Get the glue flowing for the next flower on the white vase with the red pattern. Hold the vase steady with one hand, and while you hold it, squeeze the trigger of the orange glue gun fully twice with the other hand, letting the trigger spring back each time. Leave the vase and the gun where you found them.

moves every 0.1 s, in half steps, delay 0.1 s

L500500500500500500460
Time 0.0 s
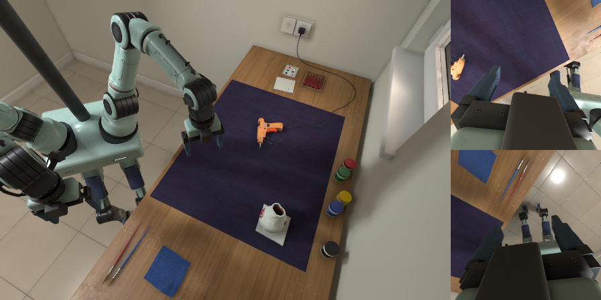C556 R405663307500600500405500468094e346606353 L486665362500600500405500468094e436599417

L505504507500500500460
L513510518500502500460
L532520541500506500490
L551532570500510500500
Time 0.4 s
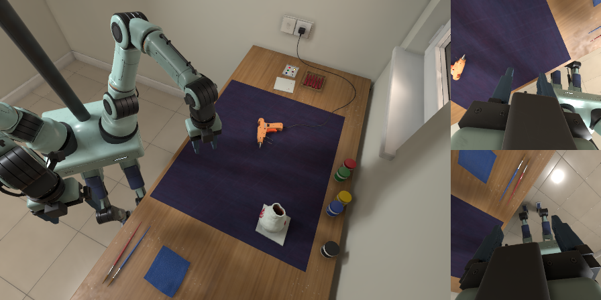C556 R405663307500600500405500468094e346606353 L488666363500600500405500468046e436599417

L567540591500514500500
L576544604500516500500
L580544607500516500500
L581544609500516500500
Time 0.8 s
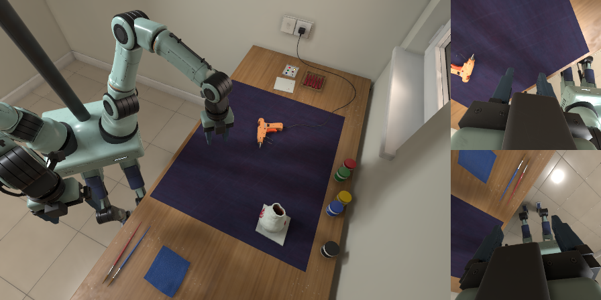C556 R405663307500600500405500468094e346606353 L498673377500600500403500476046e437599418

L583542609500516500500
L583540609500516498500
L583540609500516498500
L583540611502516498500
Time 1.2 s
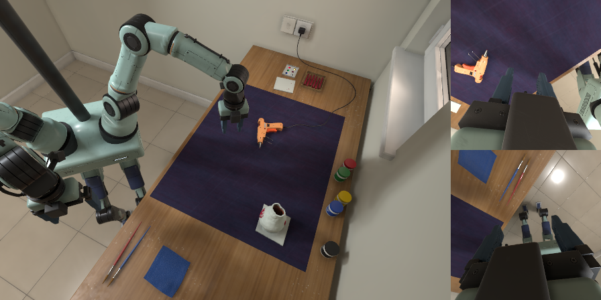C556 R405663307500600500405500468094e346606353 L512679395499600500401499484046e442601416

L581542611502516498500
L581542609502516500500
L581544609500516500500
L580548607500516500500
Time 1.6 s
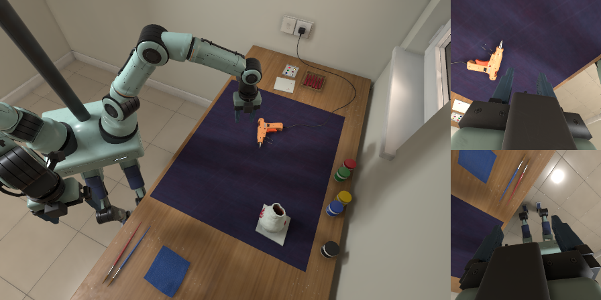C556 R405663307500600500405500468094e346606353 L525686412499600500400499493046e451607412

L580552607500516498500
L578556606500516498500
L578562604500516498500
L573568601500516498500
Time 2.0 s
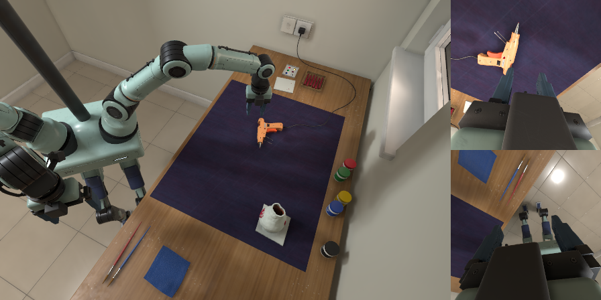C556 R405663307500600500405500468094e346606353 L538694429499600500400499502046e465619413

L567574591500516498500
L557576577500514498500
L543568559500512500500
L529554539
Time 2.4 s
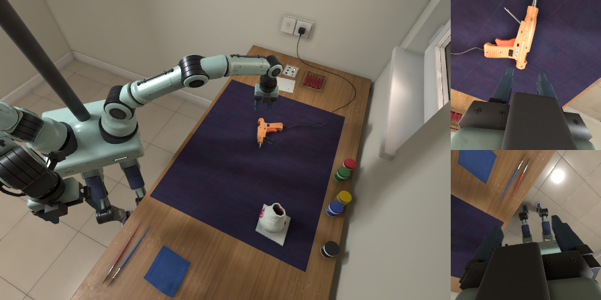C556 R405663307500600500405500468094e346606353 L549706444500600500401500511046e477636421

L518536521500506500500
hold
hold
hold
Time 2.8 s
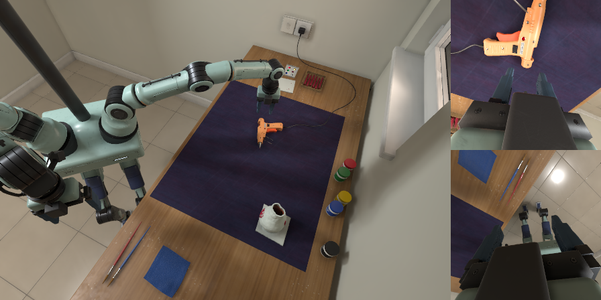C556 R405663307500600500405500468094e346606353 L552712448499600500401499514046e481646426

L500500500
hold
L500500500
L498508502
L496518503
L495536505502498498500
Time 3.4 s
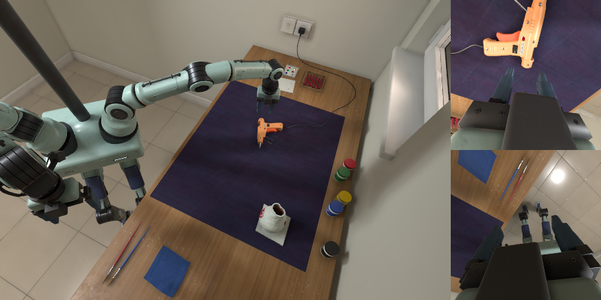C556 R405663307500600500405500468094e346606353 L552712448500600500401500514046e481646426

L494552503
L496564503
L498568502
L500564502
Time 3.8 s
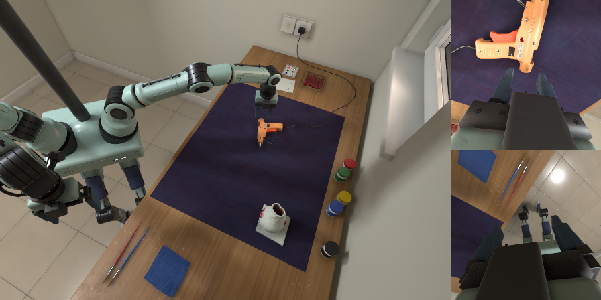C556 R405663307500600500405500468094e346606353 L551721448501600500401500513046e481646425

L500556500
L500542500
L500528500
L500516500
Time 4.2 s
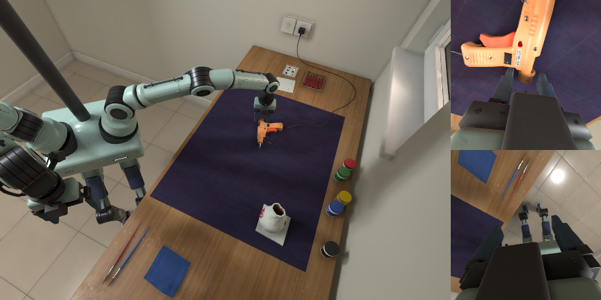C556 R405663307500600500405500468094e346606353 L551729448501600500401500513046e482650425

hold
hold
hold
L500500500500500500460
L500500500500500500460
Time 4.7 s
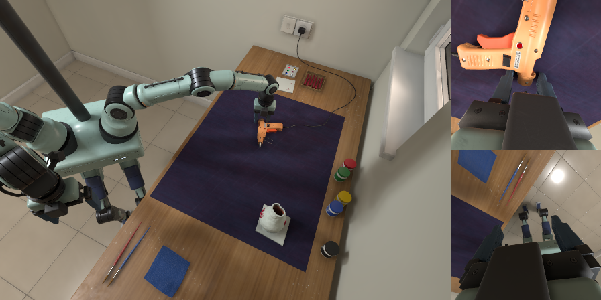C556 R405663307500600500405500468094e346606353 L551731448501600500401501513046e482651425

L500500500500500500460
L500500500500500500490
L500500500500500500490
L500500500500500500490
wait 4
L500492500
L496482499
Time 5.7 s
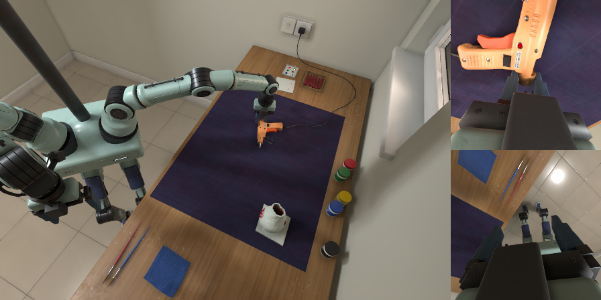C556 R405663307500600500405500468094e346606353 L551731448501600500401501513028e482651425

L483472487
L464468470
L440466448
L419470431
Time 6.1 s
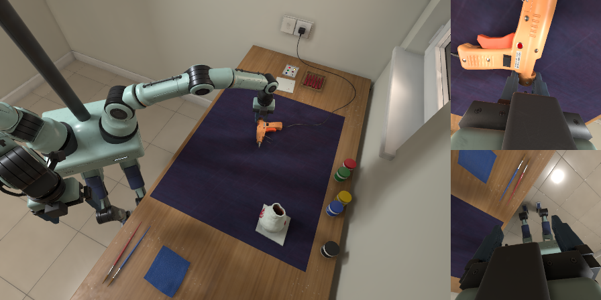C556 R405663307500600500405500468094e346606353 L549728447501600501401501513028e481646423

L405476422
L398482417
L395488415
L395490413
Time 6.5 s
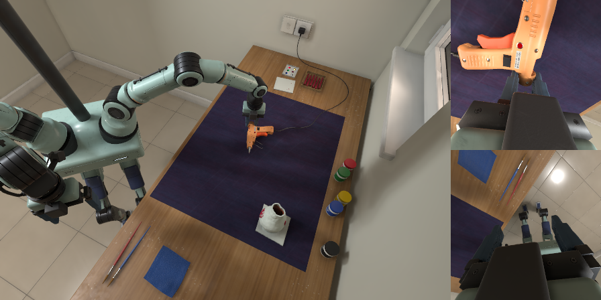C556 R405663307500600500405500468094e346606353 L535724435501600501401501513028e472628415

L395494413
L395496415498500502500
L395498415
L395500415
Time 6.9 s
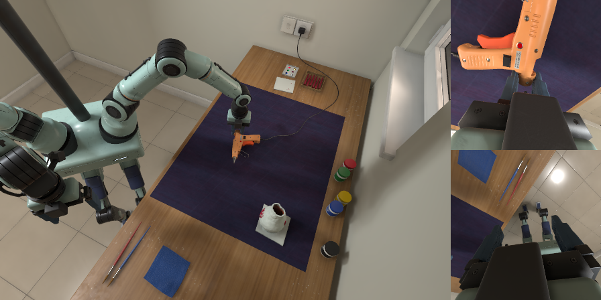C556 R405663307500600500405500468094e346606353 L518723421501600501401501513028e461616411

L397502413
L397504415
L397508415
L397510415
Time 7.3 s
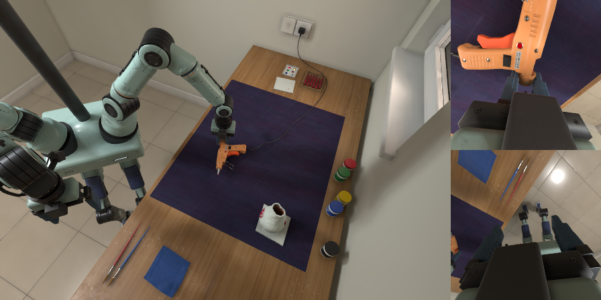C556 R405663307500600500405500468094e346606353 L501723408500600501401500513028e452608411

L402514418498502502500
L410518427
L426524440
L443528453
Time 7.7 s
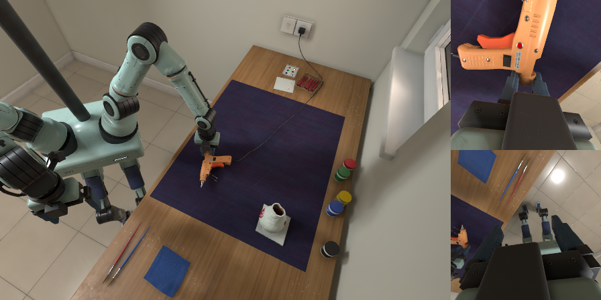C556 R405663307500600500405500468094e346606353 L485725395500600501401500513028e447605411

L464528470
L481524485
hold
L498508498498500498500
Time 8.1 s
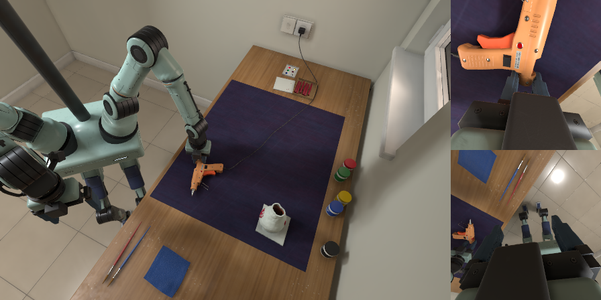C556 R405663307500600500405500468094e346606353 L478730389499600501401499513028e447606408

hold
hold
hold
hold
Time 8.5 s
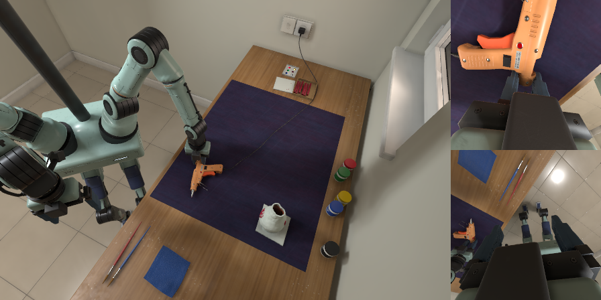C556 R405663307500600500405500468094e346606353 L478731389500600500401500513028e448606407

R510506508500496498476 L500502500500500502534
R522514518498490498500
R546526539497480494500
R565538557495470493500 L500498500
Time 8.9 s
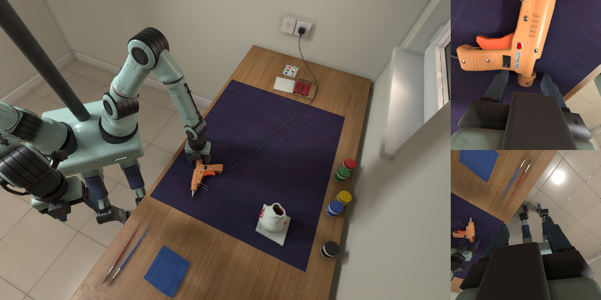C556 R407664309501600499406500465070e346606354 L478731389500600500401500513062e448606407

R580546571494464491500 L500484500
R587548578494460489500 L502466498
R590546579494460489500 L507432493498496498500
R590546581494460489500 L516402485493490497500
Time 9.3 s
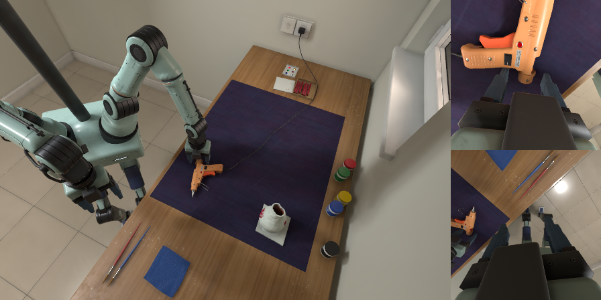C556 R420671320506600497415504447070e349606356 L478728388499600500401500513062e447605408

R590544581492460489500 L537390467487482496500
R588544584492460489500 L556394447483474495500
R590544581494460489500 L573406430481470495500
R590546583494460489500 L585416420481468495500
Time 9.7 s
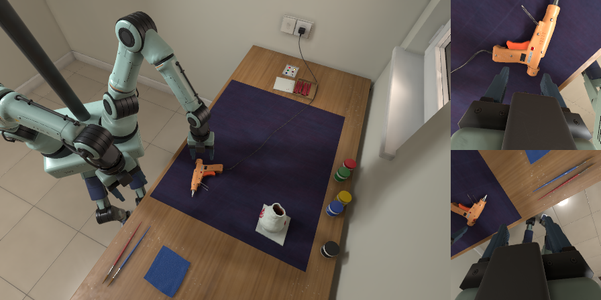C556 R434679333513599495430505429070e356607359 L484711383502600493400503503062e439600417

R590546581494460489500 L590424415481468495500
R590546583494458489500 L594432412481468495500
R590546581494460489500 L596438412479468496500
R590548581494460489500 L599442409479468496500
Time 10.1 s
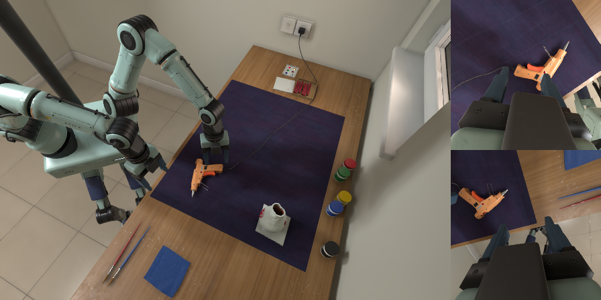C556 R449686346519598495448506415070e365611362 L498699369507598484401504484062e441601415

R590550579492460489500 L599446407479468494500
R589552577492460489500 L601450407479468494500
R587556578494460489500 L603456404479468494500
R587560576494460489500 L605462404481468493500
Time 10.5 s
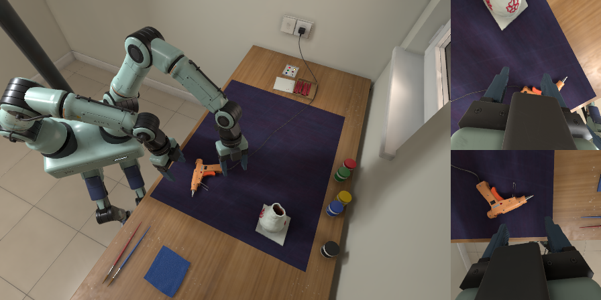C556 R464694359526597496469505405070e375617366 L514690354513596474406504466062e446605407

R586564572494460489500 L604470402481468493500
R583568568494460489500 L602480402481468493500
R578568559494462489500 L595492408481470493500
R566566549494466491500 L585504418483474495500
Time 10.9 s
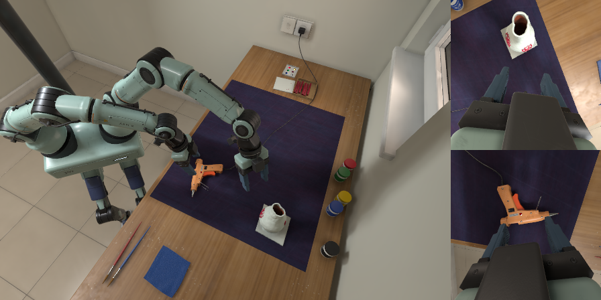C556 R477705370532595500491502400070e385627369 L531685338521592467414502449062e454614396

R549552536497474492500 L566512437485480495500
R533538523497482494500 L545514457489486496500
R518522511 L524510477
hold
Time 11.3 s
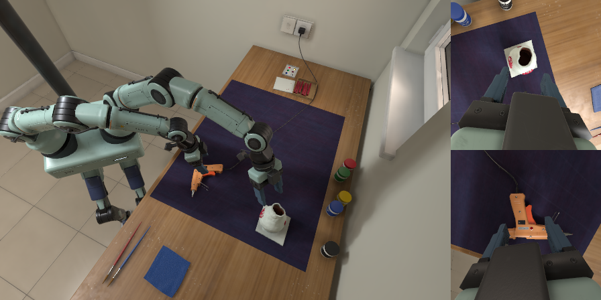C556 R485713376535594502506500400070e392637372 L541687328527589463420500440062e461625387

hold
hold
hold
R502506502 L503504495500500500520
R507514503 L509510492
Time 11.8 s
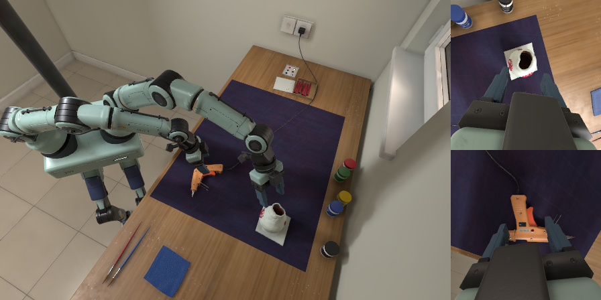C556 R486714376536593502507500400070e393639372 L542687327528588463420500439062e461626386

R513530504500498500500 L514524487
R519544505500496500500 L519538482500498500500
R523554504 L520548478
R523558504 L520552476
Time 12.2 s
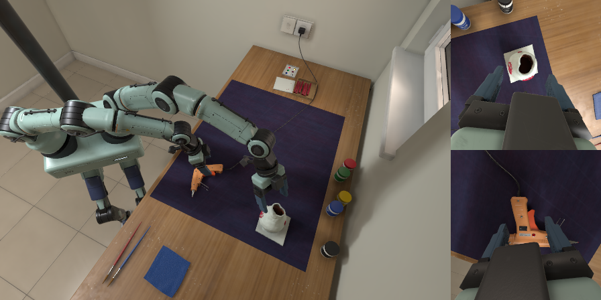C556 R488719377535593503508500400070e395642373 L544691325528589463421499439082e463629385

R523556502 L518550478
R518550501 L515544483500500498500
R514538501 L510534486
R510526500 L506522491
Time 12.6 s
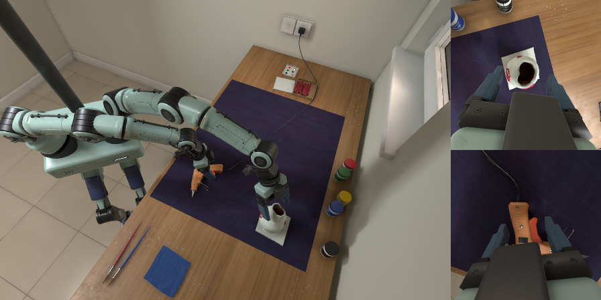C556 R492727377535594503508500400070e399651374 L547699322528588463421500439082e466637381

L503512493
hold
hold
R500502500 L500502500
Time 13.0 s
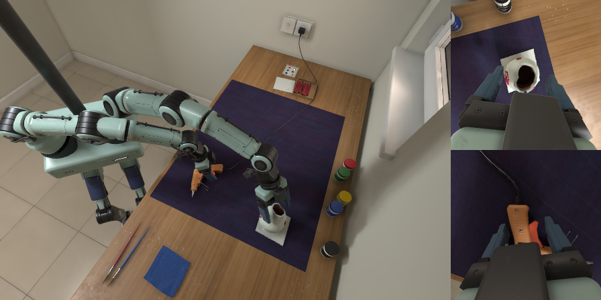C556 R493730377536593503508500400070e400655375 L548701321529588463421500439082e467639380

hold
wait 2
L500500500500500500494
hold
hold
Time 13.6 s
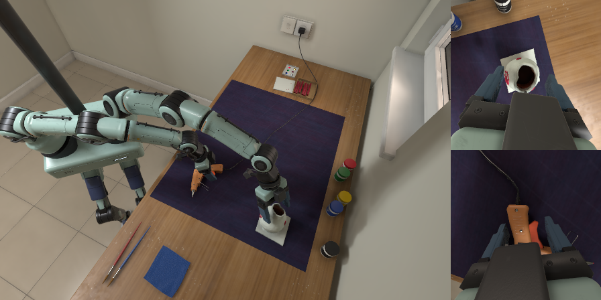C556 R493730377536593503508500400070e400655375 L548701321529588463421500439076e467640380

L500500500500500500494
hold
L500500500500500500494
hold
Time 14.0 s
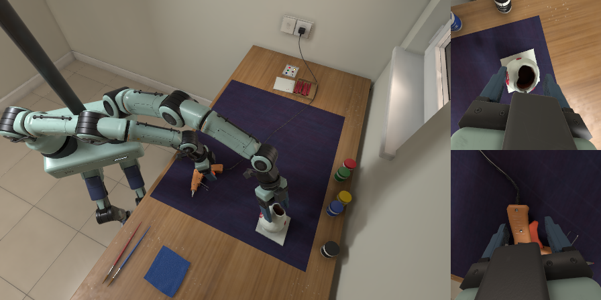C556 R493730377536593503508500400070e400655375 L548701321529588463421500439064e467640380

L500500500500500500494
hold
L500500500500500500494
hold
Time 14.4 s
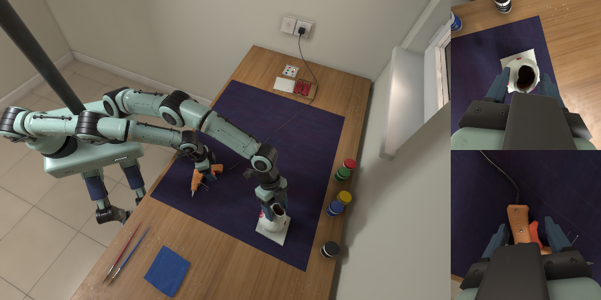C556 R493730377536593503508500400070e400655375 L548701321529588463421500439052e467640380

L500500500500500500494
hold
L500500500500500500494
hold
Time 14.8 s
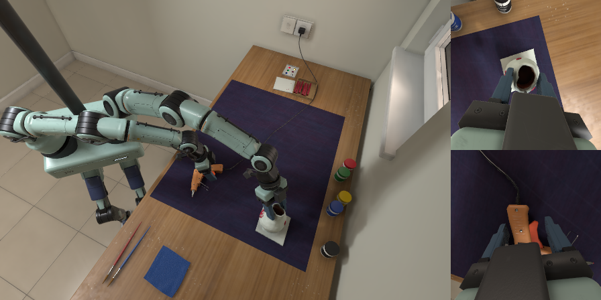C556 R493730377536593503508500400070e400655375 L548701321529588463421500439043e467640380

L500500500500500500494
hold
hold
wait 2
R500500500500500500460
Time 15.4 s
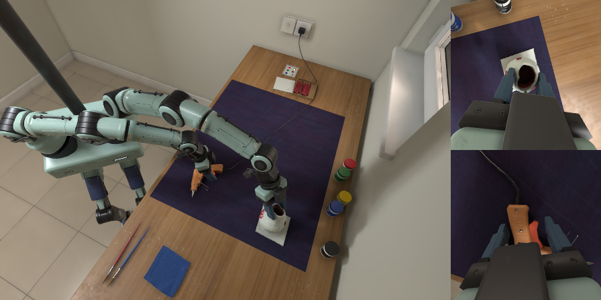C556 R493730377536593503508500400070e400655375 L548701321529588463421500439042e467639381

R500500500500500500460
R500500500500500500460
R500500500500500500490
R500500500500500500490
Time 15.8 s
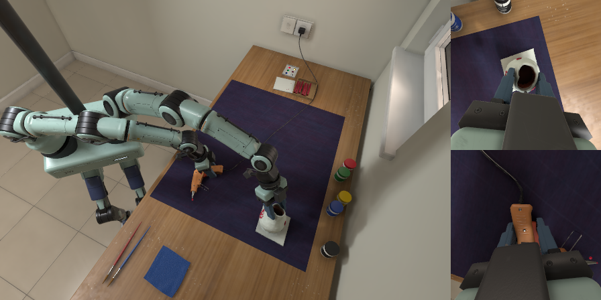C556 R493730378536593503508500400041e400655375 L548701321529588463421500439042e467639381

R500500500500500500490
R502500498500500500490
hold
hold
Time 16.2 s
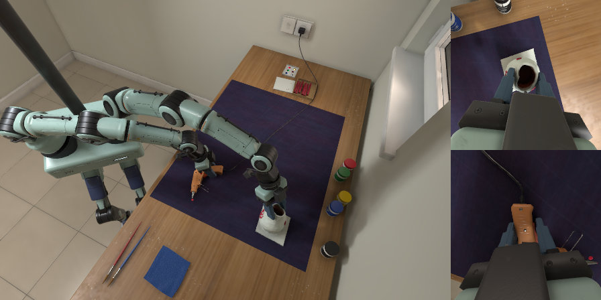C556 R493730377536593503508500400038e400655375 L548701321529588463421500439042e467639381

R500500500
hold
hold
hold
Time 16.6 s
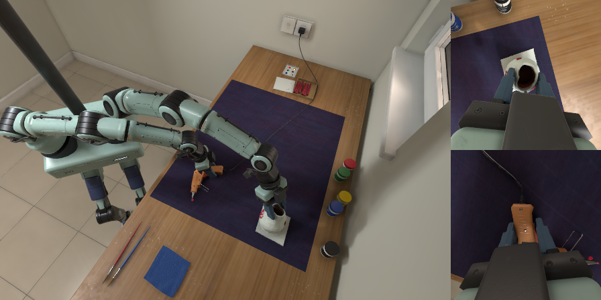C556 R493730377536593503508500400038e400655375 L548701321529588463421500439042e467639381

hold
R500500500500500500524
hold
hold
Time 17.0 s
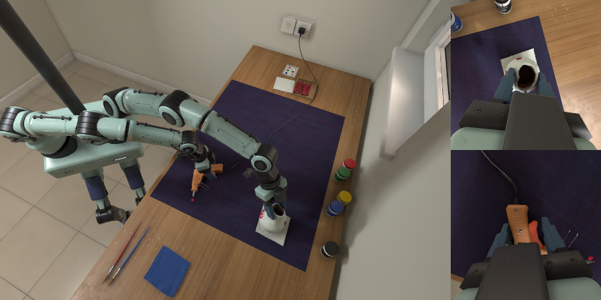C556 R493730377536593503508500400062e400655375 L548701321529588463421500439042e467639381

hold
hold
hold
R500500500500500500460
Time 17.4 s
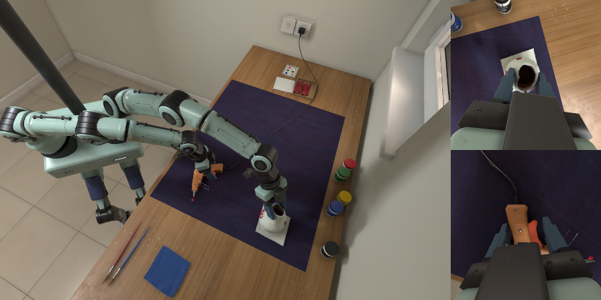C556 R493730377536593503508500400062e400655375 L548701321529588463421500439042e467639381

R500500500500500500460
R500500500500500500460
R500500500500500500490
R500500498500500500490
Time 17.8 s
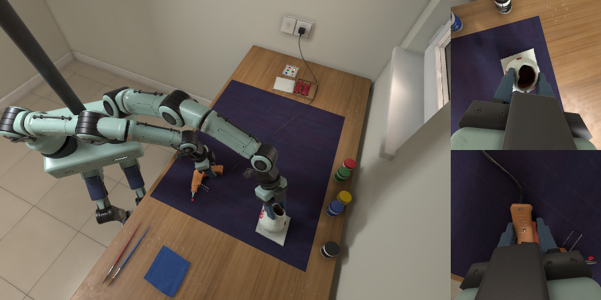C556 R493730378536593503508500400040e400655375 L548701321529588463421500439042e467639381

R500500498500500500490
R500500498500500500490
R500500500500500500490
R502500500500500500490
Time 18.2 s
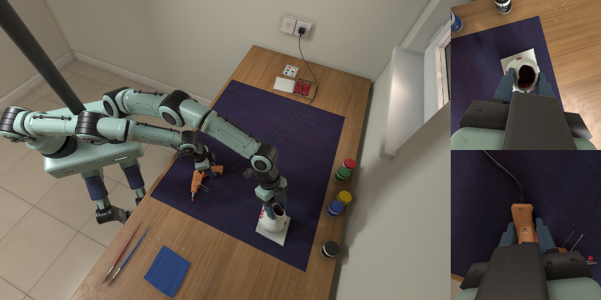C556 R493730377536593503509500400038e400655375 L548701321529588463421500439042e467639381

hold
hold
R500500500
hold
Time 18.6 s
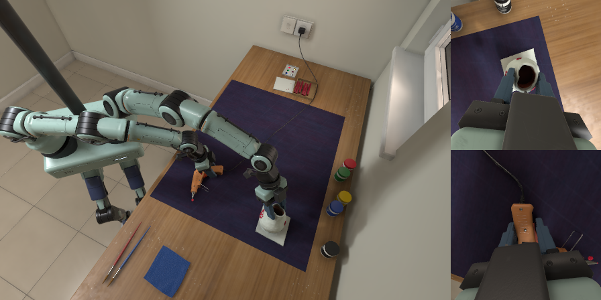C556 R493730377536593503509500400038e400655375 L548701321529588463421500439042e467639381

hold
hold
R500500500500502500524
hold
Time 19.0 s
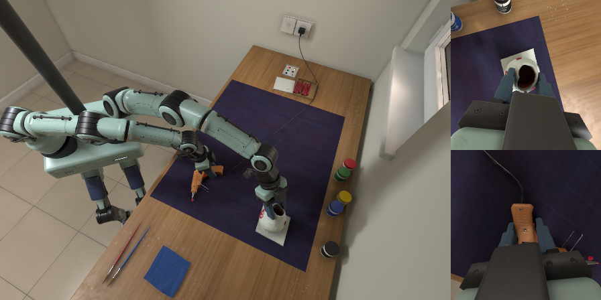C556 R493730377536593503509500400039e400655375 L548701321529588463421500439042e467639381

hold
hold
hold
hold
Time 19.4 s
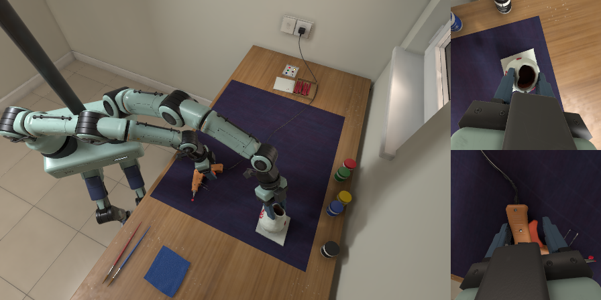C556 R493730377536593503508500400062e400655375 L548701321529588463421500439042e467639381

L500502500500500500520
hold
hold
hold
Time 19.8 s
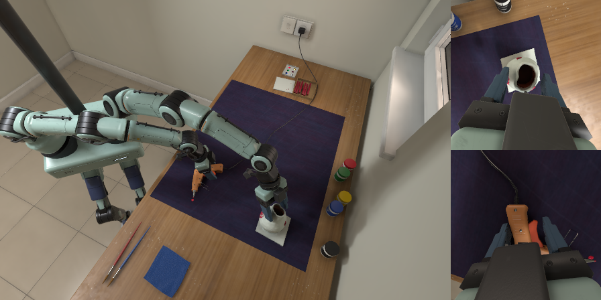C556 R493730377536593503508500400062e400655375 L548702321529588463421500439062e467639381

hold
hold
R498494500 L498492502
R492480499 L496480509
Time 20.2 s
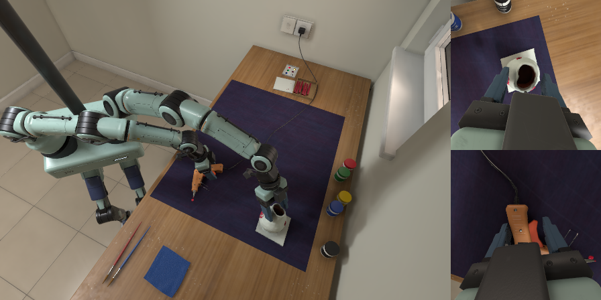C556 R493730377536593503508500400062e400655375 L548701321529588463421500439062e467639381

R476458492 L484456521502502502500
R456434482 L468426538504506501500
R432428463 L445418557509512503500e456408536
R412440443500502500500 L424432577513520504500e444394551
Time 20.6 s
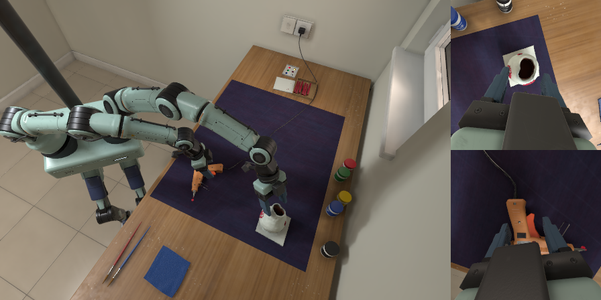C556 R489723376536593503508500400062e397648373 L545694325528589463420501440062e465634383

R397458427501508504500 L407460590517526505500
R392470418503516508500 L398484598519530507500
R387474415504522509500 L392502601522530508500
R387474417504526511500 L390512601522532508500
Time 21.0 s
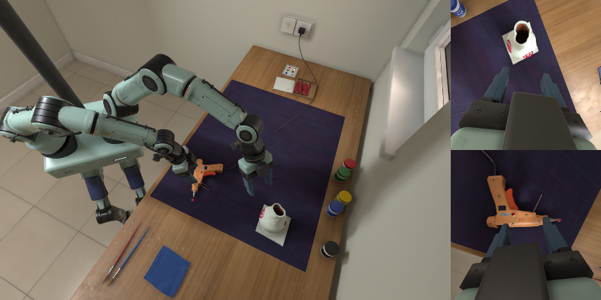C556 R473716364534594502503501400062e386631364 L530687339521592468412504452062e456617392

R386474419504526511500 L390520601522532508500
R385474417504528513500 L390526601522532508500
R384474419504528513500 L392532599522532508500
R384472419504528513500 L392538599521532506500
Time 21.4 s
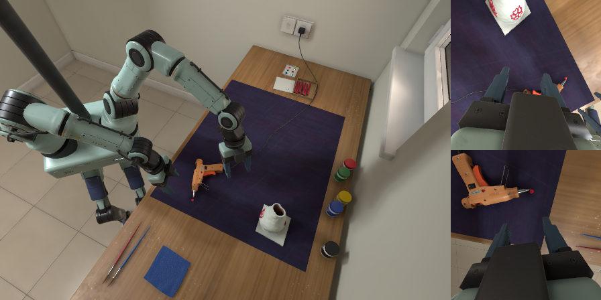C556 R454711351529596499487503401062e373620358 L513690355513596476405505468062e447606404

R383470424504528511500 L393542596521532506500
R383470424504528511500 L395548596521532506500
R381468426504528511500 L399554593522532508500
R381468428504528511500 L401560591522530508500
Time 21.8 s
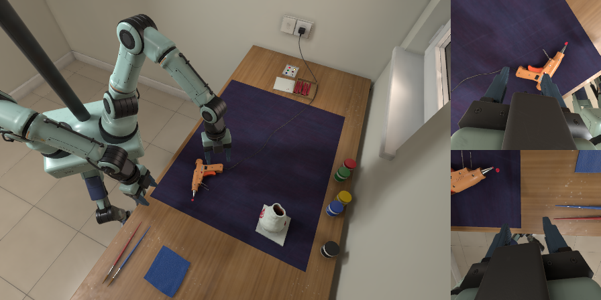C556 R435706339522597497472504404062e360612354 L496697371506599486401505486062e440601415

R380468430504528513500 L410566585519530507500
R380468432504526513500 L420568575518528507500
R378466433504526513500 L437564558515522505500
R378466435504526511500 L458552540513516504500
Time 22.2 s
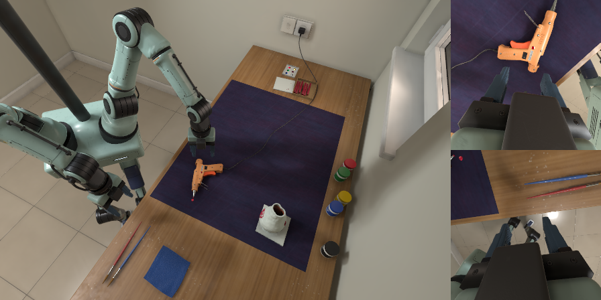C556 R415701327516599497457504410062e347607352 L482707385501600496400501503062e437599421

R377466437506528511500 L476534523509510503500
R375466439504528511500 L488518512
R374466442504528511500
R374464443504528511500
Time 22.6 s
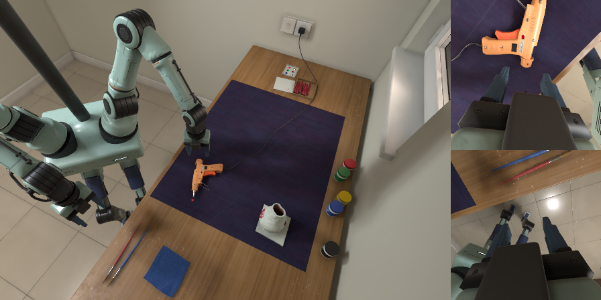C556 R395696317509600498444503418062e334604352 L478713389500600500400500509062e438599420

R379466447504526511500
R388468453504524511500
R408474462504520509500
R432482472503514508500
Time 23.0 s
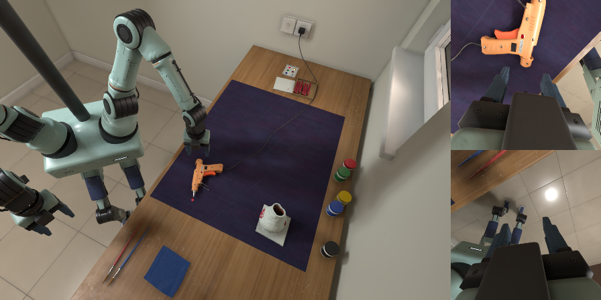C556 R376690309503600499432501427062e323602354 L478713389500600501400500509062e438599420

R456488483501510504500
hold
R491498497500502502500
hold
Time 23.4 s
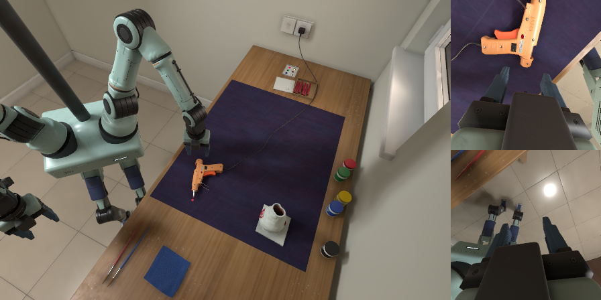C556 R369688306501600499428500430062e319601355 L478713389500600501400500509062e438599420

hold
hold
R500500500 L500508498500500500484
L498516498
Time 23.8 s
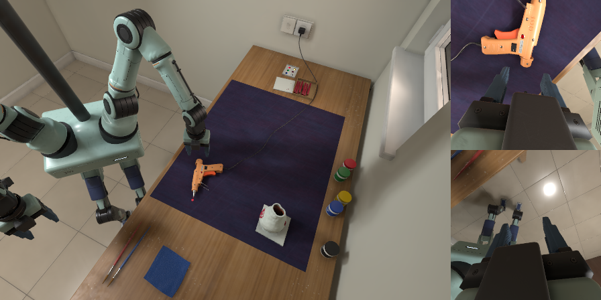C556 R369688306500600500428500430062e319601355 L478713389500600501400500509058e438599420

L498534498
L498548498498500500500
L500560498
L500562500
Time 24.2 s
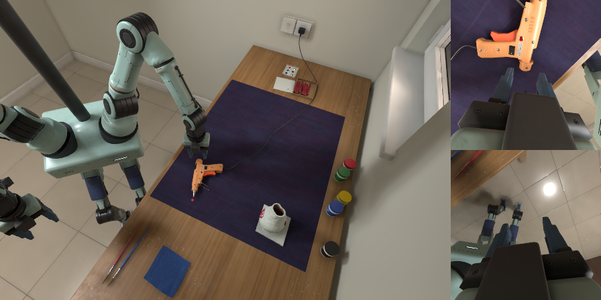C556 R369688306500600500428500430062e319601355 L477719388500600500400500509046e440600417

L500560500
L500554502
L500540500
L500528500
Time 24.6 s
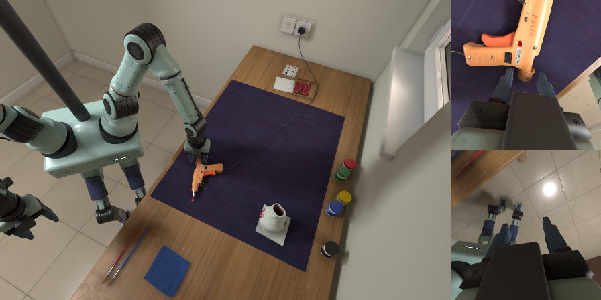C556 R369688306500600500428500430062e319601355 L477728388499600500400500509046e445604409

hold
hold
hold
hold
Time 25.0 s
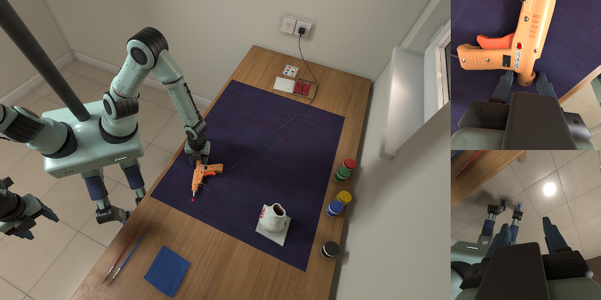C556 R369688306500600500428500430062e319601355 L477731388500600500400500509046e447606407

L500500500500500500460
L500500500500500500460
L500500500500500500471
hold
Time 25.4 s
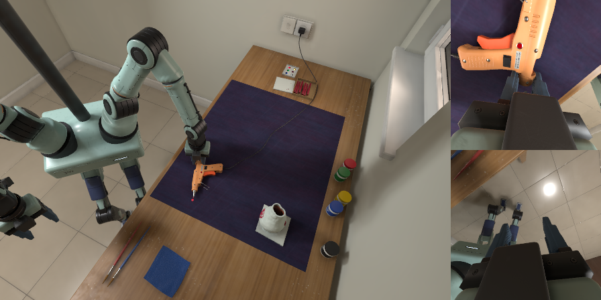C556 R369688306500600500428500430062e319601355 L477731388500600500400500509028e447606407

hold
hold
L500492500
L502484500
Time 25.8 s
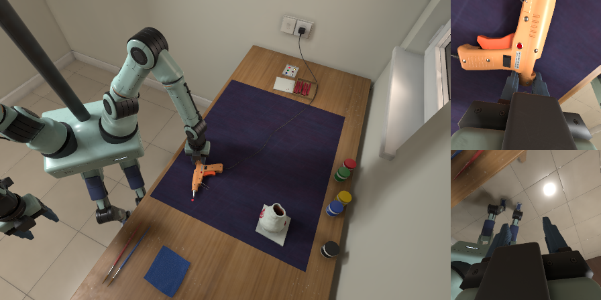C556 R369688306500600500428500430062e319601355 L477731388500600500400500509028e447606407

L520474498
L541468501
L569464512
L590466526500502498500
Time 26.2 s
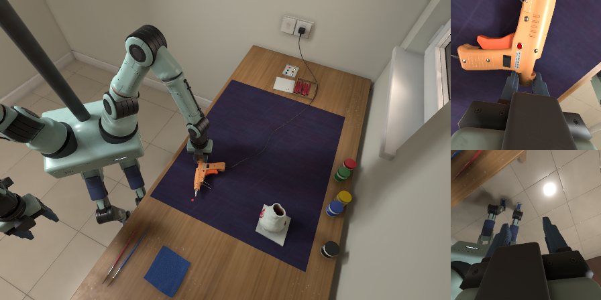C556 R369688306500600500428500430062e319601355 L481727388499600500400499509028e446605408

L601470541
L605474552
L604480560
L603484565500502498500
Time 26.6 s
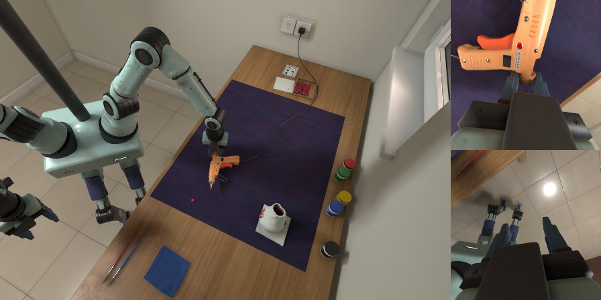C556 R369688306500600500428500430062e319601355 L497722395500600500400500510028e449607408

L600488569
L598490572
L597492576500502498500
L595494578
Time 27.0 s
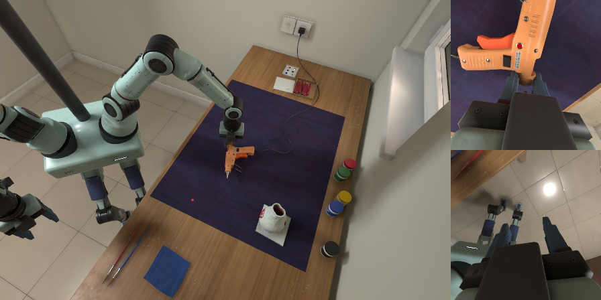C556 R369688306500600500428500430062e319601355 L513720406500600500401500511028e456612407

L594496581
L592498581500502500500
L588502584
L587504586500502498500
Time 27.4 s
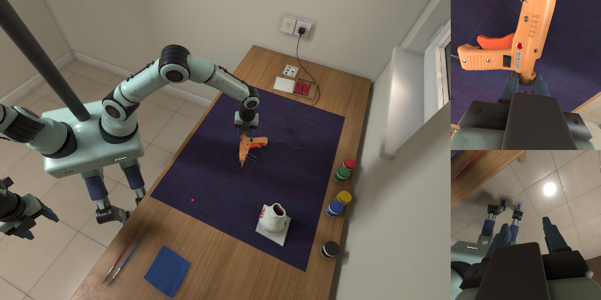C556 R369688306500600500428500430062e319601355 L529720419500600500401500512028e465620409

L583506589500502498500
L579508591
L571512591500502498500
L560514587
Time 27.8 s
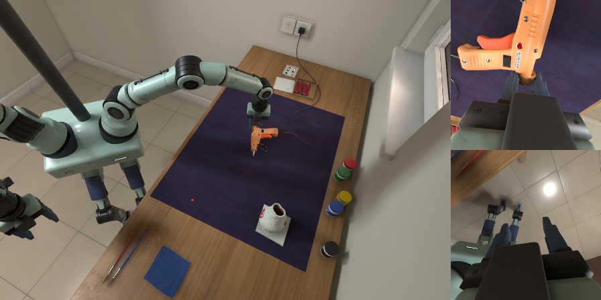C556 R369688306500600500428500430062e319601355 L542721433500600501401500513028e474632414

L546516577
L532516565
L521514547
L512510530
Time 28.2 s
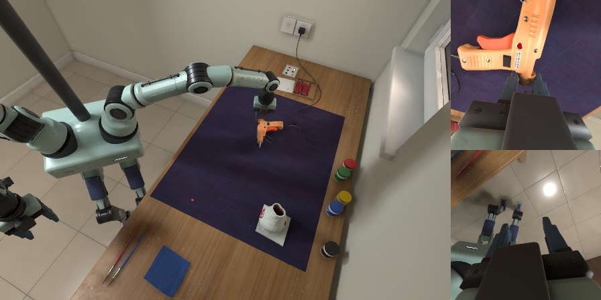C556 R369688306500600500428500430062e319601355 L550724445500600500401500513028e480644422

L505506517
hold
hold
hold
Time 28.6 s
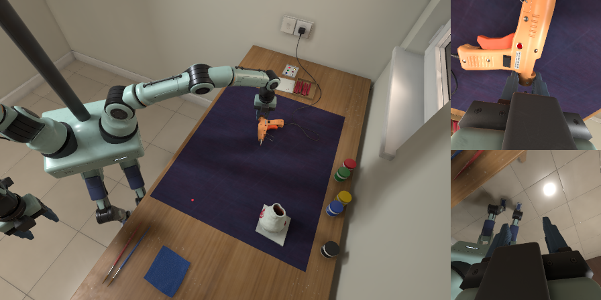C556 R369688306500600500428500430062e319601355 L551725448500600500401500513028e481648425

hold
L500502500498500500500
L500506498
L500516500
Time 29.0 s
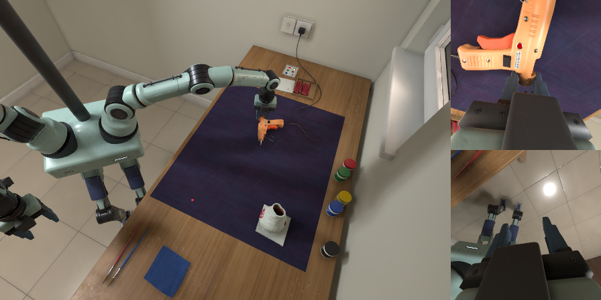C556 R369688306500600500428500430062e319601355 L551725448500600500401500513028e481648425

L500522500
L500526500
L500524500
L500518498
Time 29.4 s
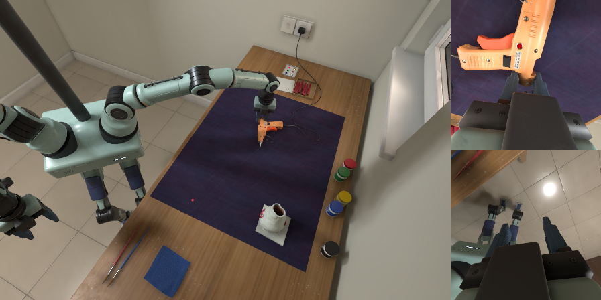C556 R369688306500600500428500430062e319601355 L551729448500600500401500513028e482650426

L500512498
L500506500
L500504500
hold
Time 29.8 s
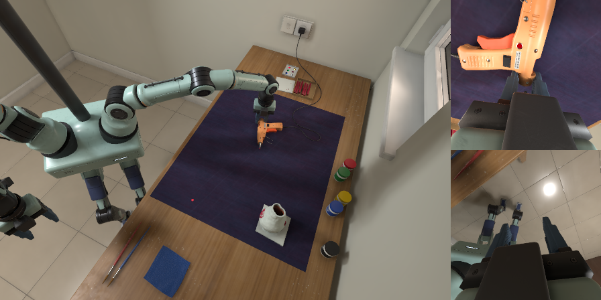C556 R369688306500600500428500430062e319601355 L551731448500600500401500513028e482651426

hold
L500502500500500500520
hold
hold
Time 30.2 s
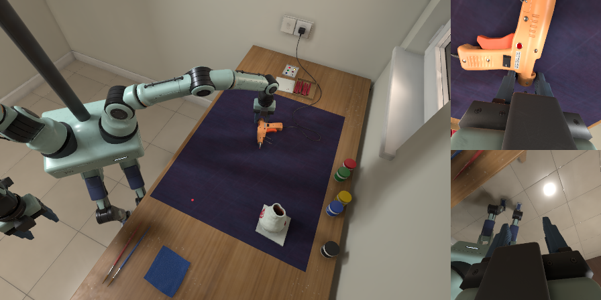C556 R369688306500600500428500430062e319601355 L551731448500600500401500513049e482651426

hold
L500500500
hold
L500492500
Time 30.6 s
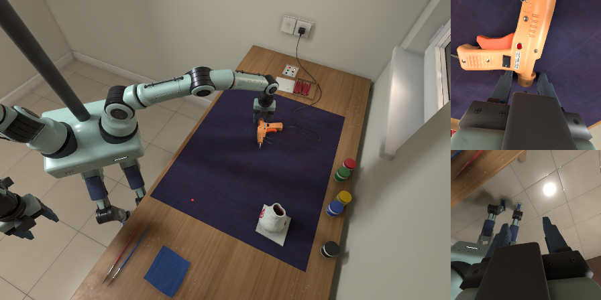C556 R369688306500600500428500430062e319601355 L551731448500600500401500513048e482651426

L500480502500500502500
L495454493
L486424480
L469412453
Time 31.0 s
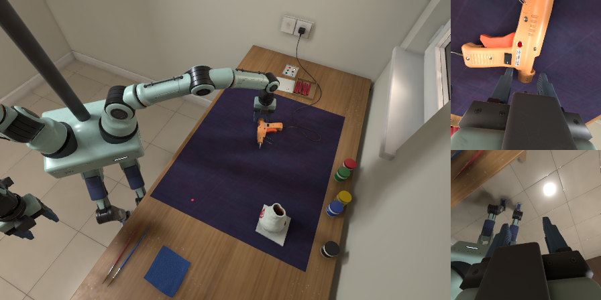C556 R369688306500600500428500430062e319601355 L550727448500600500401500513048e482650426

L452420423498502500500
L435440400492504503500
L424458386487506504500
L419468380483508507500
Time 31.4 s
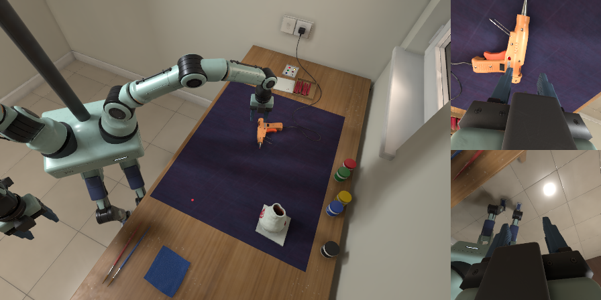C556 R369688306500600500428500430062e319601355 L543715436499600498401500514048e476634419

L415474379481508507500
L413478378479508508500
L413482378479508508500
L411484378479508508500
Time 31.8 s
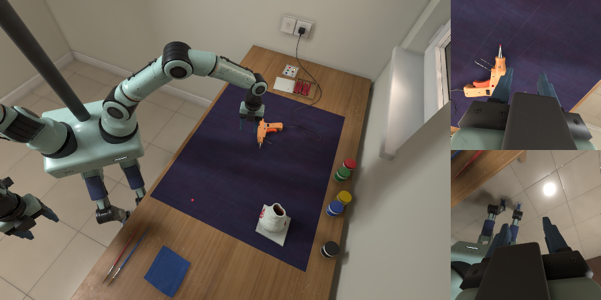C556 R369688306500600500428500430062e319601355 L529711416496599487402498519048e466621414

L409486380479510508500
L407488381477510508500
L408490383477510508500
L406492385479508508500
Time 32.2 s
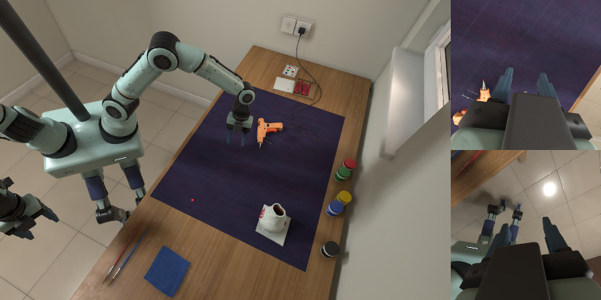C556 R369688306500600500428500430062e319601355 L514708397491597476403497524048e457612412

L404494385479508508500
L402494386479508508500
L402496386479508506500
L400496388479510506500
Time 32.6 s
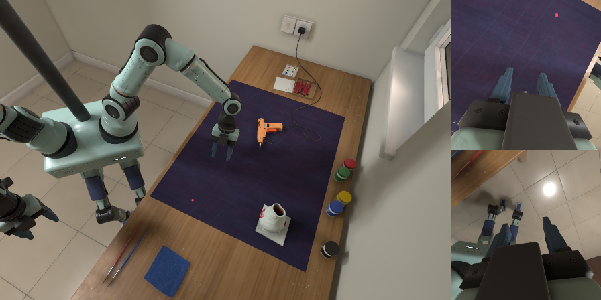C556 R369688306500600500428500430062e319601355 L499708378486593465404496529048e451607412

L399498390479510506500
L399500392479510508500
L397502393479508508500
L396504395479508508500
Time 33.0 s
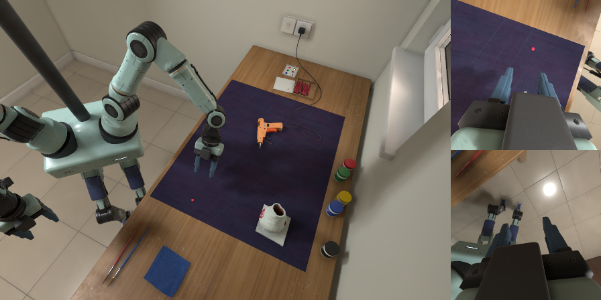C556 R369688306500600500428500430062e319601355 L482707360480587456406496535048e446604412

L394506395477508508500
L394508397477508508500
L392510398479508506500
L392512400479510506500
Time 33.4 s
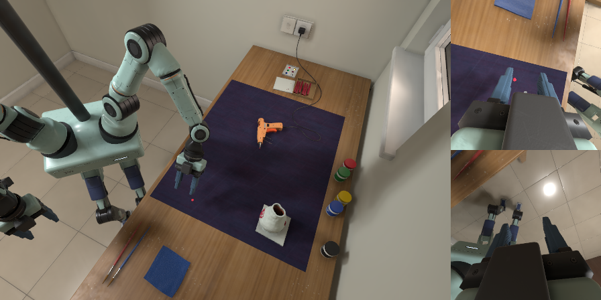C556 R369688306500600500428500430062e319601355 L465708343474580446408497539048e446604410

L391514402479510506500
L391518402479508508500
L391522404479508508500
L398526409481508506500
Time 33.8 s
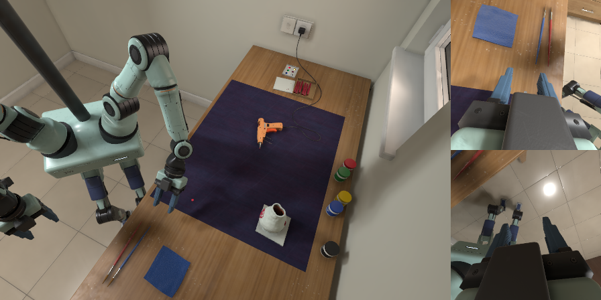C556 R369688306500600500428500430062e319601355 L447711327469573439410498544048e448607404

L408530417487506504500
L427530432
L448524448
L470518469498500500500
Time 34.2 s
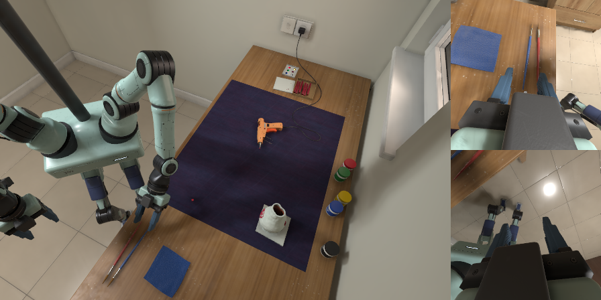C556 R369688306500600500428500430062e319601355 L433716314465567435412499547048e453613395

hold
hold
L500500498
L500500498
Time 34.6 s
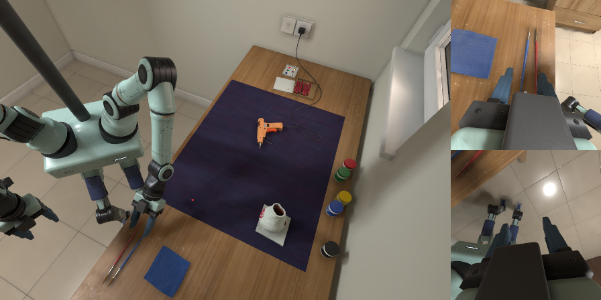C556 R369688306500600500428500430062e319601355 L430717311465567435412500547048e454616391

hold
L500502498500500500472
L499506496
L499514492
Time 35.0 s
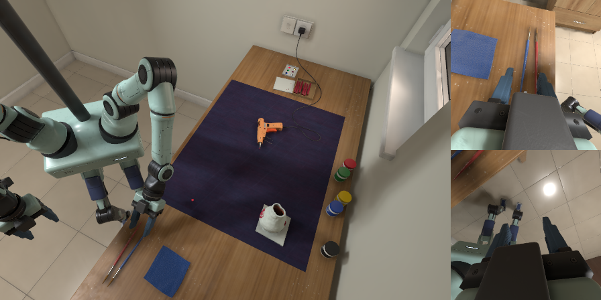C556 R369688306500600500428500430062e319601355 L430717311465567434412500547031e454616391

L495528485
L493542481
L493550481e506534454
L494552487e488526445
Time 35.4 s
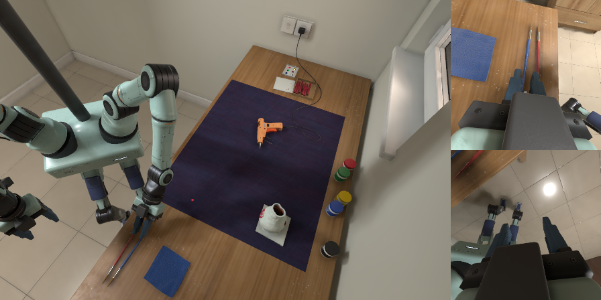C556 R369688306500600500428500430062e319601355 L429722308465567435412499547020e456619388

L497540492e477514449
L499528496500498498500e474506460
Le484502477
hold
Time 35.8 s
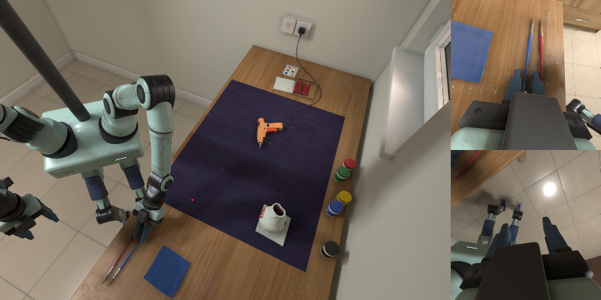C556 R369688306500600500428500430062e319601355 L429728307465567434412500547020e454623380

L500504500
hold
hold
hold
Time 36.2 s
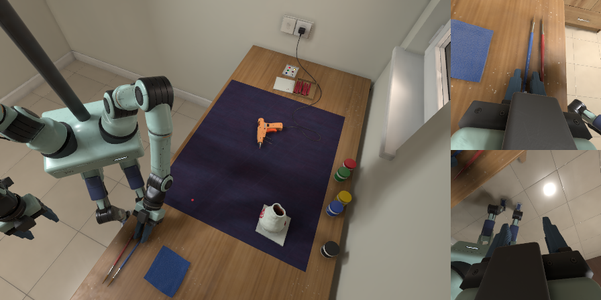C556 R369688306500600500428500430062e319601355 L429729307466567434411500546020e453623379

hold
hold
hold
L500502500
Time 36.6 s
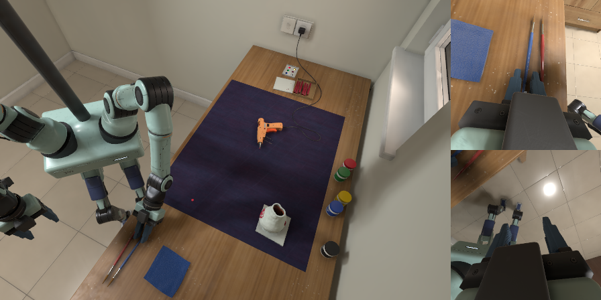C556 R369688306500600500428500430062e319601355 L429729307466567434411500546020e453623379

hold
hold
L500502500e495500495
L500502500e493500493
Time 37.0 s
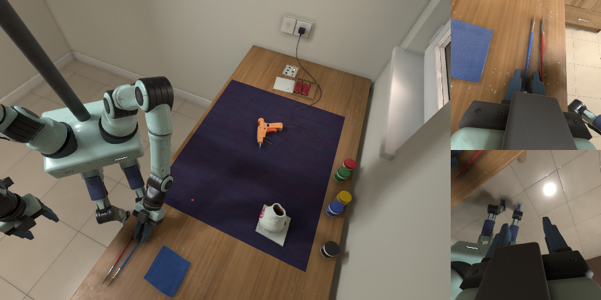C556 R369688306500600500428500430062e319601355 L429729307466567434411500546020e453623378

L500502500
L500502500
L500502500
hold
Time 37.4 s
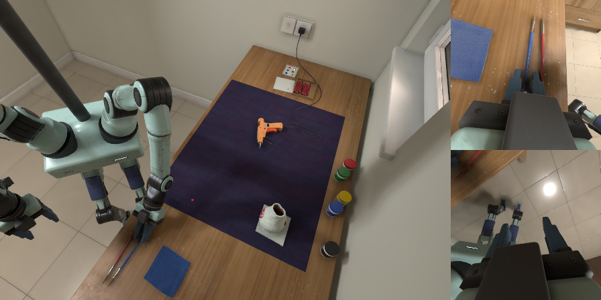C556 R369688306500600500428500430062e319601355 L429730307466567434411500546020e452623378

L500504500
hold
L500500500
hold
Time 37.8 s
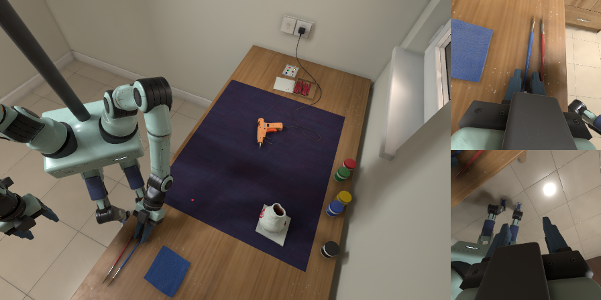C556 R369688306500600500428500430062e319601355 L429730307465567434411500546020e452623378

hold
hold
hold
hold
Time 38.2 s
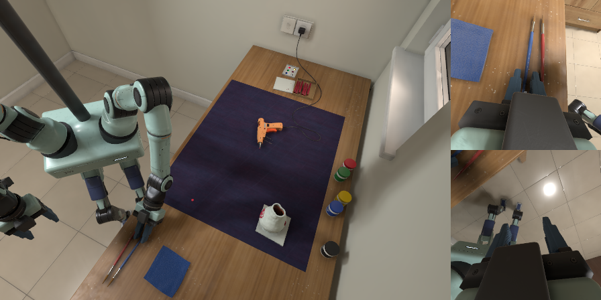C556 R369688306500600500428500430062e319601355 L429730307466567434411500546020e452623378

L500500500500500500480
hold
hold
hold
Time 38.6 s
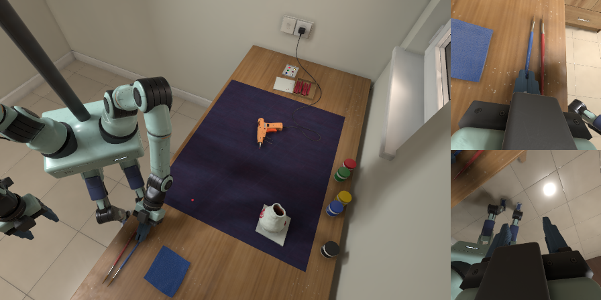C556 R369688306500600500428500430062e319601355 L429730307466567434411500546004e452623378

hold
hold
L500496500
L500490500
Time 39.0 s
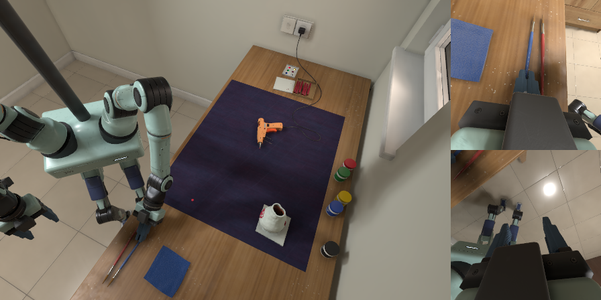C556 R369688306500600500428500430062e319601355 L429730307466567434411500546004e452623378

L500478500
L500468500
L500464500
L500466500
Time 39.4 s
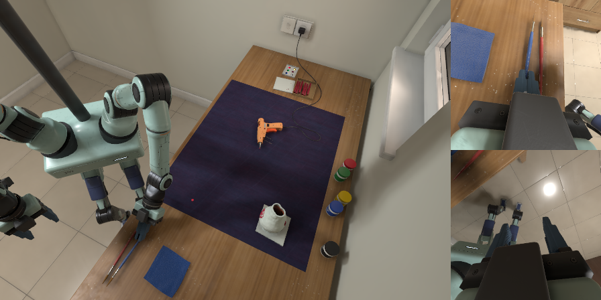C556 R369688306500600500428500430062e319601355 L429726307466567434411500546004e451621379

L500474500
L500482500
hold
hold
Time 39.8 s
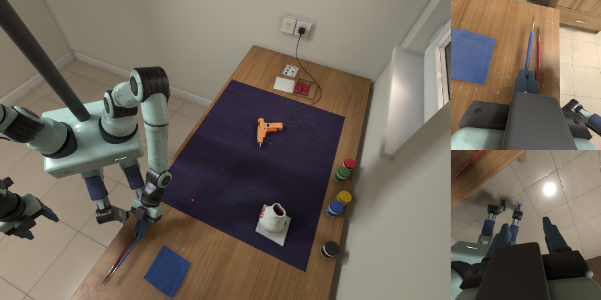C556 R369688306500600500428500430062e319601355 L429722307466567434411500546004e450618382

hold
hold
L507486503
L518470509
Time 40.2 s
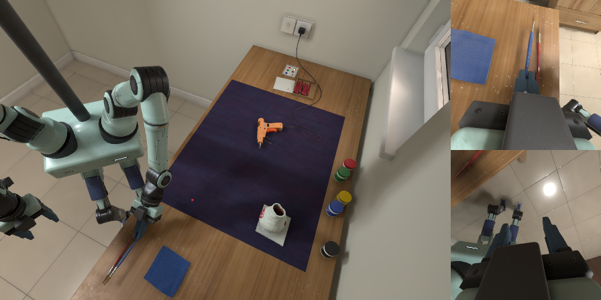C556 R369688306500600500428500430062e319601355 L429722307466567434411500546004e450617383

L543446523500490500500
L568430537500476500500
L589426553500464502500
L599432563500456502500
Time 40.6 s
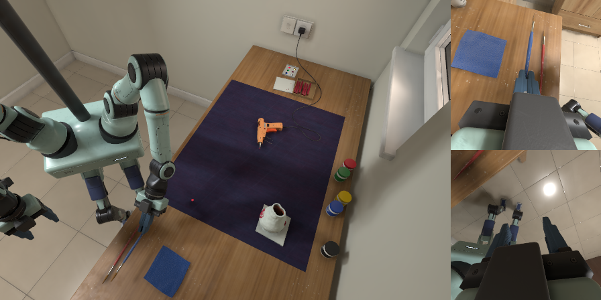C556 R369688306500600500428500430062e319601355 L436713311471567432408500540004e449612390

L605442573500454502500
L608450578502452502500
L609458584502450500500
L607464588502450500500
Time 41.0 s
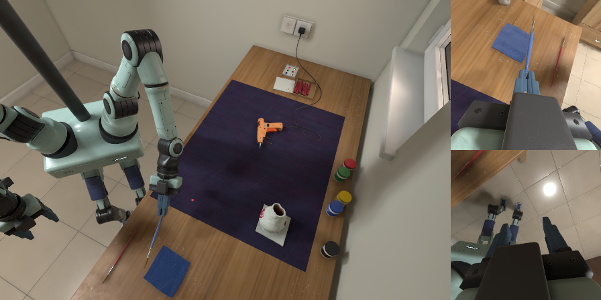C556 R369688306500600500428500430062e319601355 L453704322488567427401499515004e444604404

L606470593500450500500
L607474595500450502500
L605478599500450502500
L604480601502450502500
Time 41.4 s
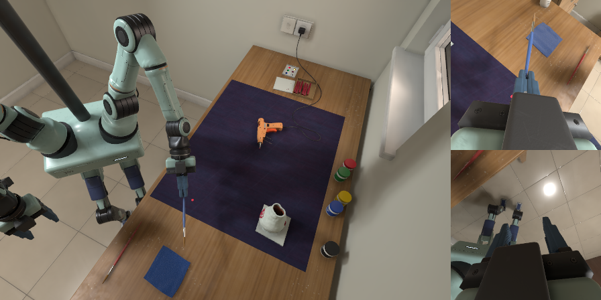C556 R369688306500600500428500430062e319601355 L471699337509567427401499487004e438600415

L602482604502452500500
L600486606502452500500
L601490608500450500500
L599492610500450502500
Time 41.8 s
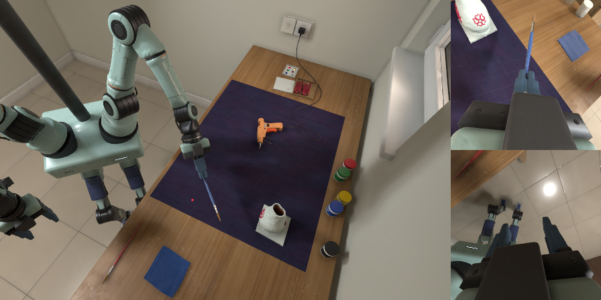C556 R369688306500600500428500430062e319601355 L487696354528568432408498460004e434598422

L598494612500450502500
L596496615502450502500
L592500615502450500500
L590502616502450500500
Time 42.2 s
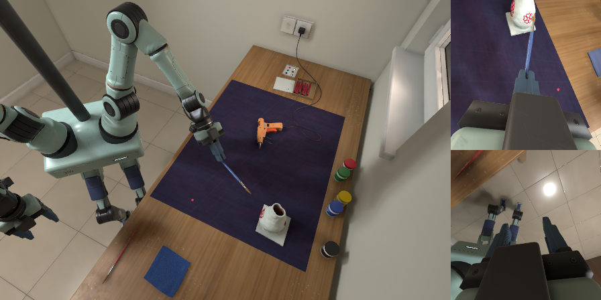C556 R369688306500600500428500430062e319601355 L503695372545569443423498437004e432597424

L588504618502450500500
L589506620502450500500
L585510623500450500500
L583512623500450502500
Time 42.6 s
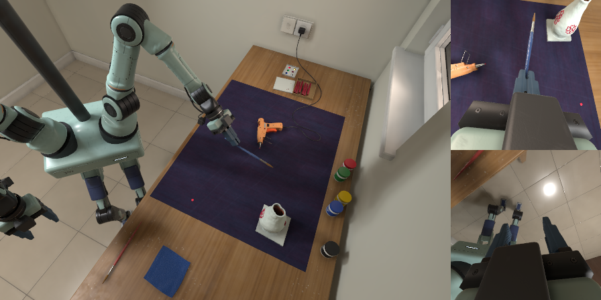C556 R369688306500600500428500430062e319601355 L518696391559569458443498418004e434598423

L582514625502450502500
L579516624502450500500
L575522625502450500500
L574524627502450500500
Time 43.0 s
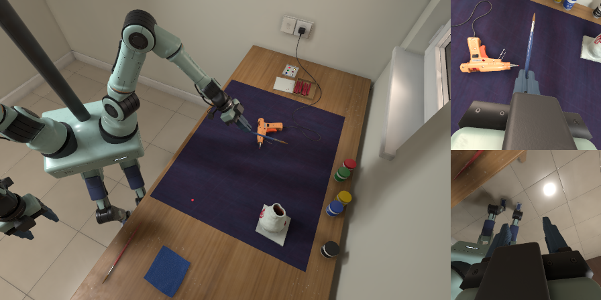C556 R369688306500600500428500430062e319601355 L531699411567570476468498405004e441601419

L572528627502450500500
L569530626502450500500
L567536626500450500500
L565540624500450500500
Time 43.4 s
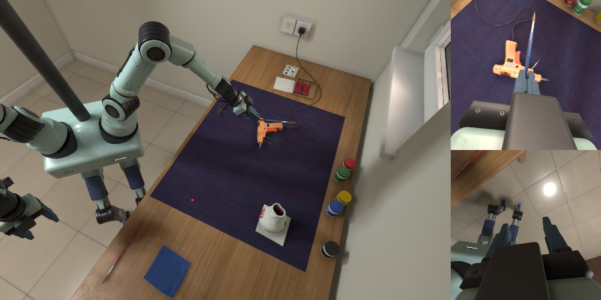C556 R369688306500600500428500430062e319601355 L543703431571570496496499400004e451607415

L561544625500450502500
L559548624502450502500
L558554620502450502500
L557562614502452500500
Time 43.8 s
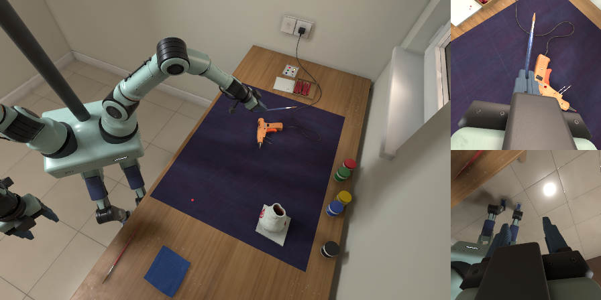C556 R369688306500600500428500430062e319601355 L553710451569571516523499403004e463617414

L555564602502460500500
L550564584500470500500
L540550562500482500500
L529536539
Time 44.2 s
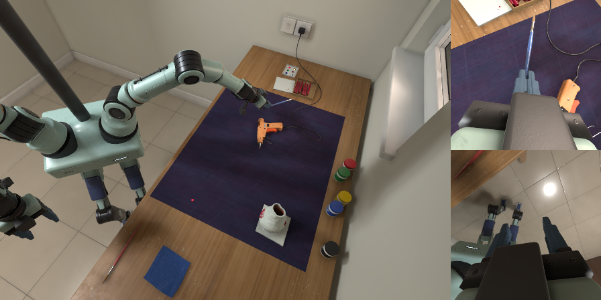C556 R369688306500600500428500430062e319601355 L562721467563571531544500410004e473630418

L518520521500496498500
L510510508
hold
hold
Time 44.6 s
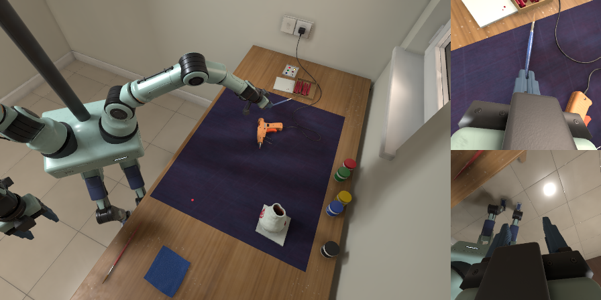C556 R369688306500600500428500430062e319601355 L564724471563571533546500411004e476636423

hold
L501504504
L500508510
L501512518e502508522
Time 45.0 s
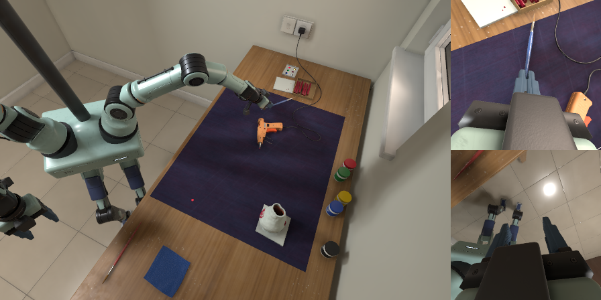C556 R369688306500600500428500430062e319601355 L565725471563571533546500411004e477636423

L504514524e503512530
L506514523500498502500e502510534
L509510519e502510534
L511506516e498508535
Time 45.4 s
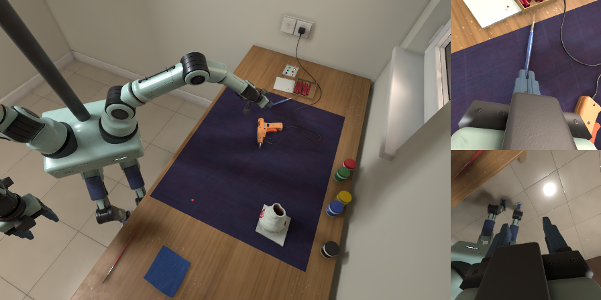C556 R369688306500600500428500430062e319601355 L565727475562571533547500412004e477638427

L515502516e495508540
L515502518e496510543
L519500517500500498500e496512545
L519500517e496514543
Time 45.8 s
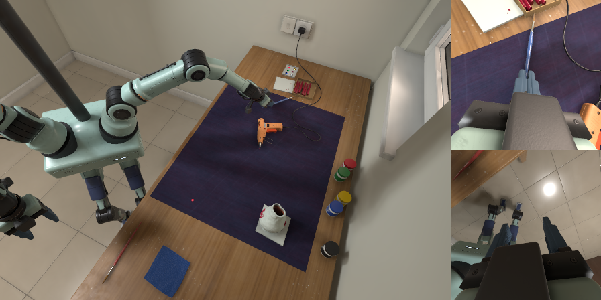C556 R369688306500600500428500430062e319601355 L567728477562571534547500412004e477639433

L519498517502498498500e496516543
L520500519e497518539
L520498519e498520535
L520500519e499522531
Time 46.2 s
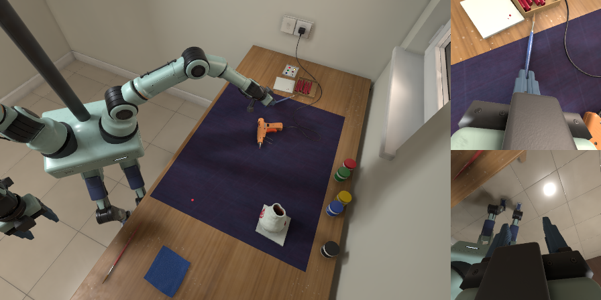C556 R369688306500600500428500430062e319601355 L571728480562570534548501412004e476642440

L520500519500498500500e501524528
L520500519
L520500519500498498500
L515500516
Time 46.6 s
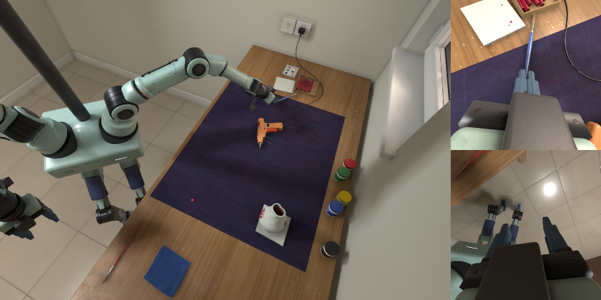C556 R369688306500600500428500430062e319601355 L574728483562570535549500413004e476646445

L512502510
hold
hold
hold
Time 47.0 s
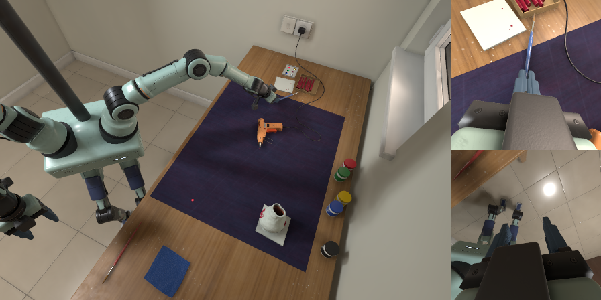C556 R369688306500600500428500430062e319601355 L576728485563570535549500413004e477648448

hold
L502498502500498500500
L505500503
L511500506
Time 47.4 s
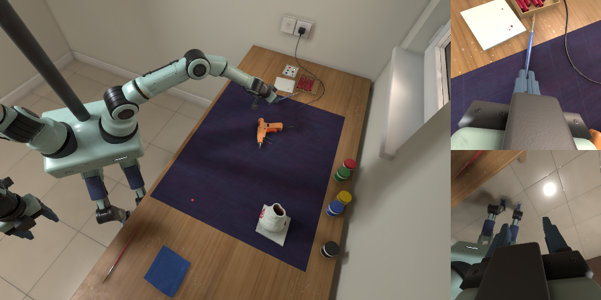C556 R369688306500600500428500430062e319601355 L576728485562570535549500413004e477649448

L516502509
L521500513
L521502513502498500500
L523500512
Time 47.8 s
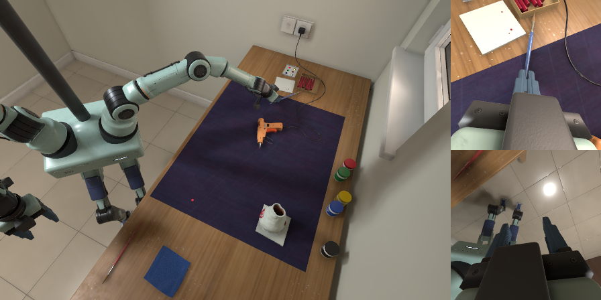C556 R369688306500600500428500430062e319601355 L578728486562570535550500413004e477652450

L523502512
L523502512500498498500
L521502513500498498500
L521500513
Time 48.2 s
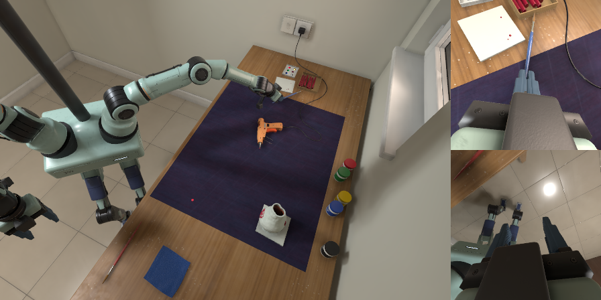C556 R369688306500600500428500430062e319601355 L582728488562569537551500414004e478658451

L521500513
L516500511
L512502508
hold
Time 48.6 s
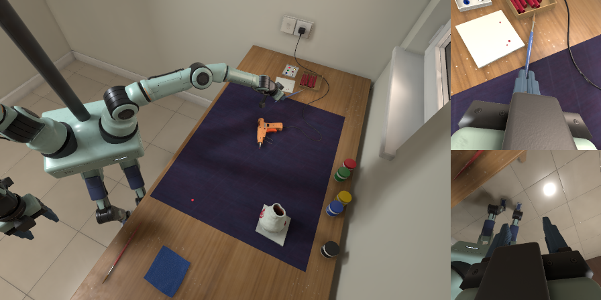C556 R369688306500600500428500430062e319601355 L585728490562569537551500414004e479665451

hold
hold
hold
L495494495
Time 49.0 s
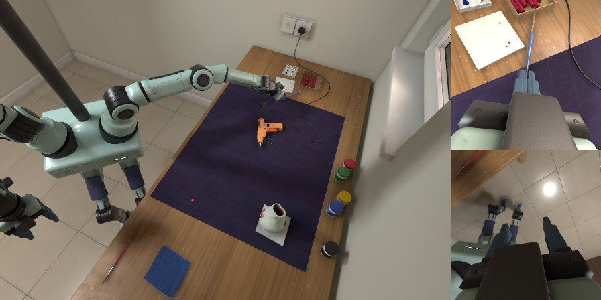C556 R369688306500600500428500430062e319601355 L585728490562569537551500414004e479667451

L486488488
L471476475
L454466460
L438452438
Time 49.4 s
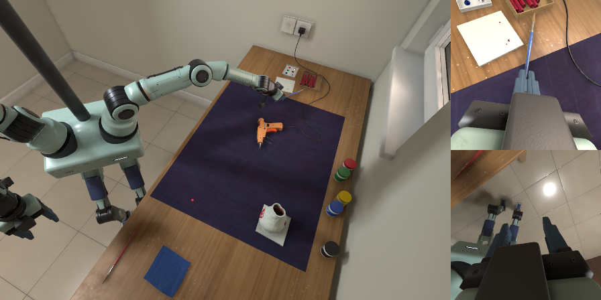C556 R369688306500600500428500430062e319601355 L583726488562569537551500414004e478661451

L425442420
L417438403
L419440399
L430448405500506500500
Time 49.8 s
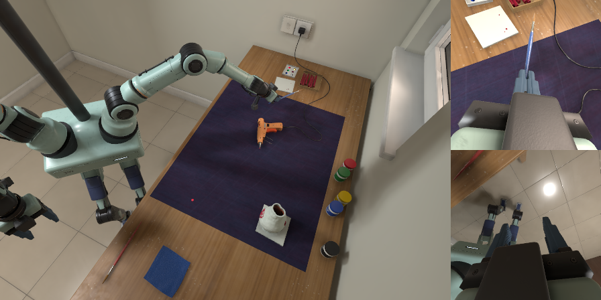C556 R369688306500600500428500430062e319601355 L572717474563569537550500414004e475638441

L442458415500516500500
L449468422500524500500
L451472419498530502500
L449472412498536502500
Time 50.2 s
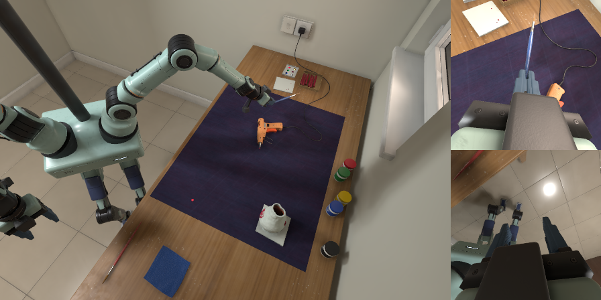C556 R369688306500600500428500430062e319601355 L562710461566568532543500410004e468624429

L448470402498540500500
L443466388500546500500
L441466385500548498500e437448513
L446470394500544498500
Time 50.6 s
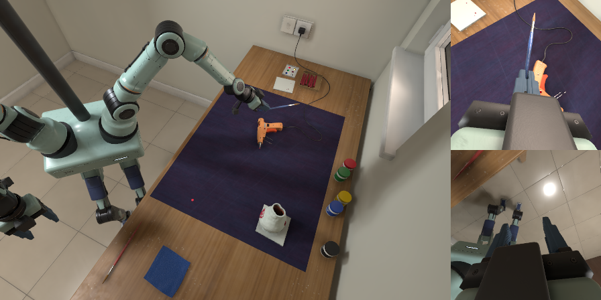C556 R369688306500600500428500430062e319601355 L553705445571569516522500402004e459614431

L453478409500536500500
L459482422500532500500e464474494
L463484429500528500500e470476479
L464488433500528500500e474478466
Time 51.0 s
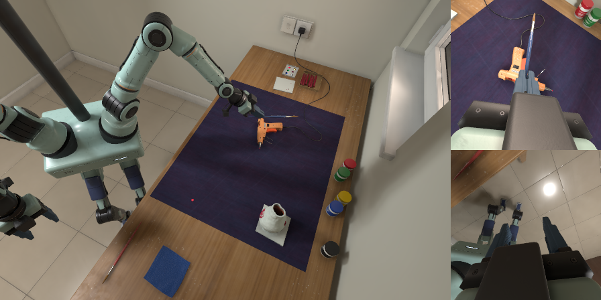C556 R369688306500600500428500430062e319601355 L545701431573569501502500400004e451608432

L464488435498526500500e476480458
L464490437498526500500e477482453
L459490430498528500500
L445490410498536500500
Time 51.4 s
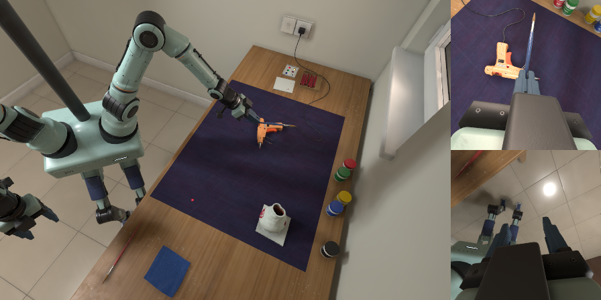C556 R369688306500600500428500430062e319601355 L539699420572568491487500401004e446604425

L432488392500544500500e461480430
L421488378500550502500e454480435
L416488375498552502500e453480452
L414488375498552500500e454482468
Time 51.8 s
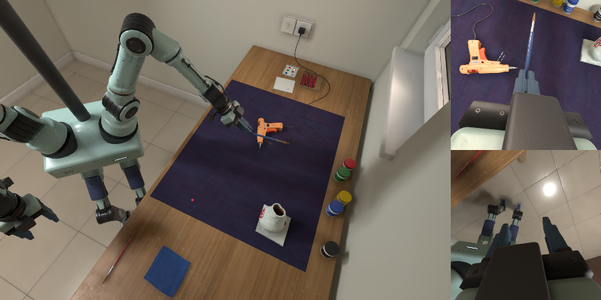C556 R369688306500600500428500430062e319601355 L528697403568568474464500407004e440601415

L413492378498552500500
L413494378498552500500
L411496380500552500500
L407498381500552500500
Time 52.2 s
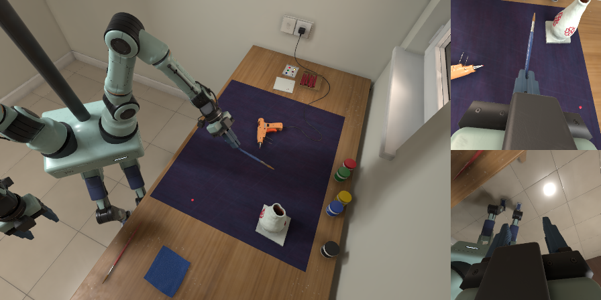C556 R369688306500600500428500430062e319601355 L514696383557568455439499421004e433598409

L406502383500552500500e474494482
L404504383498552500500e481496485
L402506386498552500500
L400510388498552500500
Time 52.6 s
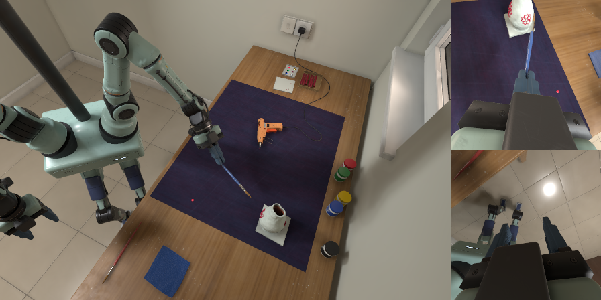C556 R369688306500600500428500430062e319601355 L499696364542568440419499442004e429597407

L399512390500552498500
L397514393500552500500
L395516393500552500500
L394520397498552500500
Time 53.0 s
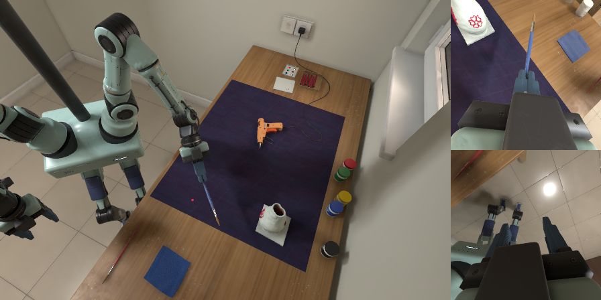C556 R369688306500600500428500430062e319601355 L482698347523568431405500468004e429597407

L392524400498552500500
L393526401498552500500
L392530406500552500500e616560532
L390534408500550498500e626578522
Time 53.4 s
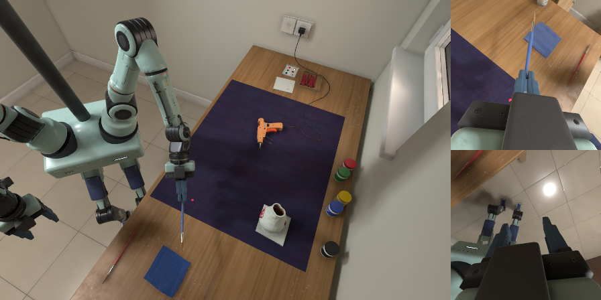C556 R369688306500600500428500430062e319601355 L465702330502568426400499496004e440601412

L391540414498550498500e626594500
L386548419498552500500e613600472
L387558427500552500500e598604448
L393566436500550500500e584612438
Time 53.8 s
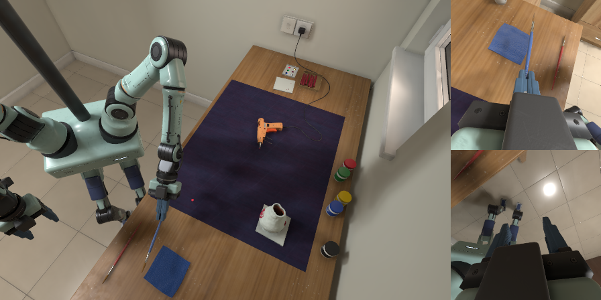C556 R369688306500600500428500430062e319601355 L447708316482567428403500525004e460614413

L408570450502542500500
L431564466
L453556478500514500500
L471546483
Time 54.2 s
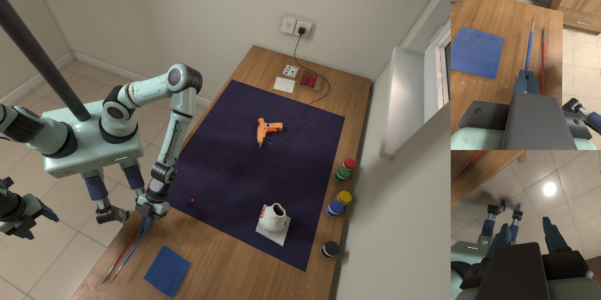C556 R369688306500600500428500430062e319601355 L433720308466567434411499545004e471630402

L484546489
L493548493
L498542498
L498532498
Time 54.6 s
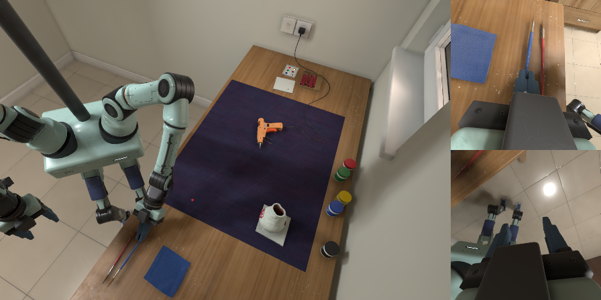C556 R369688306500600500428500430062e319601355 L430727307466567434411500547004e466629390

L500518500
hold
hold
hold
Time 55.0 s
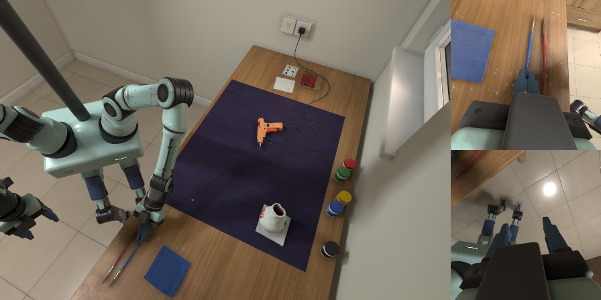C556 R369688306500600500428500430062e319601355 L430730306466567434411500546004e465630387

L500500500500500500500
hold
hold
hold
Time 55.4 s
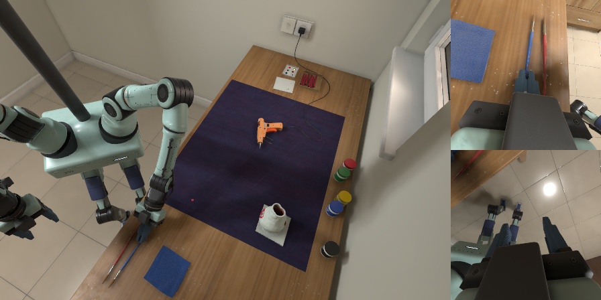C556 R369688306500600500428500430062e319601355 L430730306466567434411500546004e465630387

L500500500500500500516
L500502500
L500504502
L500504500502500500500
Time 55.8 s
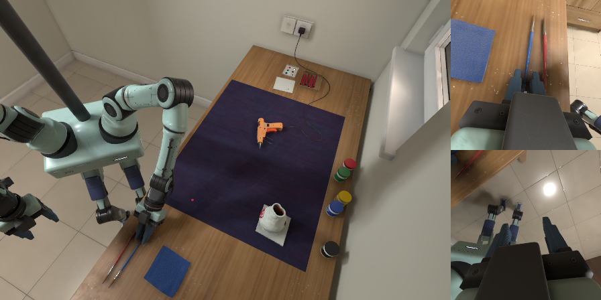C556 R369688306500600500428500430062e319601355 L430730306466567434411500546020e465630387

hold
hold
L500500502
L500490502
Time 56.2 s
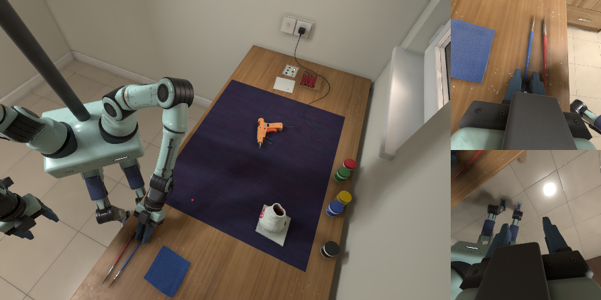C556 R369688306500600500428500430062e319601355 L430730306466567434411500546020e465630387

L500472502
L501440504
L503420508
L506418509e509474572
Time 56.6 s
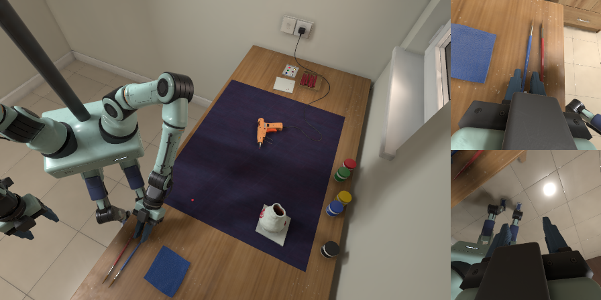C556 R369688306500600500428500430062e319601355 L430724307466567434411500546020e465628390

L508428511e480454548
L510434510e449432523
L507432515e428418515
L508430521e422420520
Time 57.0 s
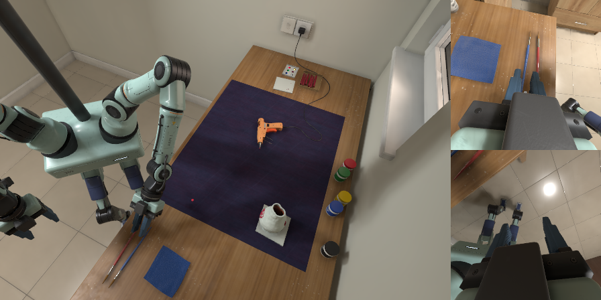C556 R369688306500600500428500430062e319601355 L431712308466567434411501546020e463621399

L508438521
L507452517
L504470511
hold
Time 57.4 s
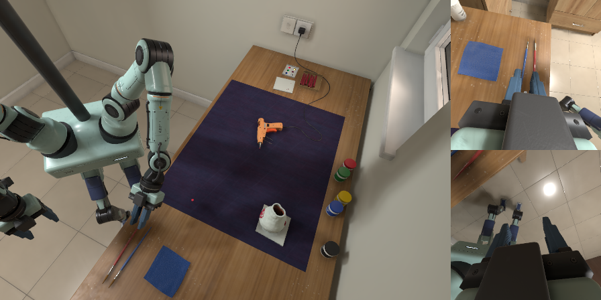C556 R369688306500600500428500430062e319601355 L432703312466567434411500546020e452610402

hold
hold
hold
hold
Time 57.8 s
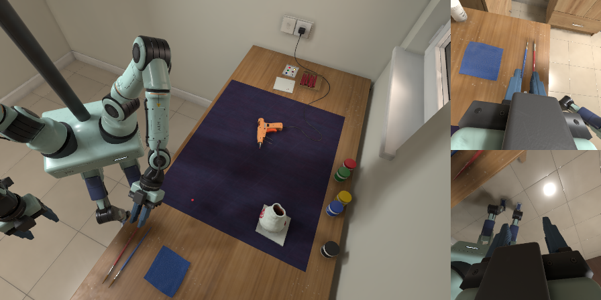C556 R369688306500600500428500430062e319601355 L432701312466567435411500546020e450608403

hold
hold
hold
hold
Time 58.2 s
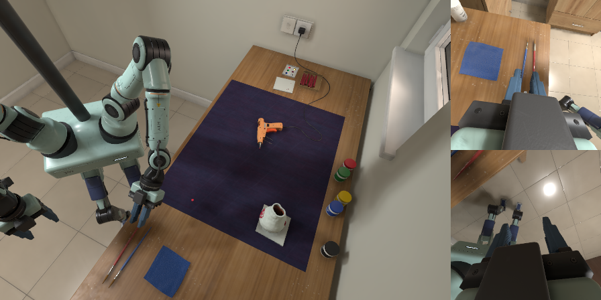C556 R369688306500600500428500430062e319601355 L432701312466567435411500546020e450608403

hold
hold
hold
hold
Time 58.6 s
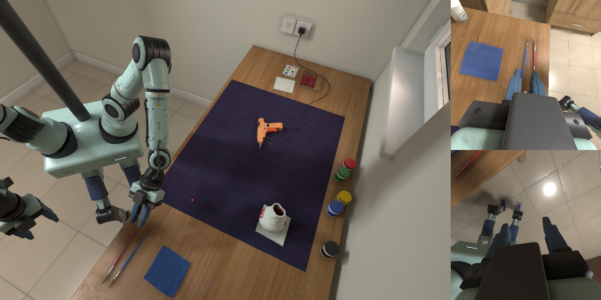C556 R369688306500600500428500430062e319601355 L432701312466567435411500546020e450608403

hold
hold
hold
hold
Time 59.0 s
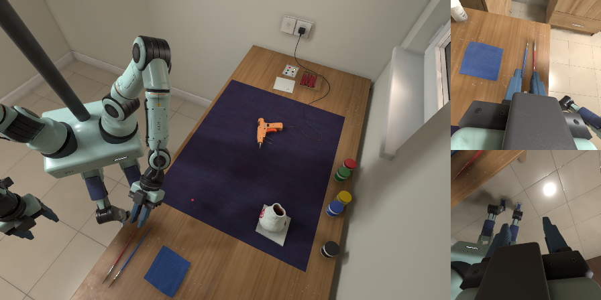C556 R369688306500600500428500430062e319601355 L432701312466567435411500546020e450608403

done
